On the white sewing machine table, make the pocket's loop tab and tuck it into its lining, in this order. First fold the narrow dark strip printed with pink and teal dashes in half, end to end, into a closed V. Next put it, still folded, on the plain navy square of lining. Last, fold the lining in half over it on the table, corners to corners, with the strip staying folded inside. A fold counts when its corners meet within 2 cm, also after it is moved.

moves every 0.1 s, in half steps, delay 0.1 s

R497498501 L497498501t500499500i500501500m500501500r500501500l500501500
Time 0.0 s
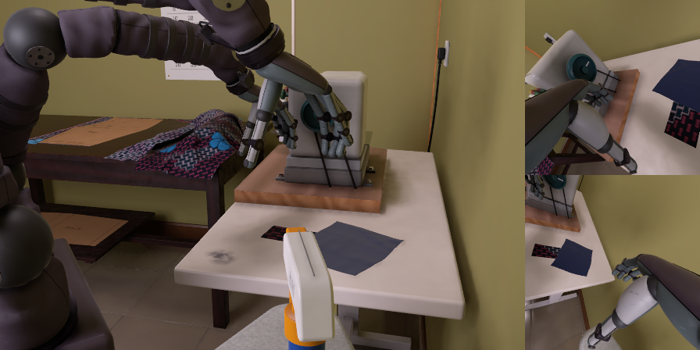C517 R509543424500600500587500550114t515476637i521609641m504609641r487610636l472611618e398485393 L501567529500600500413500450114t515524637i521391641m504391641r487390636l472389618e407503462

L500502494501506498500t500489502i500512500m500512500r500512500l501510503
L506506485501512498500t500487502l500512502
L516514467500526496500t500484501i500511500m500512500r500512500l500514501
L526524452499540491500t500487500i500512500m500512500r500512500l500511500
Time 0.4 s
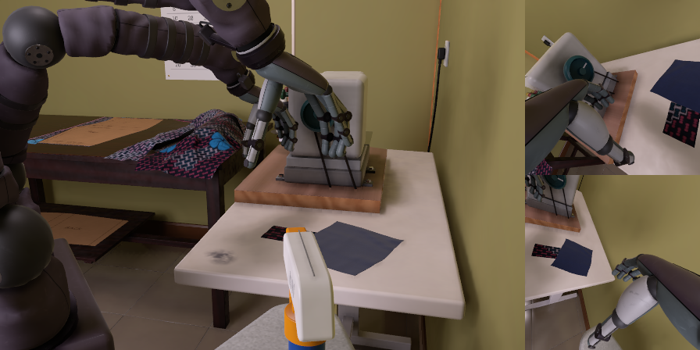C517 R509543424500600500587500550114t515476637i521609641m504609641r487610636l472611618e398485393 L502568527501600500410501456091t515510640i521403641m504403641r487403636l472403621e406502463

L534532438500552489500t500495500i500512500m500512500r500512500l500505500
L539536432501558487500t500496500i500505500m500505500r500505500l500505500
L541536426501562487500t500499500r500503500
L544536425499564487500t500492501i500503500m500501500e504482580
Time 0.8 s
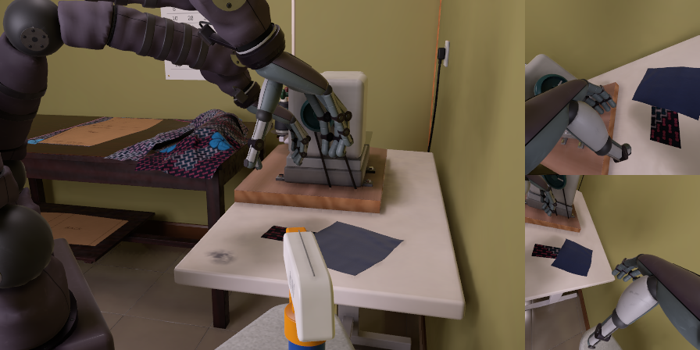C517 R509543424500600500587500550114t515476637i521609641m504609641r487610636l472611618e398485393 L509575516506600500401506486074t515502640i521413641m504413641r488413636l472412621e403497473

L544536425499564487500t500499500i500501500m500501500e515490584
L542536429499564487500t500493500i500505499m500503499e523500585
L535536436499562487500t500502500i500501500m500501500e529506583
L531534446499558487500m500501500
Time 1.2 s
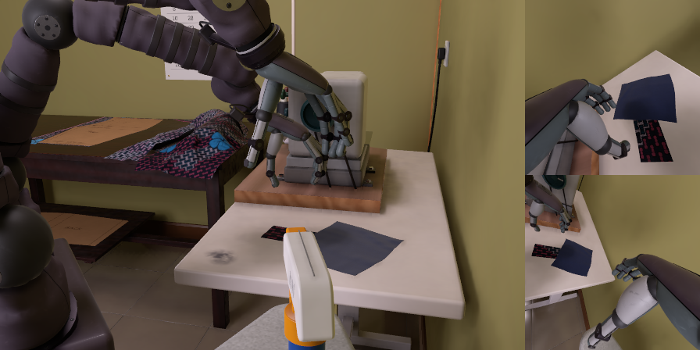C517 R509543424500600500587500550114t515476637i521609641m504609641r487610636l472611618e398485393 L517581504512599496403513522066t515497640i521417640m504415640r488414636l472412621e407496486

L525544456498544488500t500504500
L522560463499526493500
L515568474
L506560485
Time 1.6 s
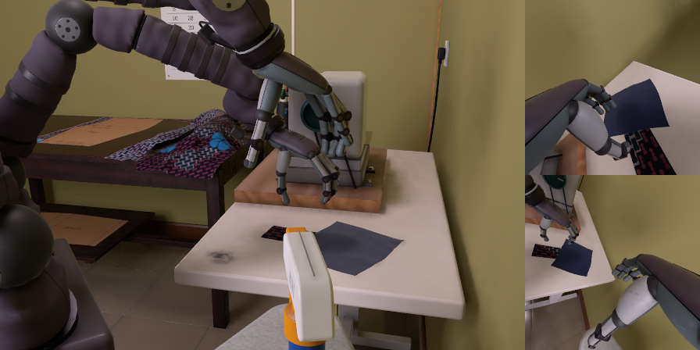C517 R509543424500600500587500550114t515476637i521609641m504609641r487610636l472611618e398485393 L521590497516599494410517541070t515501640i521416641m504415640r488414636l472412621e413500493

L500542494
L498522499
hold
hold
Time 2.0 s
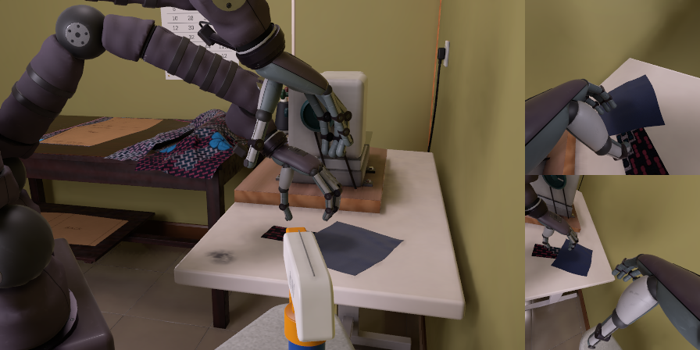C517 R509543424500600500587500550114t515476637i521609641m504609641r487610636l472611618e398485393 L522596496516599493410517541070t515501640i521416641m504415640r488414636l472412621e415501495

hold
hold
L497498501
hold
L495496502
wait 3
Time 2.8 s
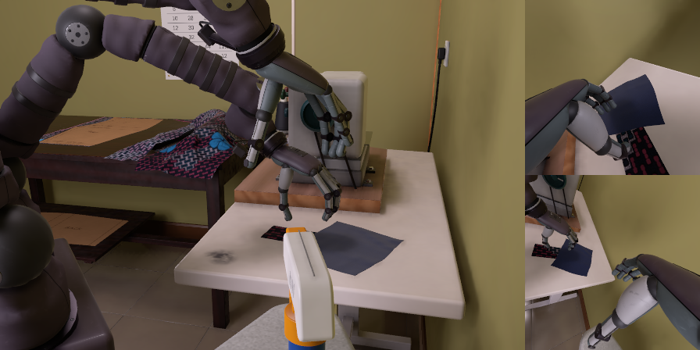C517 R509543424500600500587500550114t515476637i521609641m504609641r487610636l472611618e398485393 L521596496516598493410517541070t515501640i521416641m504415640r488414636l472412621e415501495

L498500499
L497512501
L497528501500502500500
L496542500
L496546500
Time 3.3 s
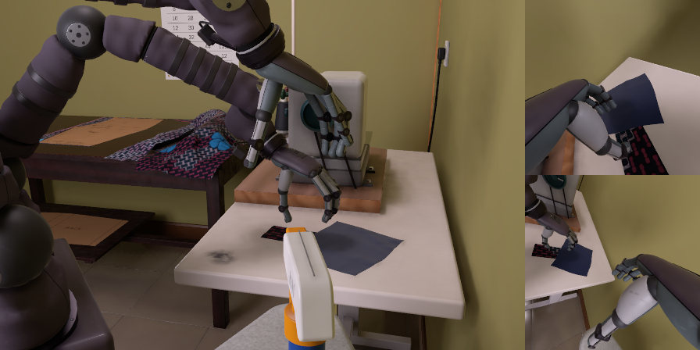C517 R509543424500600500587500550114t515476637i521609641m504609641r487610636l472611618e398485393 L521598496516599493410517541070t515501640i521416641m504415640r488414636l472412621e416502496

L495536502
L493522501
L490510504
L480504507
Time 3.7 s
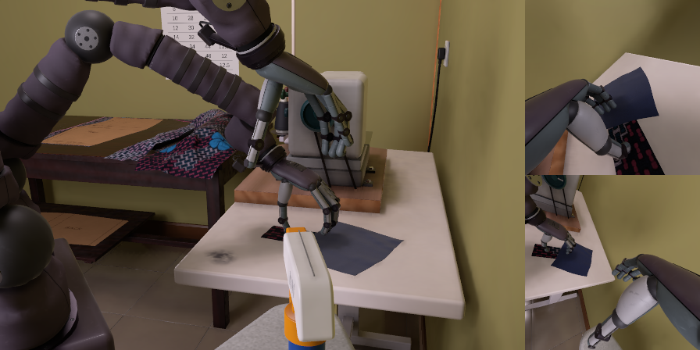C517 R509543424500600500587500550114t515476637i521609641m504609641r487610636l472611618e398485393 L521604496516599493411517541070t515500640i521416641m504415640r488414636l472412621e417503498

L464504513e483488515
L448504522e471480523
L437504528e464476530
L433504531t500504499e461476536
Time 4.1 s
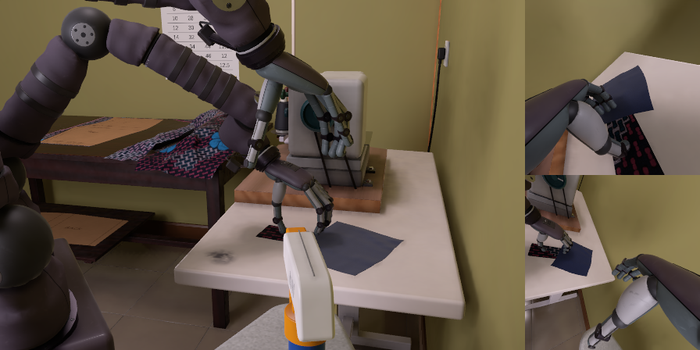C517 R509543424500600500587500550114t515476637i521609641m504609641r487610636l472611618e398485393 L515604499516599493411517541067t515498640i521416641m504415640r488414636l472412621e413500501

L438504529t500505499e462478534
L446502525t500506499e468484530
L463502515t500506500
L479500509
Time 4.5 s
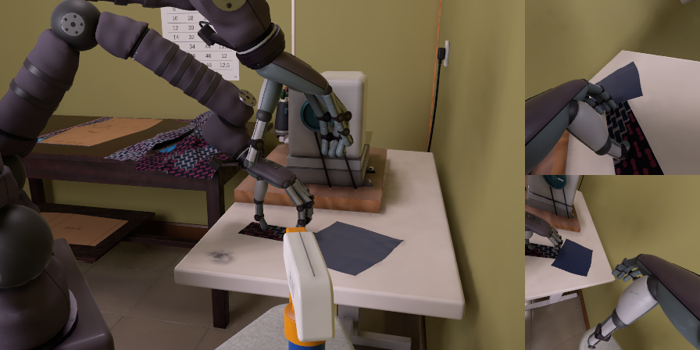C517 R509543424500600500587500550114t515476637i521609641m504609641r487610636l472611618e398485393 L506604503516599493411517541069t515500639i521416641m504415640r488414636l472412621e407497505

L490484504t500504500
L495470502499502502500
L501462498504502510500t500501500
L503464497509500521500t500498500
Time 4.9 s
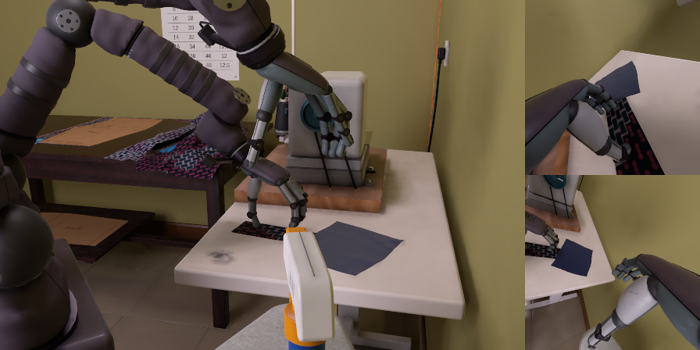C517 R509543424500600500587500550114t515476637i521609641m504609641r487610636l472611618e398485393 L504602504515599493411516542073t515504639i521416641m504415640r488414636l472412621e406496504

L506478496513500525500t500497501
L505490498512498524500
L503496499508500516500
L500498500505500509500
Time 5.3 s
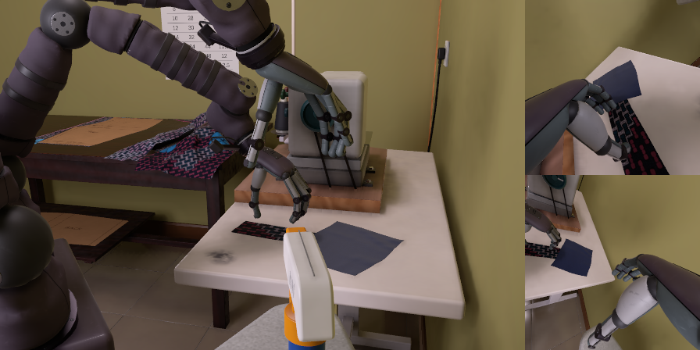C517 R509543424500600500587500550114t515476637i521609641m504609641r487610636l472611618e398485393 L505599503502600499409502542070t515501640i521416641m504415640r488414636l472412621e409497493

L497498501
hold
hold
L496516500
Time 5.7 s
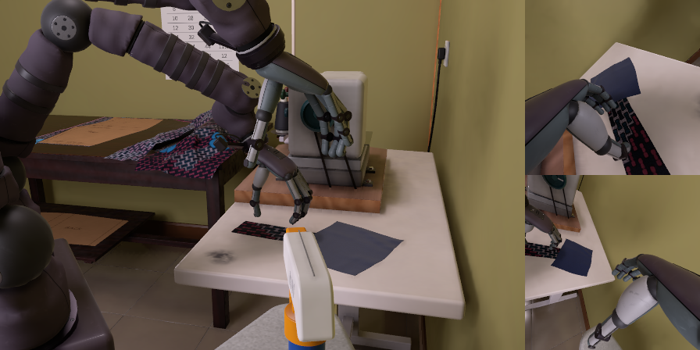C517 R509543424500600500587500550114t515476637i521609641m504609641r487610636l472611618e398485393 L505598504499600500409499543070t515501640i521416641m504415640r488414636l472412621e410498492

L493530501
L492542503
L492542503
L492530503500498500500
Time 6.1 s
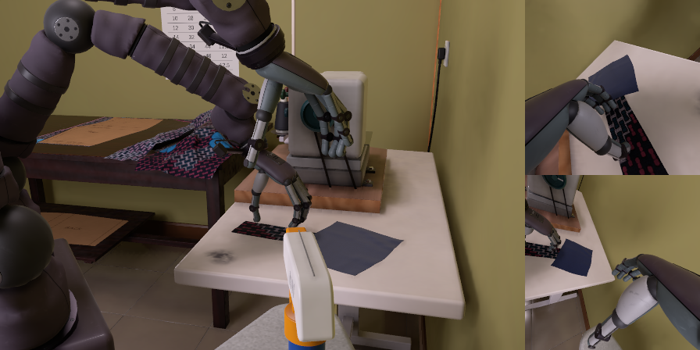C517 R509543424500600500587500550114t515476637i521609641m504609641r487610636l472611618e398485393 L504603504499600500410499543070t515501640i521416641m504415640r488414636l472412621e411499493

L496516500
hold
L496504500500500500500
Li500499500
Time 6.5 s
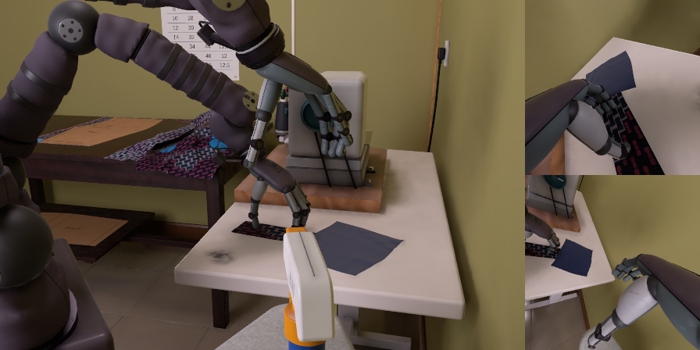C517 R509543424500600500587500550114t515476637i521609641m504609641r487610636l472611618e398485393 L504606504500600500409500542070t515501640i521416640m504416640r488414636l472412621e412499494

hold
Lt500500499
L497504501t500489499i500512500m500512500r500512500l500512500
Lt500489500
Lt500491500i500511500m500510500r500506500l500510500
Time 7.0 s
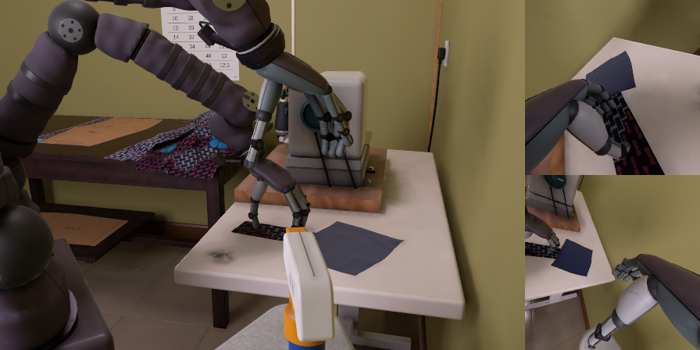C517 R509543424500600500587500550114t515476637i521609641m504609641r487610636l472611618e398485393 L504606504500600500409500542058t515495639i521422640m504422640r487422636l472420621e412499494

Lt500495500r500504500l500503500
Lt500501500i500501500m500501500r500506500l500504500
Lt501496500i500504500m500502500r500507500l500505500
Lt501491499i500507499m500504499r500506500l500505500
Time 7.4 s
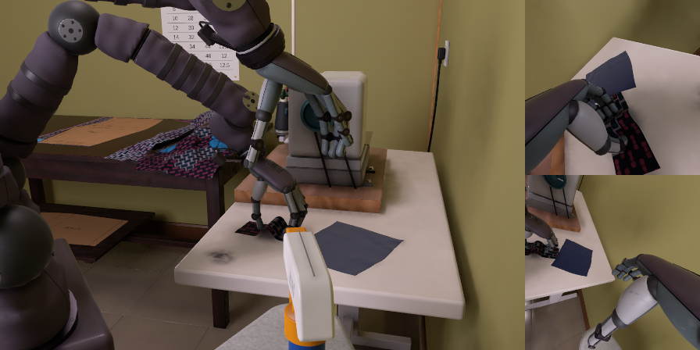C517 R509543424500600500587500550114t515476637i521609641m504609641r487610636l472611618e398485393 L504606504500600500409500542047t515490639i521428640m504428640r488430636l472427621e412499494

Lm500504499l500504500
Lt501492499i500506499m500505499r500504500l500504500
Lt500496500i500504500m500505500r500505500l500505500
Lt500499501i500502501r500505500l500505500
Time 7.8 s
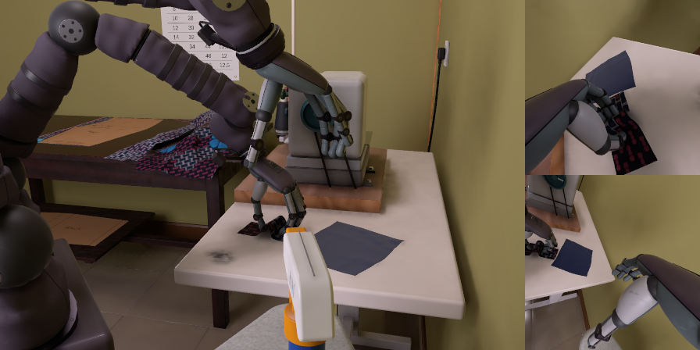C517 R509543424500600500587500550114t515476637i521609641m504609641r487610636l472611618e398485393 L504606504499600500409499542032t516482638i521436639m504434639r488435636l473433621e412499494

Li500501501m500502501r500504500l500505500
Li500501501m500502501r500504500l500504500
Lm500502501l500503500
Lt500499500i500502500m500503500r500503500l500503500
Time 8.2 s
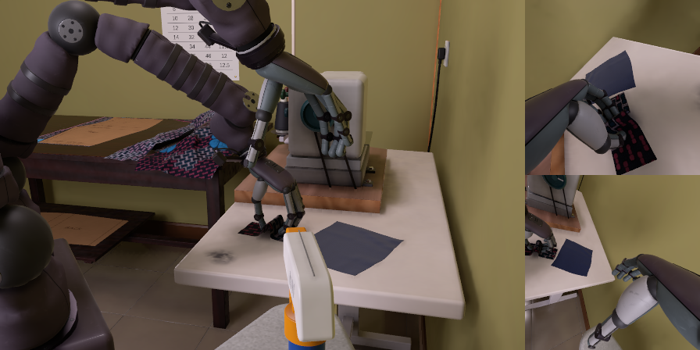C517 R509543424500600500587500550114t515476637i521609641m504609641r487610636l472611618e398485393 L504606504499600500409499542029t516482639i521438640m504438640r488441636l473439621e412499494

Lt500494499i500504499m500504499
Lt500489498i500506499m500504499r500502500l500502500
Li500506499m500503499r500502500
L497498501499500497500t500492499i500505499m500503500r500503500l500502500
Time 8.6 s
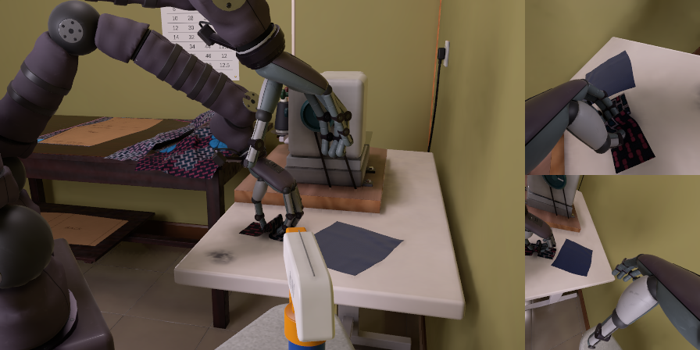C517 R509543424500600500587500550114t515476637i521609641m504609641r487610636l472611618e398485393 L504606504499600500409499542017t515475638i521444639m504442639r488444636l473442621e412499494

L495482502495500491500t500495500i500504500m500504500r500503500l500503500
L492462503492500482500t500496500r500503500l500503500e465476533
L492436503485498468500t500496500i500503500m500504500r500504500l500504500e442466563
L493422501481498457500t500496500i500504500m500504500r500504500l500504500
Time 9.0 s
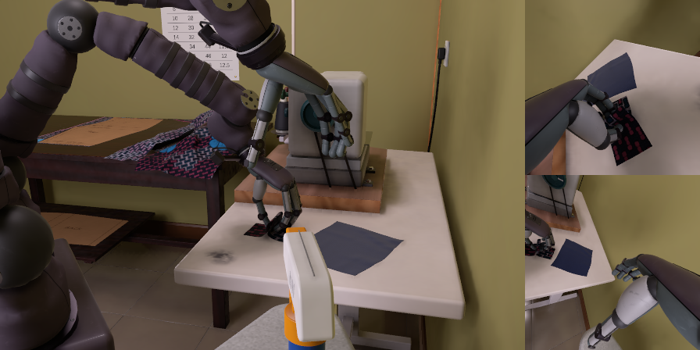C517 R509543424500600500587500550114t515476637i521609641m504609641r487610636l472611618e398485393 L504603504505600498409506542006t516468637i521448639m504446639r488448636l473445621e407496499

L495424502476500449500i500504500m500504500r500504500l500504500
L496436500473500446500t500496500i500504500m500504500r500504500l500504500
L497450501473500444500t500496499i500504499m500503500r500504500l500504500
L497464503473500444500t500495499i499505499m500503500r500503500l500504500
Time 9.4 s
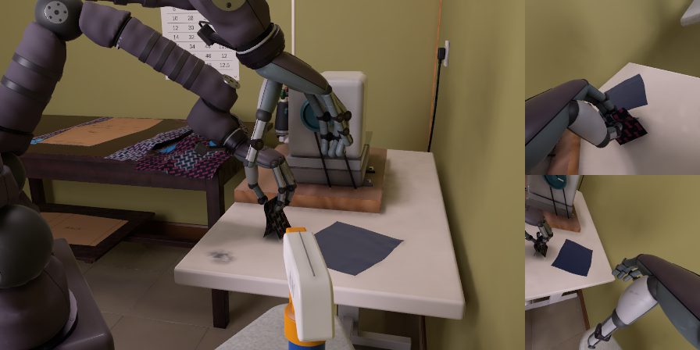C517 R509543424500600500587500550114t515476637i521609641m504609641r487610636l472611618e398485393 L504592503533593484415536539000t516465638i521452639m504452639r487453636l472451621e396494519

L484498513481498456500t500494499m500503500r500503500
L469536522i499506498l500502500
L459562522501498503500t501493498i500506498m500503499r500502500l500502500
L457568519512500529500t501492498i500507498m500503499
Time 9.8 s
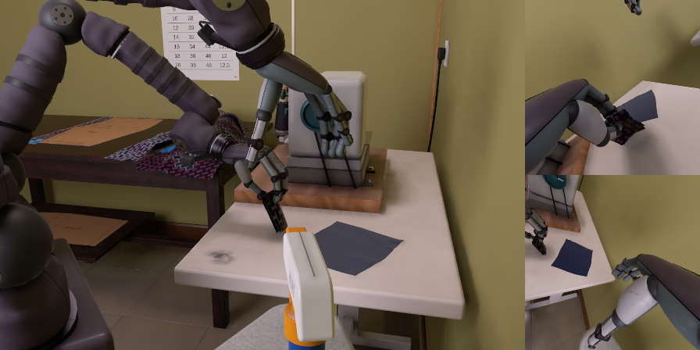C517 R509543424500600500587500550114t515476637i521609641m504609641r487610636l472611618e398485393 L502592504552582477425557534000t515465638i520452640m504454640r487457636l472454621e394497528

L465558512520502547500e510488461
L475544509525502554500e520482426
L488532508525500554500t501491497i499507497m500503499e534482397
L500520506526498552500
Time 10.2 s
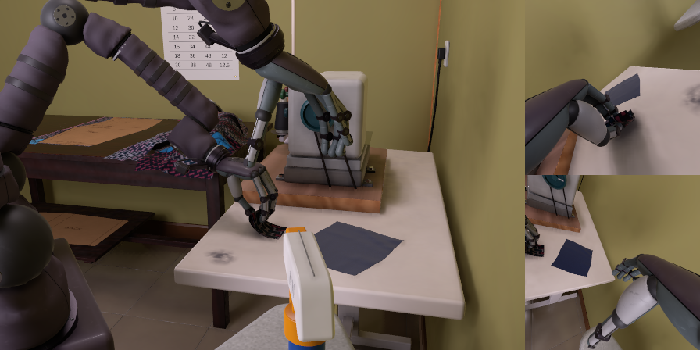C517 R509543424500600500587500550114t515476637i521609641m504609641r487610636l472611618e398485393 L495603507530594485415533540000t515465639i521453641m504455640r487458636l472455621e397495519

L503510503521496539500
hold
hold
hold
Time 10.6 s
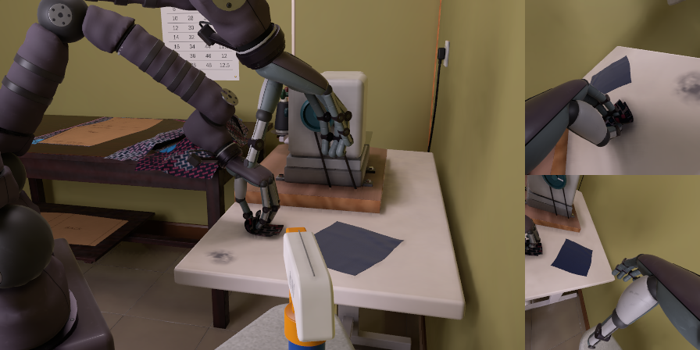C517 R509543424500600500587500550114t515476637i521609641m504609641r487610636l472611618e398485393 L495605508510599495409511541000t515465639i521453640m504456640r487458636l472455621e402494506

hold
hold
L495496502t501492498i499506498m500501500r500499500l500498500
L490494504502500501500t500501500i500497500m500492501r499490501l499490501
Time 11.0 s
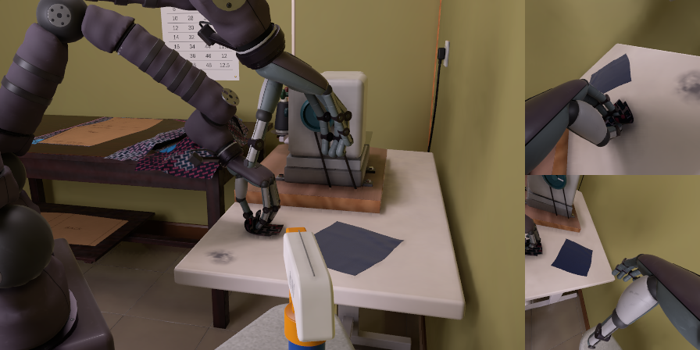C517 R509543424500600500587500550114t515476637i521609641m504609641r487610636l472611618e398485393 L495605508509599495409510541000t515465639i521453641m504455640r487457636l472455621e402494506

L487494505t500514501i500484500m500483500r499480501l499479501
L488494504501500503500t500520501i500480500m500478501r500480500l500477500
L488494504i500483500m500484500r501488499l501485499
L488494504501502503500r501491499l501492499
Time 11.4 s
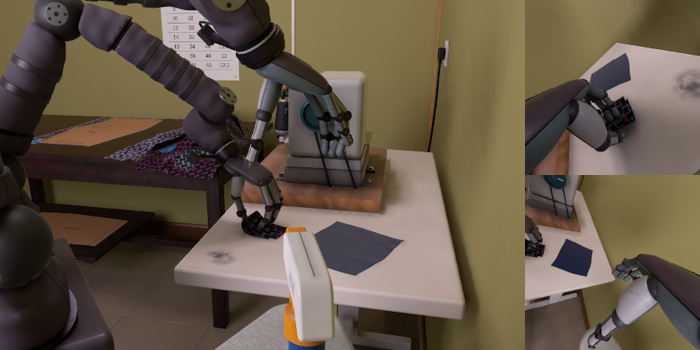C517 R509543424500600500587500550114t515476637i521609641m504609641r487610636l472611618e398485393 L493604509508600496409509541035t515483640i521433641m504433641r487436636l472430621e401493506

L487494505
L487496505501500503500
L487496505
L487496505501500503500
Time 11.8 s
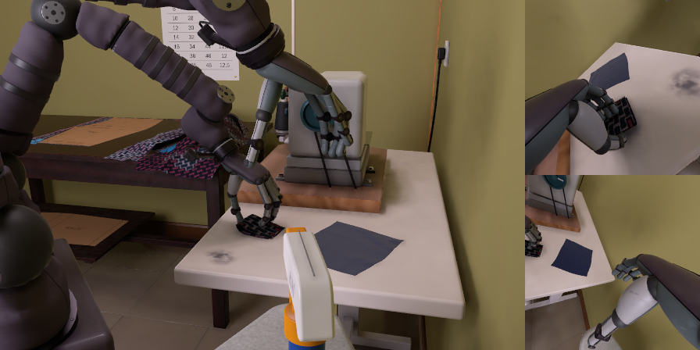C517 R509543424500600500587500550114t515476637i521609641m504609641r487610636l472611618e398485393 L491604510507600497409508541040t515486640i521431641m504431640r488430636l473427621e399492505

hold
hold
hold
hold
L498508499502500505500t500494500i500505500m500505500r500505500l500505500
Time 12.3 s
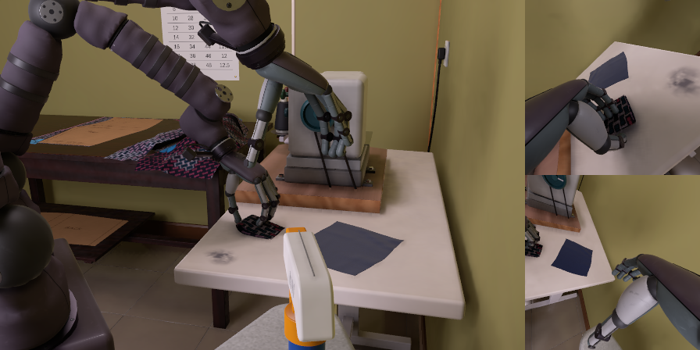C517 R509543424500600500587500550114t515476637i521609641m504609641r487610636l472611618e398485393 L490603510506600497409507541040t515486640i521431641m504431640r488430636l473427621e399492505

L501516498505500509500
L501516498505500509500t500494500i500505500m500505500r500505500l500505500
Lt500496500i500505500m500505500r500505500l500505500
L501502498t500496500i500505500m500505500r500505500l500505500
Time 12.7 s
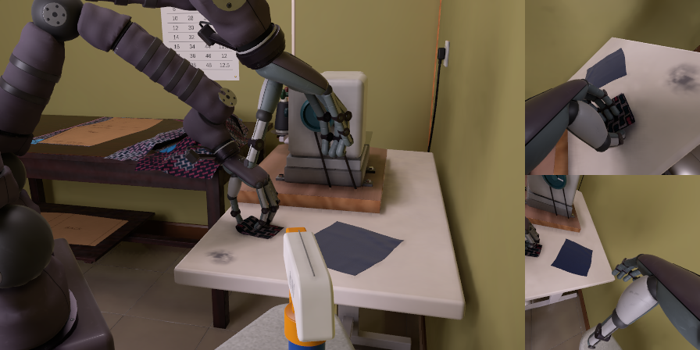C517 R509543424500600500587500550114t515476637i521609641m504609641r487610636l472611618e398485393 L490606510502600499409502542027t515479640i521437641m504438640r488437636l473434621e402493502

Lt500496500i500505500m500505500r500505500l500506500
L501500498t500495500i500505500m500505500r500505500l500506500
L501500498t500495500i500505500m500505500r500505500l500506500
Lt500494500i500505500m500505500r500505500l500506500
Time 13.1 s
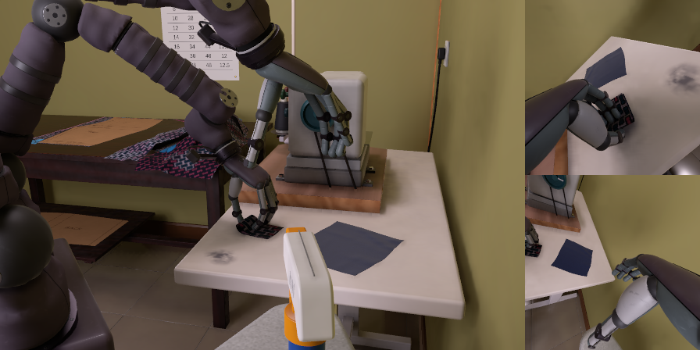C517 R509543424500600500587500550114t515476637i521609641m504609641r487610636l472611618e398485393 L491606510501600499409502541017t515476640i521444641m504444640r488444636l473442621e402493502

L501500498t500494500i500505500m500505500r500505500l500506500
L503500499t500493499i500505500m500505500r500505500l500506500
L503498499t500493499i500505500m500505500r500505500l500506500
Lt500494500i500506500m500505500r500505500l500506500
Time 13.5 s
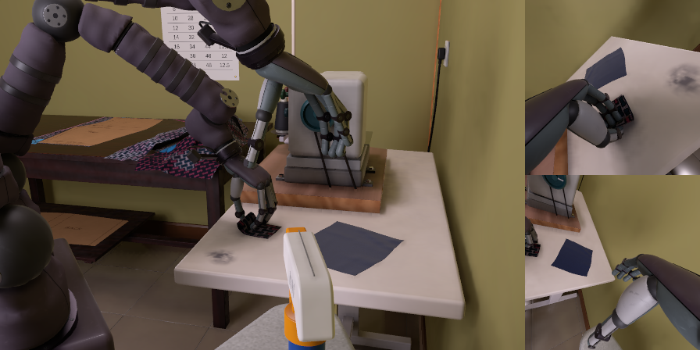C517 R509543424500600500587500550114t515476637i521609641m504609641r487610636l472611618e398485393 L491606510501600499409502542003t515469640i521450641m504451641r488450636l473450621e402494501

L500492500t500496500i500505500m500505500r500505500l500506500
L498480499499500497500t500495500i500506500m500506500r500505500
L498462499498500495500t500494500r500504500
L506438496497500492500t500496499
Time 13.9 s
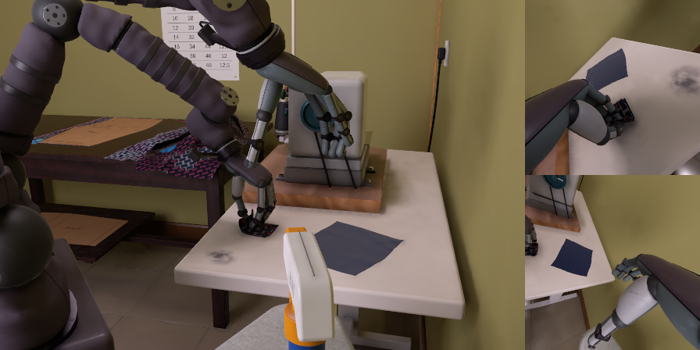C517 R509543424500600500587500550114t515476637i521609641m504609641r487610636l472611618e398485393 L491603510503600499409503542000t515467641i522454642m504456642r487457636l473455621e401493502

L521418491497500492500t501492497i498506497m501503498
L549410481t501487496i498509496m501505498
L576412468t501483495i498510495m501505497
L597424460499502497500e548522453
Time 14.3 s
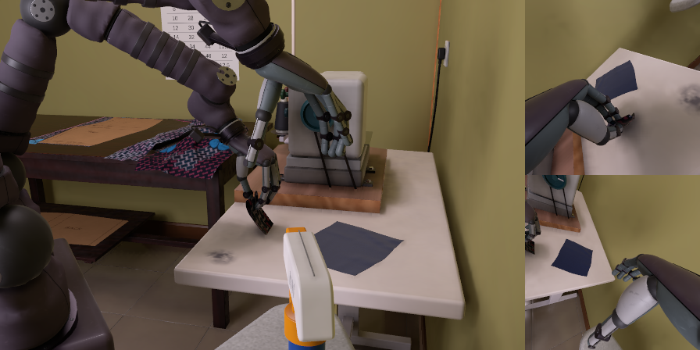C517 R509543424500600500587500550114t515476637i521609641m504609641r487610636l472611618e398485393 L499590507506600497409507541000t515467640i522455642m504457641r488457636l473456621e398491499

L609436456497506497500m500505497e562532460
L613454456492514488500e571542490
L615470457486524481500e578550521
L614486458481530477500
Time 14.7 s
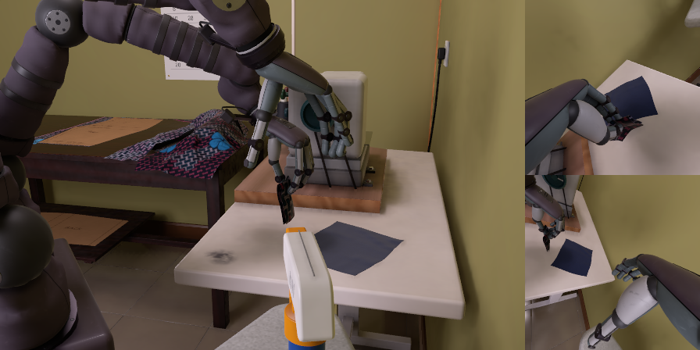C517 R509543424500600500587500550114t515476637i521609641m504609641r487610636l472611618e398485393 L518581499510599494413512547000t515467640i522455642m504457641r488457636l473456621e410498495

L614496458480534475500
L617500457480534475500
L616502459481534473500
L614502460480534475500
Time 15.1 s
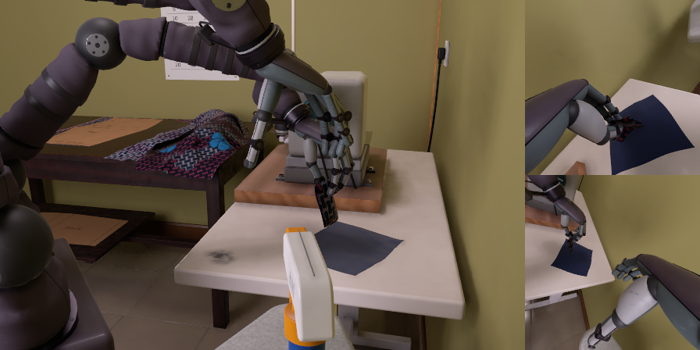C517 R509543424500600500587500550114t515476637i521609641m504609641r487610636l472611618e398485393 L538580491520596480426528561000t515467640i522455642m504457641r488457636l473456621e425511502

L603502465482532475500
L582502473484524481500
L560502481487518484500
L534500490
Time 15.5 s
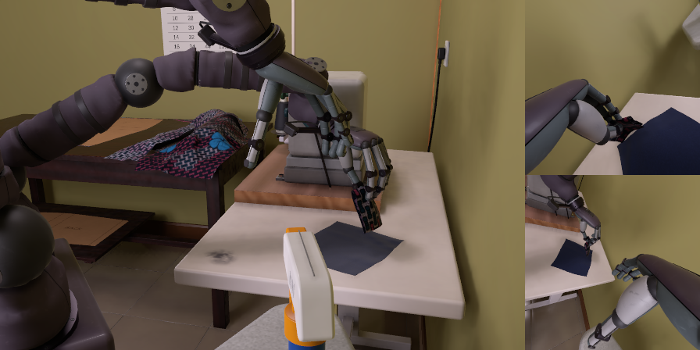C517 R509543424500600500587500550114t515476637i521609641m504609641r487610636l472611618e398485393 L554581485526591469440541569000t515467640i522455642m504457641r488457636l473456621e438531506

hold
hold
hold
hold
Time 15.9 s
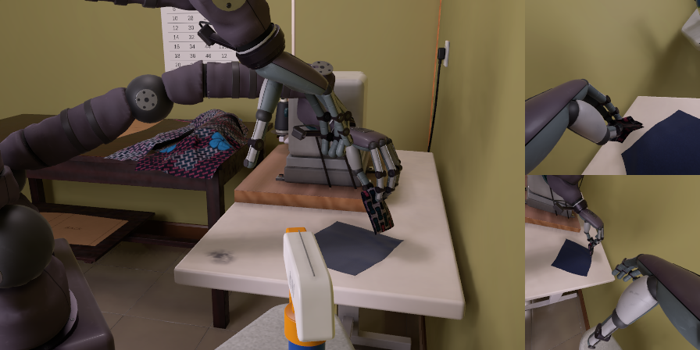C517 R509543424500600500587500550114t515476637i521609641m504609641r487610636l472611618e398485393 L556581484528590466442544569000t515467640i522455642m504456641r488457636l473456621e440535506

L492512508501498498500
L487528516500494500500
L480548527500492500500
L474562532500490500500
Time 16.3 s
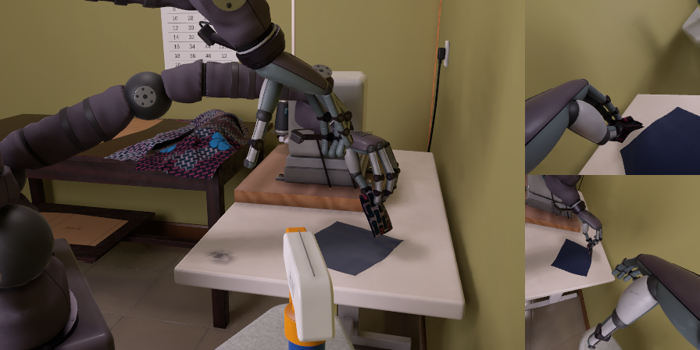C517 R509543424500600500587500550114t515476637i521609641m504609641r487610636l472611618e398485393 L555585486529590467441544568000t515467640i522454642m504456641r488457636l473456621e439532508

L470568537503490503500
L468570536510490508500e492486503
L468562535517494516500
L470556531523496523500
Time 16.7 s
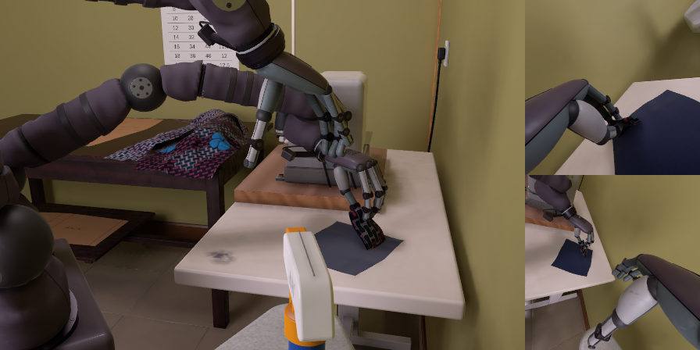C517 R509543424500600500587500550114t515476637i521609641m504609641r487610636l472611618e398485393 L550597493527592472436538566000t515467640i522455642m504456641r488457636l473456621e437529510

L473544528520498519500
L478536521514500512500
L484522513
L491510507
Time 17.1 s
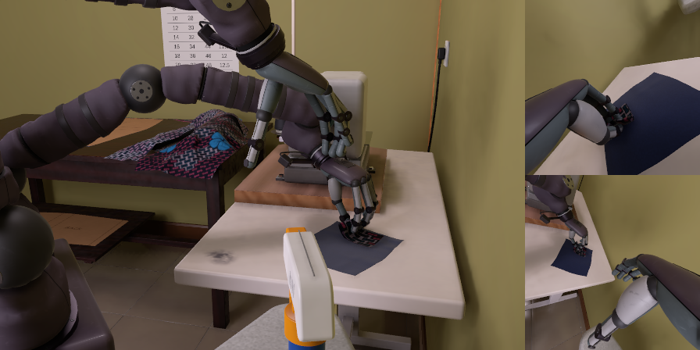C517 R509543424500600500587500550114t515476637i521609641m504609641r487610636l472611618e398485393 L546604497519596481432526569000t515467640i522455642m504456641r488457636l473456621e438530507

hold
hold
hold
Rt500510502i500488500m500488500r500488500l501491503 L498496499501500503500t501487496i498507496m500502498r500498500l500497500
Rt500511502l501490502 L498494499505500504500t501499498i499495498m500491499r499488501l499487501
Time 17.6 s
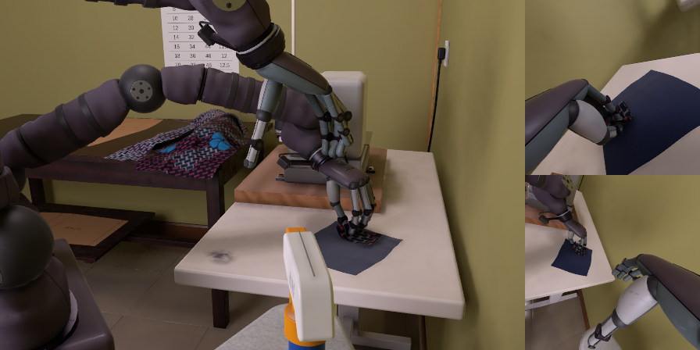C517 R509543424500600500587500550112t515478638i521606641m504606641r487606636l472608620e398485393 L546604497518597482432526569000t515467640i522454642m504456641r488457636l473455621e438530507

Rt500513501i500489500m500488500r500488500l500488501 L495492502506500507500t501514499i500482499m500480500r499481500l499476501
Rt500513500i500488500m500488500r500488500l500489500 L493492506506500507500t501520500i500477500m500477501r500481500l500482500
Rt500512500i500488500m500488500r500488500l500488500 L490494509506500507500t500517501i500483500m500484500r501489499l501491499
R497500503t500512500i500488500m500488500r500488500l500489500 L490494509507500505500r501491500l501493499
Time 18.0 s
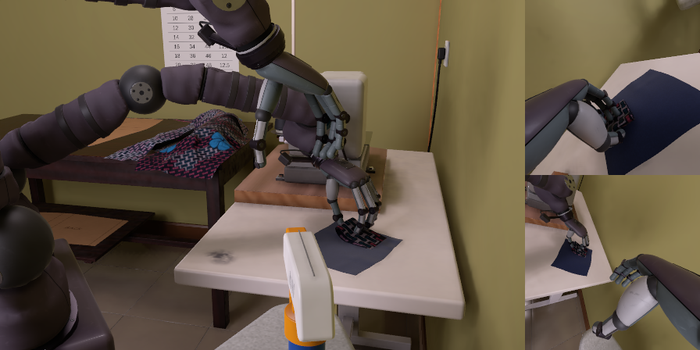C517 R509543424500600500587500550076t515497640i521588641m504588641r488589636l473591621e398485393 L545603498514598485431521570036t515483640i521432641m504432641r487436636l472433621e438530505

R501510513500496500500t500512500i500488500m500488500r500488500l500489500 L487492510508500506500t500502500r500494500
R506524528500494500500t500503500i500499500m500499500r500495500l500495500 L487492512508500508500
R514544549497488501500t500511500i500495499m500498499r500496500l500496500 L486492514508500508500
R520560567497484503500t500499500i500495500m500495500r500496500l500496500 L486490514506500507500
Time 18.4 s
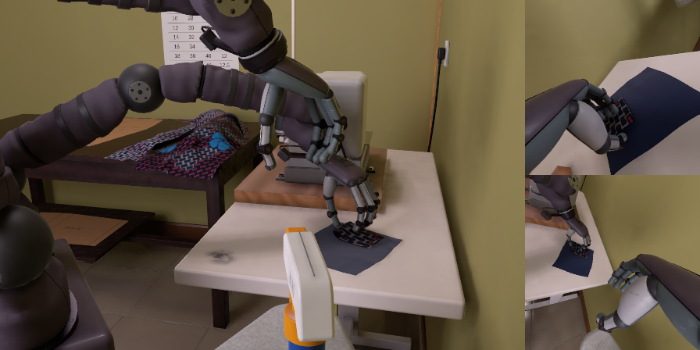C517 R511547428499600500585501553059t515507640i521580641m504581640r488579636l473581621e401485393 L543603500510599489431515571040t515485640i521430640m504431641r487430636l473427621e438529504

R523572576497482503500t499500500i500495500m500495500 L487478512507500505500
R525576582498480504500t500499500i500498500m500496500r500498500 L487460510505500504500
R525576582499480502500t501509499i500495499 L481436509505500504500
R525578582499480502500t500502500i500499500m500499500 L469416511506498507500
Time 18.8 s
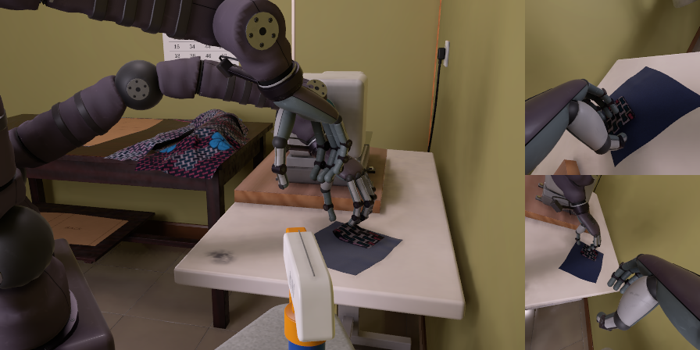C517 R515559440497600498578504562049t515510640i521573640m504575640r488575636l473578621e414485391 L541597502508599492430511571040t515485640i521430640m504431641r487430636l473427621e436526503

R525578582497480501500t500506500i500496500m500497500 L440412510506486507500
R524578583497480501500t500497500i500502500m500500501 L406420509506472507500e412382462
R523578581497480501500t500497500i500502500m500501500 L372434506504458506500e379362452
R521580576499480502500 L352444506502452505500e358368450
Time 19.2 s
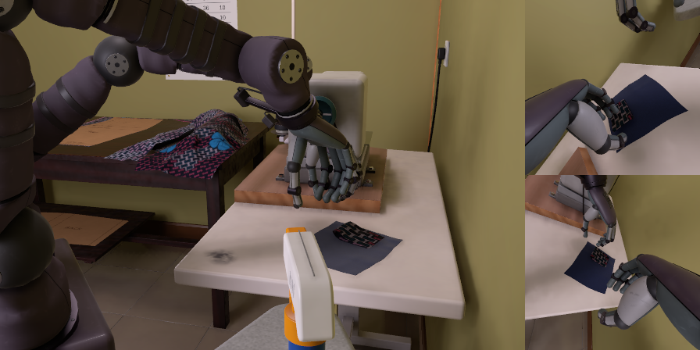C517 R520573454496600495571506570048t515511639i521573640m504574641r488575636l473578621e431488389 L528584504505600496422506562040t515485640i521430640m504431641r487430636l473427621e423509498

R518580568499486502500 L342450504502450505500e346384454
R515578558500492500500 L338452505502450505500e341402454
R512578550 L338454505501450507500e339418455
R509580541 L341456504501452507500e334434466
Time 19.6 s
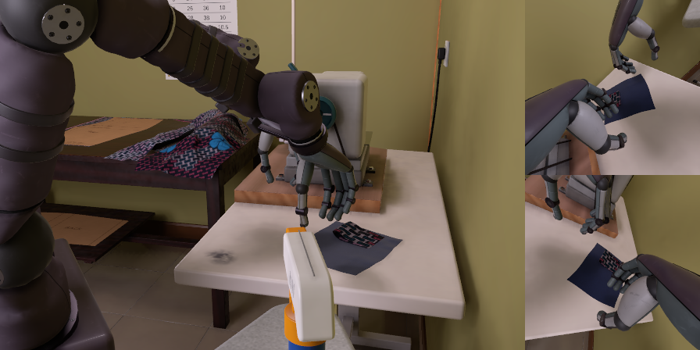C517 R523586464495600494566508575050t515510640i521574640m504575640r488575636l473578621e446494389 L502576504503600498407504537040t515485640i521430640m504431641r487430636l473427621e397491490

R505572535 L354460503502456505500e345452471
R505558526 L374466502502462505500
R502534516 L402472503502470505500
R500516506 L430480502503478503500
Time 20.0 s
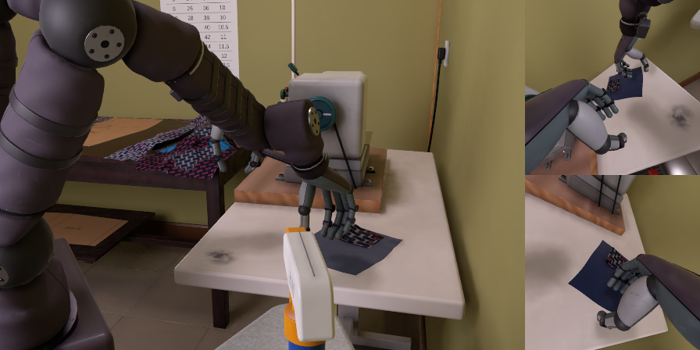C517 R524597469495600495566507575050t515510640i521574640m504575640r488575636l473578621e454497391 L480570505501600499401501514040t515485640i521430640m504431641r487430636l473427621e373484486

L458486502501486503500
hold
hold
hold
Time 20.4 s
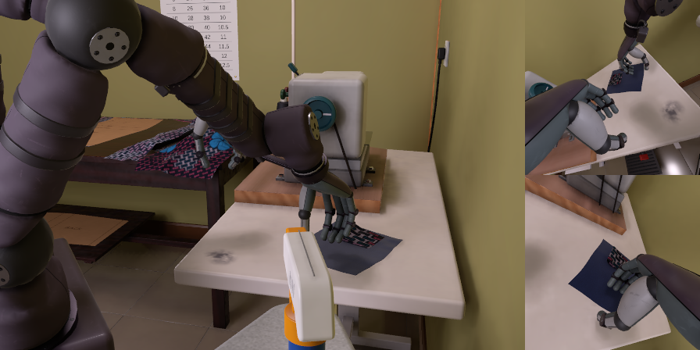C517 R524597469495600495566507575050t515510640i521574640m504575640r488575636l473578621e454497391 L475569505500600499400500508040t515485640i521430640m504431641r487430636l473427621e368484483

hold
hold
L498498499
hold
R497496501 L499498497
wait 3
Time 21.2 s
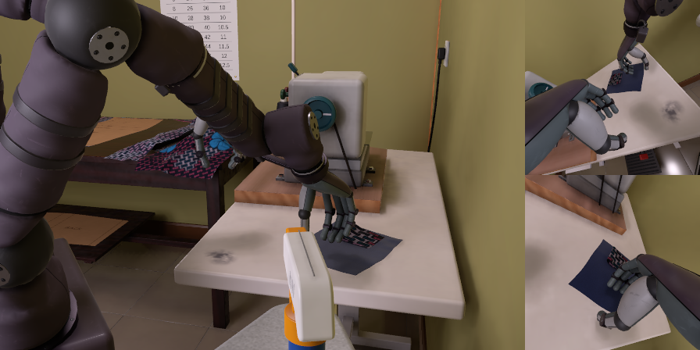C517 R524597469495600495566507575050t515510640i521574640m504575640r488575636l473578621e454497391 L475569505500600500400500508040t515485640i521430640m504431641r487430636l473427621e368484483

R498512499
R499528497500498500500
R497542497
R497546497500498500500
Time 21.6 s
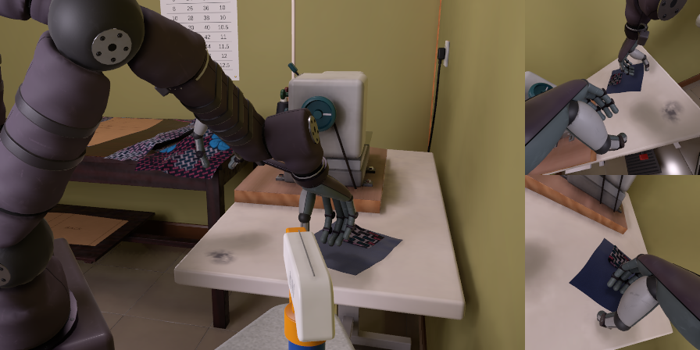C517 R524601469495600495566507575050t515510640i521574640m504575640r488575636l473578621e456498392 L475569505500600500400500508040t515485640i521430640m504431641r487430636l473427621e368484483

R497536497
R498522495500498500500
R500510489500496500500
R503504477500492500500
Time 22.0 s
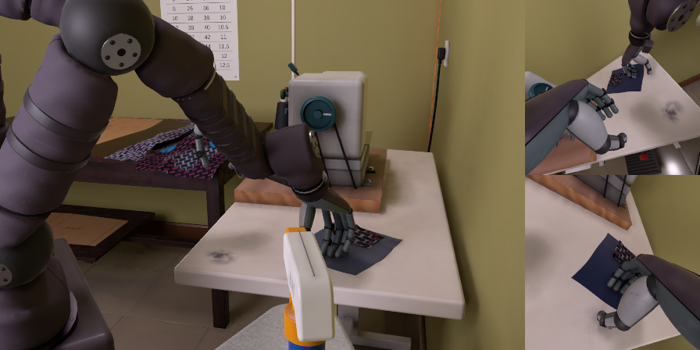C517 R524605468496600495565507576050t515510640i521574640m504575640r488575636l473578621e457499392 L475569505500600500400500508040t515485640i521430640m504431641r487430636l473427621e368484483

R506504459500486500500i500501501
R509504441497478501500
R509504430497474501500
R509504426497470501500
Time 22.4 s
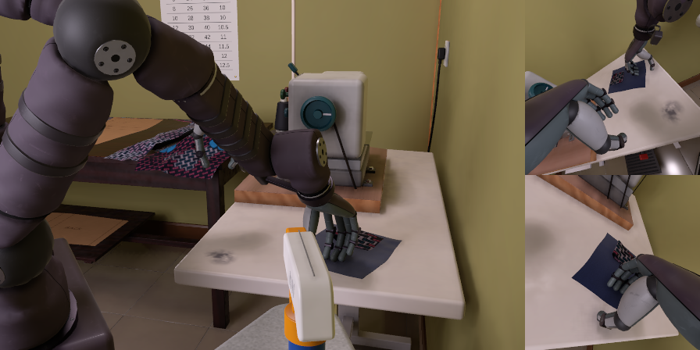C517 R526605461497600495556506583050t515509640i521575640m504575640r488575636l473578621e457501386 L475569505500600500400500508040t515485640i521430640m504431641r487430636l473427621e368484483

R508506423499470502500e507534431
R508504423499468502500e507538430
R509504421499468502500e507540431
R510504422497468501500e507540436
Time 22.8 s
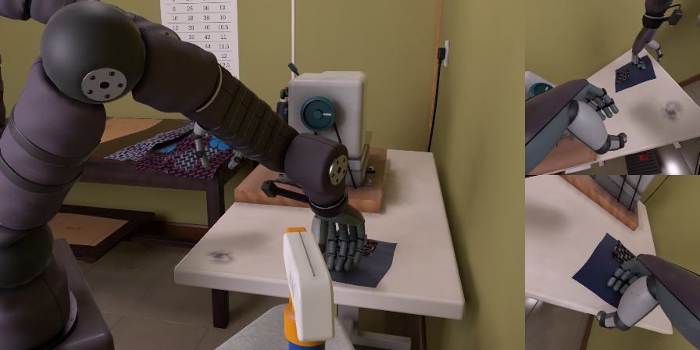C517 R528605449498600495541506591051t515509640i521575640m504575640r488575636l473578621e458506375 L475569505500600500400500508040t515485640i521430640m504431641r487430636l473427621e368484483

R507504430497472501500
R505504441499476502500i500499501
R500504457513484499500
R497504471528492494500i500498501
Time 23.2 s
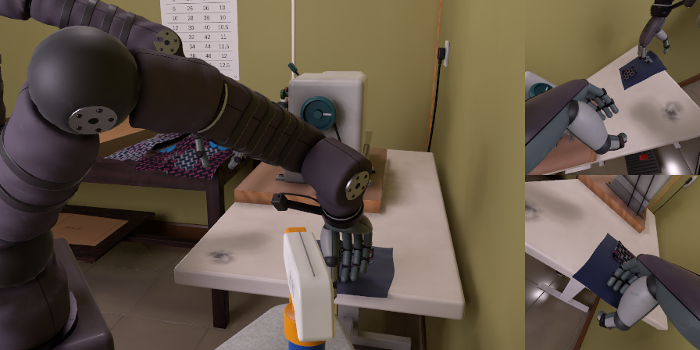C517 R529605440499600497527503596051t515509640i521576641m504575640r488575636l473578621e458511366 L475569505500600500400500508040t515485640i521430640m504431641r487430636l473427621e368484483

R496510479543498490500
R495514485552500485500i499498500
R497516492556500484500
R498514499554500485500
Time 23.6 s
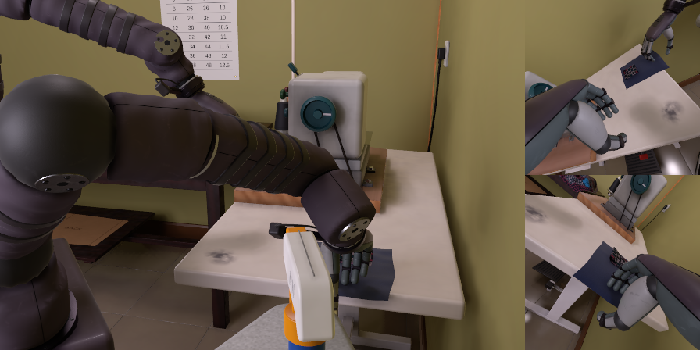C517 R529608438506597523525476594050t515509640i521574641m504575640r488575636l473578621e455525350 L475569505500600500400500508040t515485640i521430640m504431641r487430636l473427621e368484483

R504510517537502489500
R508504534520502493500i500499499
R510498543508500497500i501500499
R509498541i501501500
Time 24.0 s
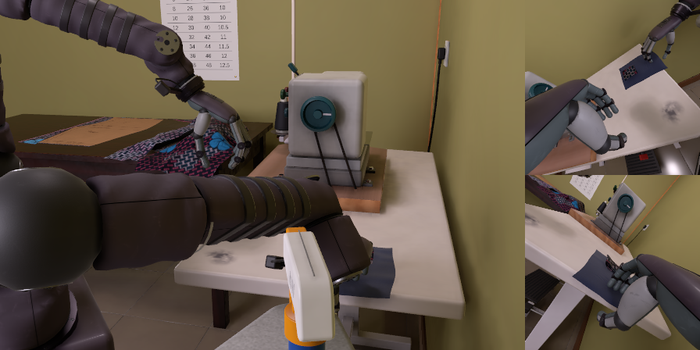C517 R531609443511592539524460588050t515509640i521573640m504575640r488575636l473578621e456536343 L475569505500600500400500508040t515485640i521430640m504431641r487430636l473427621e368484483

R506498528
hold
hold
hold
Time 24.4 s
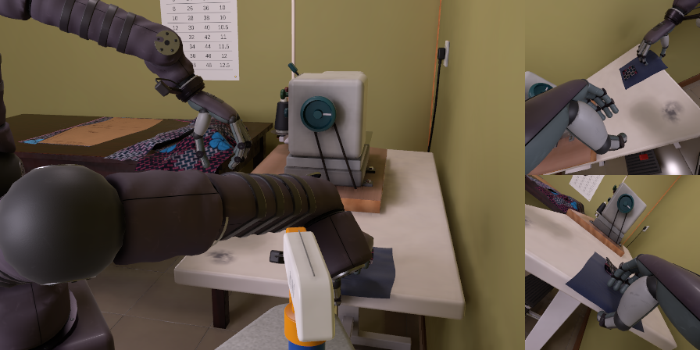C517 R532609447510591539524459588050t515509640i521574641m504575640r488575636l473578621e458536345 L475569505500600500400500508040t515485640i521430640m504431641r487430636l473427621e368484483

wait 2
R500496500t500505500i500494500m500495500r500495500l500495500
R503494499
R503492497i500494500m500495500r500495500l500495500
R504490495i500494500m500495500r500495500l500495500
R502490494t500502500i500494500m500495500r500495500l500495500
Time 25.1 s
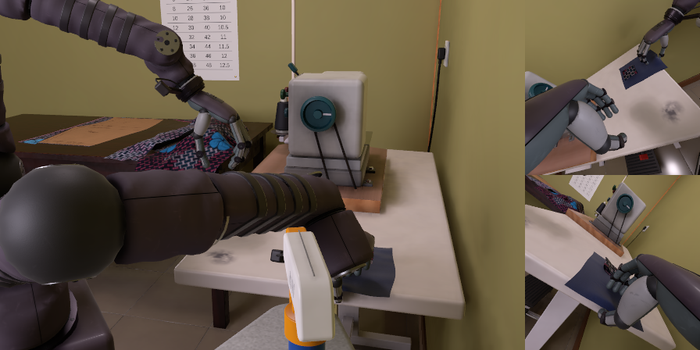C517 R532608446511591539524459588039t515514640i521567641m504569640r488569636l473572621e458536345 L475569505500600500400500508040t515485640i521430640m504431641r487430636l473427621e368484483

R499488493t500504500i500494500m500495500r500495500l500495500
R496488494t500504500i500494500m500495500r500495500l500495500
R496488494t500505500i500494500m500495500r500495500l500495500
R496488494t500505500i500494500m500495500r500495500l500495500
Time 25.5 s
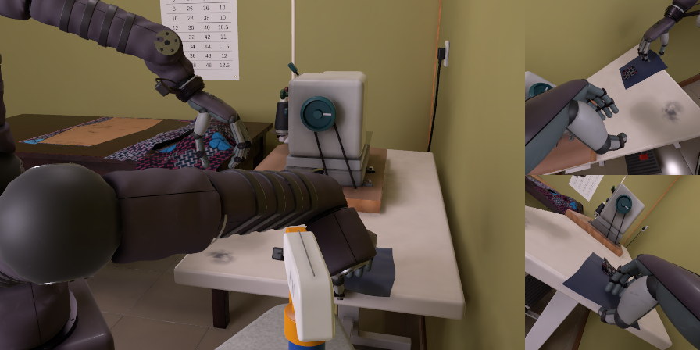C517 R533607445511591539524459588028t515518640i521559641m504562640r488562636l473565621e457536344 L475569505500600500400500508040t515485640i521430640m504431641r487430636l473427621e368484483

R496490494t500505500i500494500m500495500r500495500l500495500
R497492492t500505500i500494500m500495500r500495500l500495500
R497494492t500505500i500494499m500495500r500495500l500494500
R497494492t500505500i500494499m500495500r500495500l500494500
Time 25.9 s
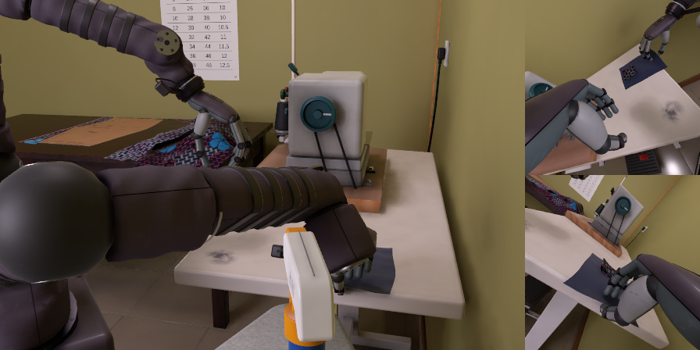C517 R532605444511591539524459588014t515524640i521551641m504556640r488556636l473558621e456535344 L475569505500600500400500508040t515485640i521430640m504431641r487430636l473427621e368484483

R494494493t500505500i500494500m500495500r500495500l500494500
R494496493t500505500m500495500r500495500l500494500
R494496493t500505500i500495500m500495500r500495500l500494500
R496496494t500505500m500495500r500495500l500494500
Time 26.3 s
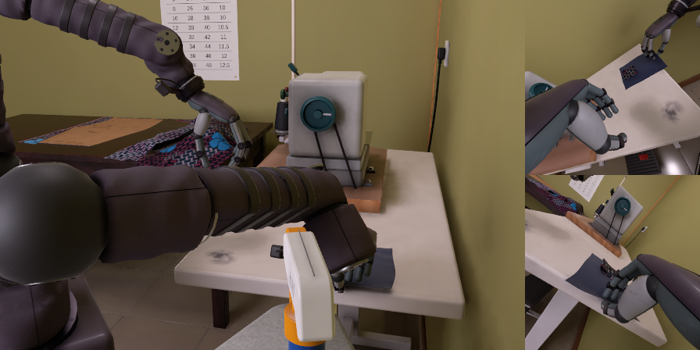C517 R532605443511591539524459588002t515530640i521545641m504549640r488549636l473550621e455535343 L475569505500600500400500508040t515485640i521430640m504431641r487430636l473427621e368484483

R496496494t500506500m500495500r500495500
R496498494t500507499m500495500r500495500
R496496494498500499500t500508499
R498480504488500504500t500507498i499495498m500499499
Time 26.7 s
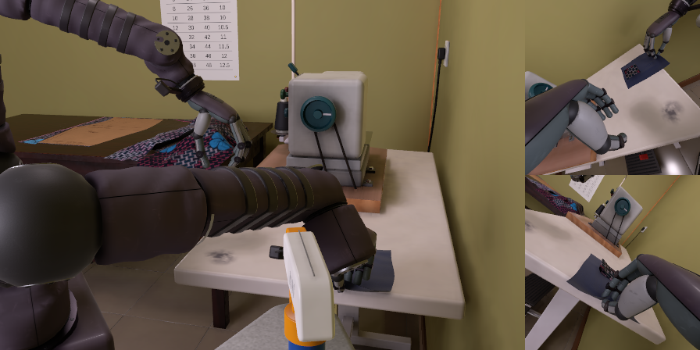C517 R532605442511591539524459588000t515532641i522545642m504544641r487543636l473545621e454535343 L475569505500600500400500508040t515485640i521430640m504431641r487430636l473427621e368484483

R502460516475500507500t501511497i498493497m500498498
R508436538456498512500t502516495i498490496m500496498
R511420557444498516500m500496498e525370640
R519420575437500515500t502515495e541404642
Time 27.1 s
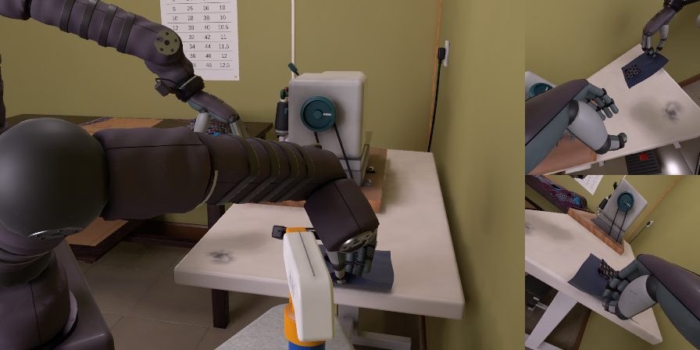C517 R532599444505597524525475594000t514534640i522544642m504544641r487542636l473545621e457519357 L475569505500600500400500508040t515485640i521430640m504431641r487430636l473427621e368484483

R523430587436502513500e562456627
R521448585443502511500e568486612
R519462575453502509500
R510476554468502504500
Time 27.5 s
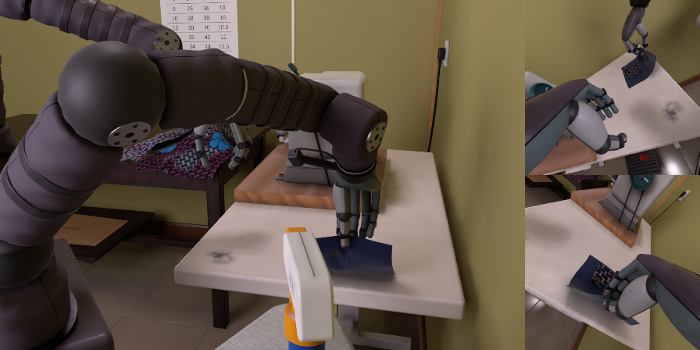C517 R536589456496599490525510596000t514535640i522544642m504544641r487542636l473545621e468514377 L475569505500600500400500508040t515485640i521430640m504431641r487430636l473427621e368484483

hold
R499494513
R498496504498500499500
hold
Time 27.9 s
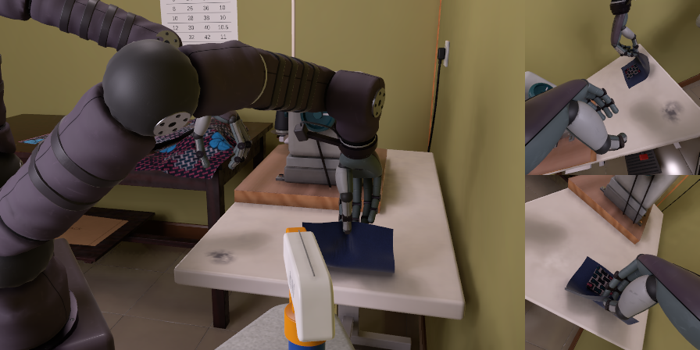C517 R537587460495598480526521594000t514535640i522544642m504545641r487542636l473545621e470514382 L475569505500600500400500508040t515485640i521430640m504431641r487430636l473427621e368484483

R497498501
hold
R498500506497500501500
R501504520490498503500
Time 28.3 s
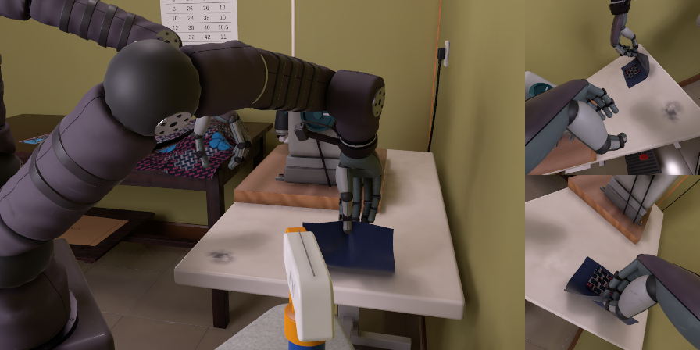C517 R537587460495598479526521594000t514535640i522544642m504545641r487542636l473545621e471514382 L475569505500600500400500508040t515485640i521430640m504431641r487430636l473427621e368484483

R506512539478498506500
R511522563464496509500
R515532580454496511500
R513536583450496512500
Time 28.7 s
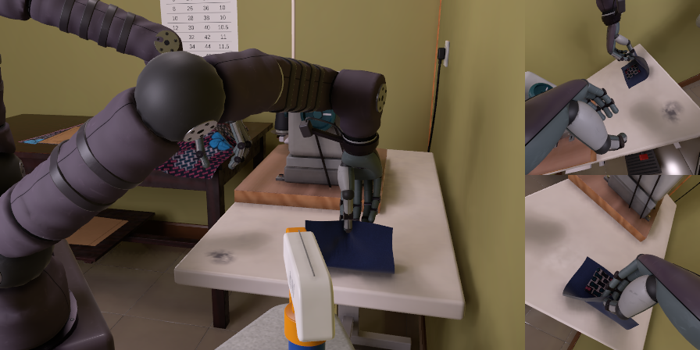C517 R538590468490593463522538590000t514535640i522544642m504545641r487542636l473545621e480520395 L475569505500600500400500508040t515485640i521430640m504431641r487430636l473427621e368484483

R511540578451496510500
R509544567456498508500
R507546557463498506500
R505544545469500507500
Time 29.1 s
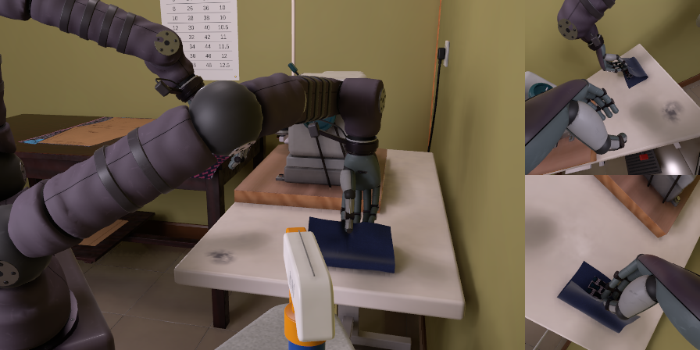C517 R540596478485579441518561577000t514536640i522544642m504545641r487542636l473545621e487531419 L475569505500600500400500508040t515485640i521430640m504431641r487430636l473427621e368484483

R503536534476500505500
R501522518484500502500
R499510508
hold
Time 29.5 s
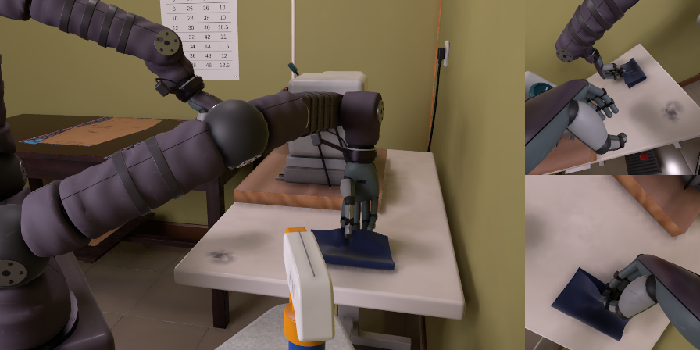C517 R541601482483572433517569570000t514536640i522544642m504545641r487542636l473545621e488537430 L475569505500600500400500508040t515485640i521430640m504431641r487430636l473427621e368484483

hold
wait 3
R498496504t502511497i498493496m501497498r500502500l500501500
R500494506t501497500i499507499m500510500r498514502l499509502
R501494509t501476501i500528501m500523501r499527502l499529502
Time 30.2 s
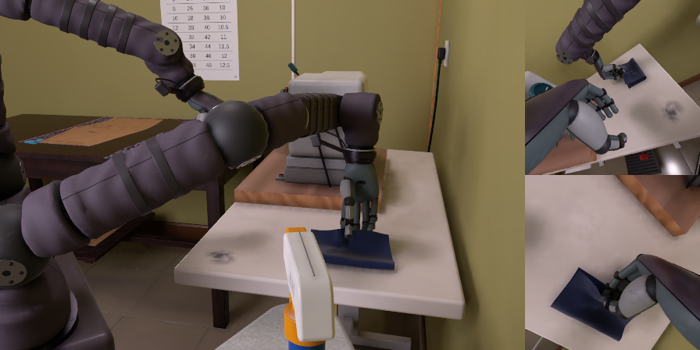C517 R541601482484572432517570570000t514536640i522544642m504546641r487544636l473546621e488537431 L475569505500600500400500508040t515485640i521430640m504431641r487430636l473427621e368484483

R501494509t501464500i500533500m500535500r498533500l499534500
R501494509i499529498m500524499r501522498l501530497
R500494511503500499500i499515498m500513499r502511498
R501492518517500496500m500514500r502508499l501506499
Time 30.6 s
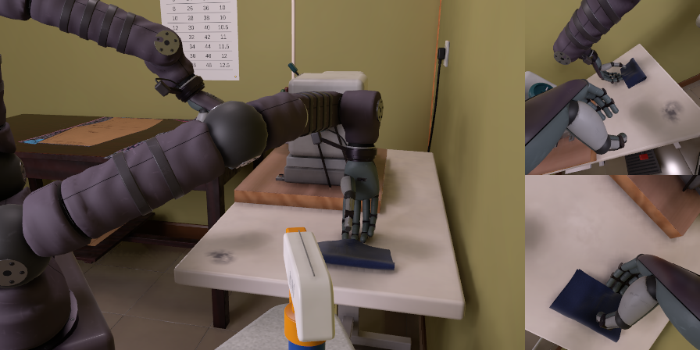C517 R542600484484572433517569570061t515502640i522580641m504575640r486578637l472585621e488538433 L475569505500600500400500508040t515485640i521430640m504431641r487430636l473427621e368484483

R505486526531500493500t500498500m500514500l500501500
R507478531546500489500t500499500m500513500r500504500e504474428
R507466531555500488500m500504500
R503444525557500487500m500497500
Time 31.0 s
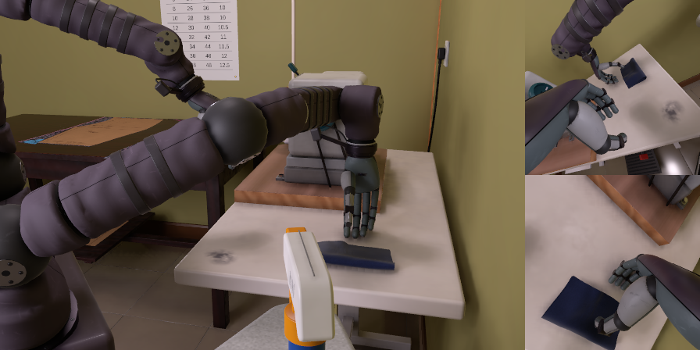C517 R543598489488584446520555581072t515500640i521584641m504590640r488585636l473588621e488534424 L475569505500600500400500508040t515485640i521430640m504431641r487430636l473427621e368484483

R499424517557500487500m500495500
R498402504555500486500
R497388492553500487500e471452397
R493382480546500489500e468456405
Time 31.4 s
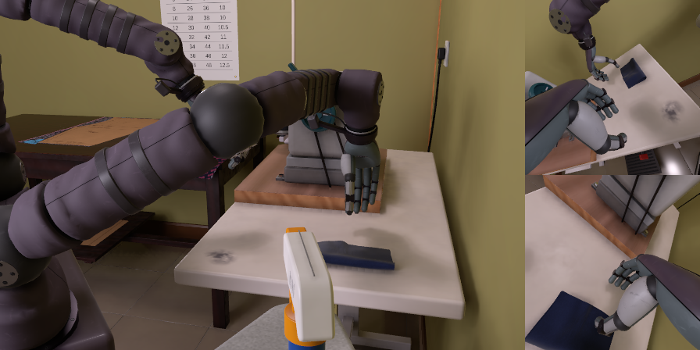C517 R544587493495597476522525594070t515500640i521584641m504585640r488585636l472588621e485525407 L475569505500600500400500508040t515485640i521430640m504431641r487430636l473427621e368484483

R490386472538500492500
R490406472528500494500
R491432479519500497500
R495460487
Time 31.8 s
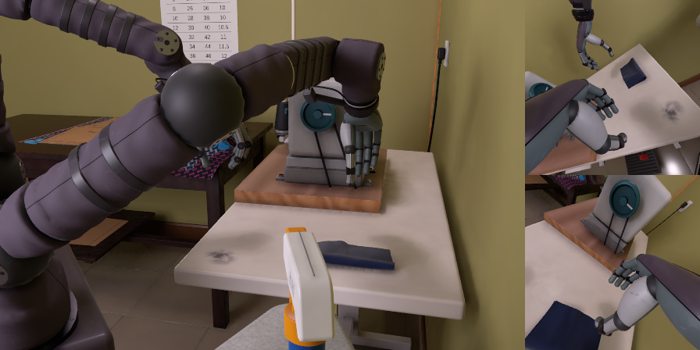C517 R543569490500600497523503597070t515500640i521584641m504585640r488585636l472588621e480519395 L475569505500600500400500508040t515485640i521430640m504431641r487430636l473427621e368484483

hold
hold
hold
hold
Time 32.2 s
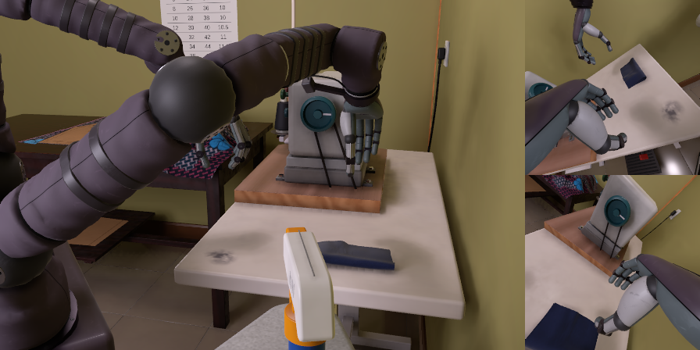C517 R543566489500600500523500597070t515500640i521584641m504585640r488585636l472588621e479519394 L475569505500600500400500508040t515485640i521430640m504431641r487430636l473427621e368484483

hold
hold
hold
hold
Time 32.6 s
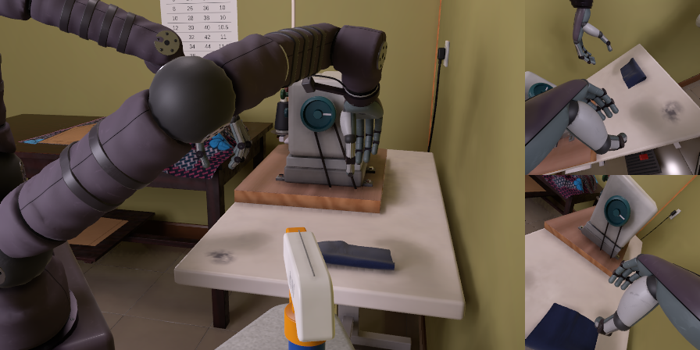C517 R543566489500600500523500597070t515500640i521584641m504585640r488585636l472588621e479519394 L475569505500600500400500508040t515485640i521430640m504431641r487430636l473427621e368484483

hold
hold
hold
hold
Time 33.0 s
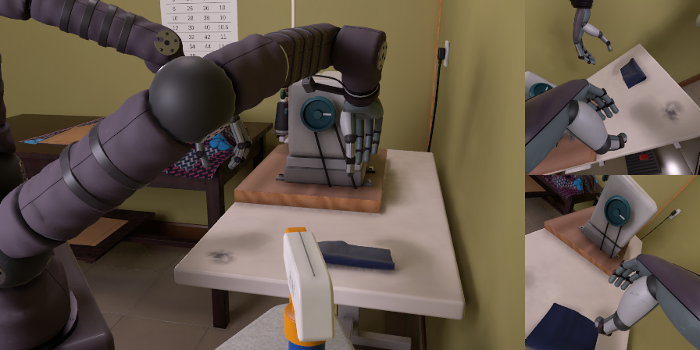C517 R543566489500600500523500597070t515500640i521584641m504585640r488585636l472588621e479519394 L475569505500600500400500508040t515485640i521430640m504431641r487430636l473427621e368484483

done
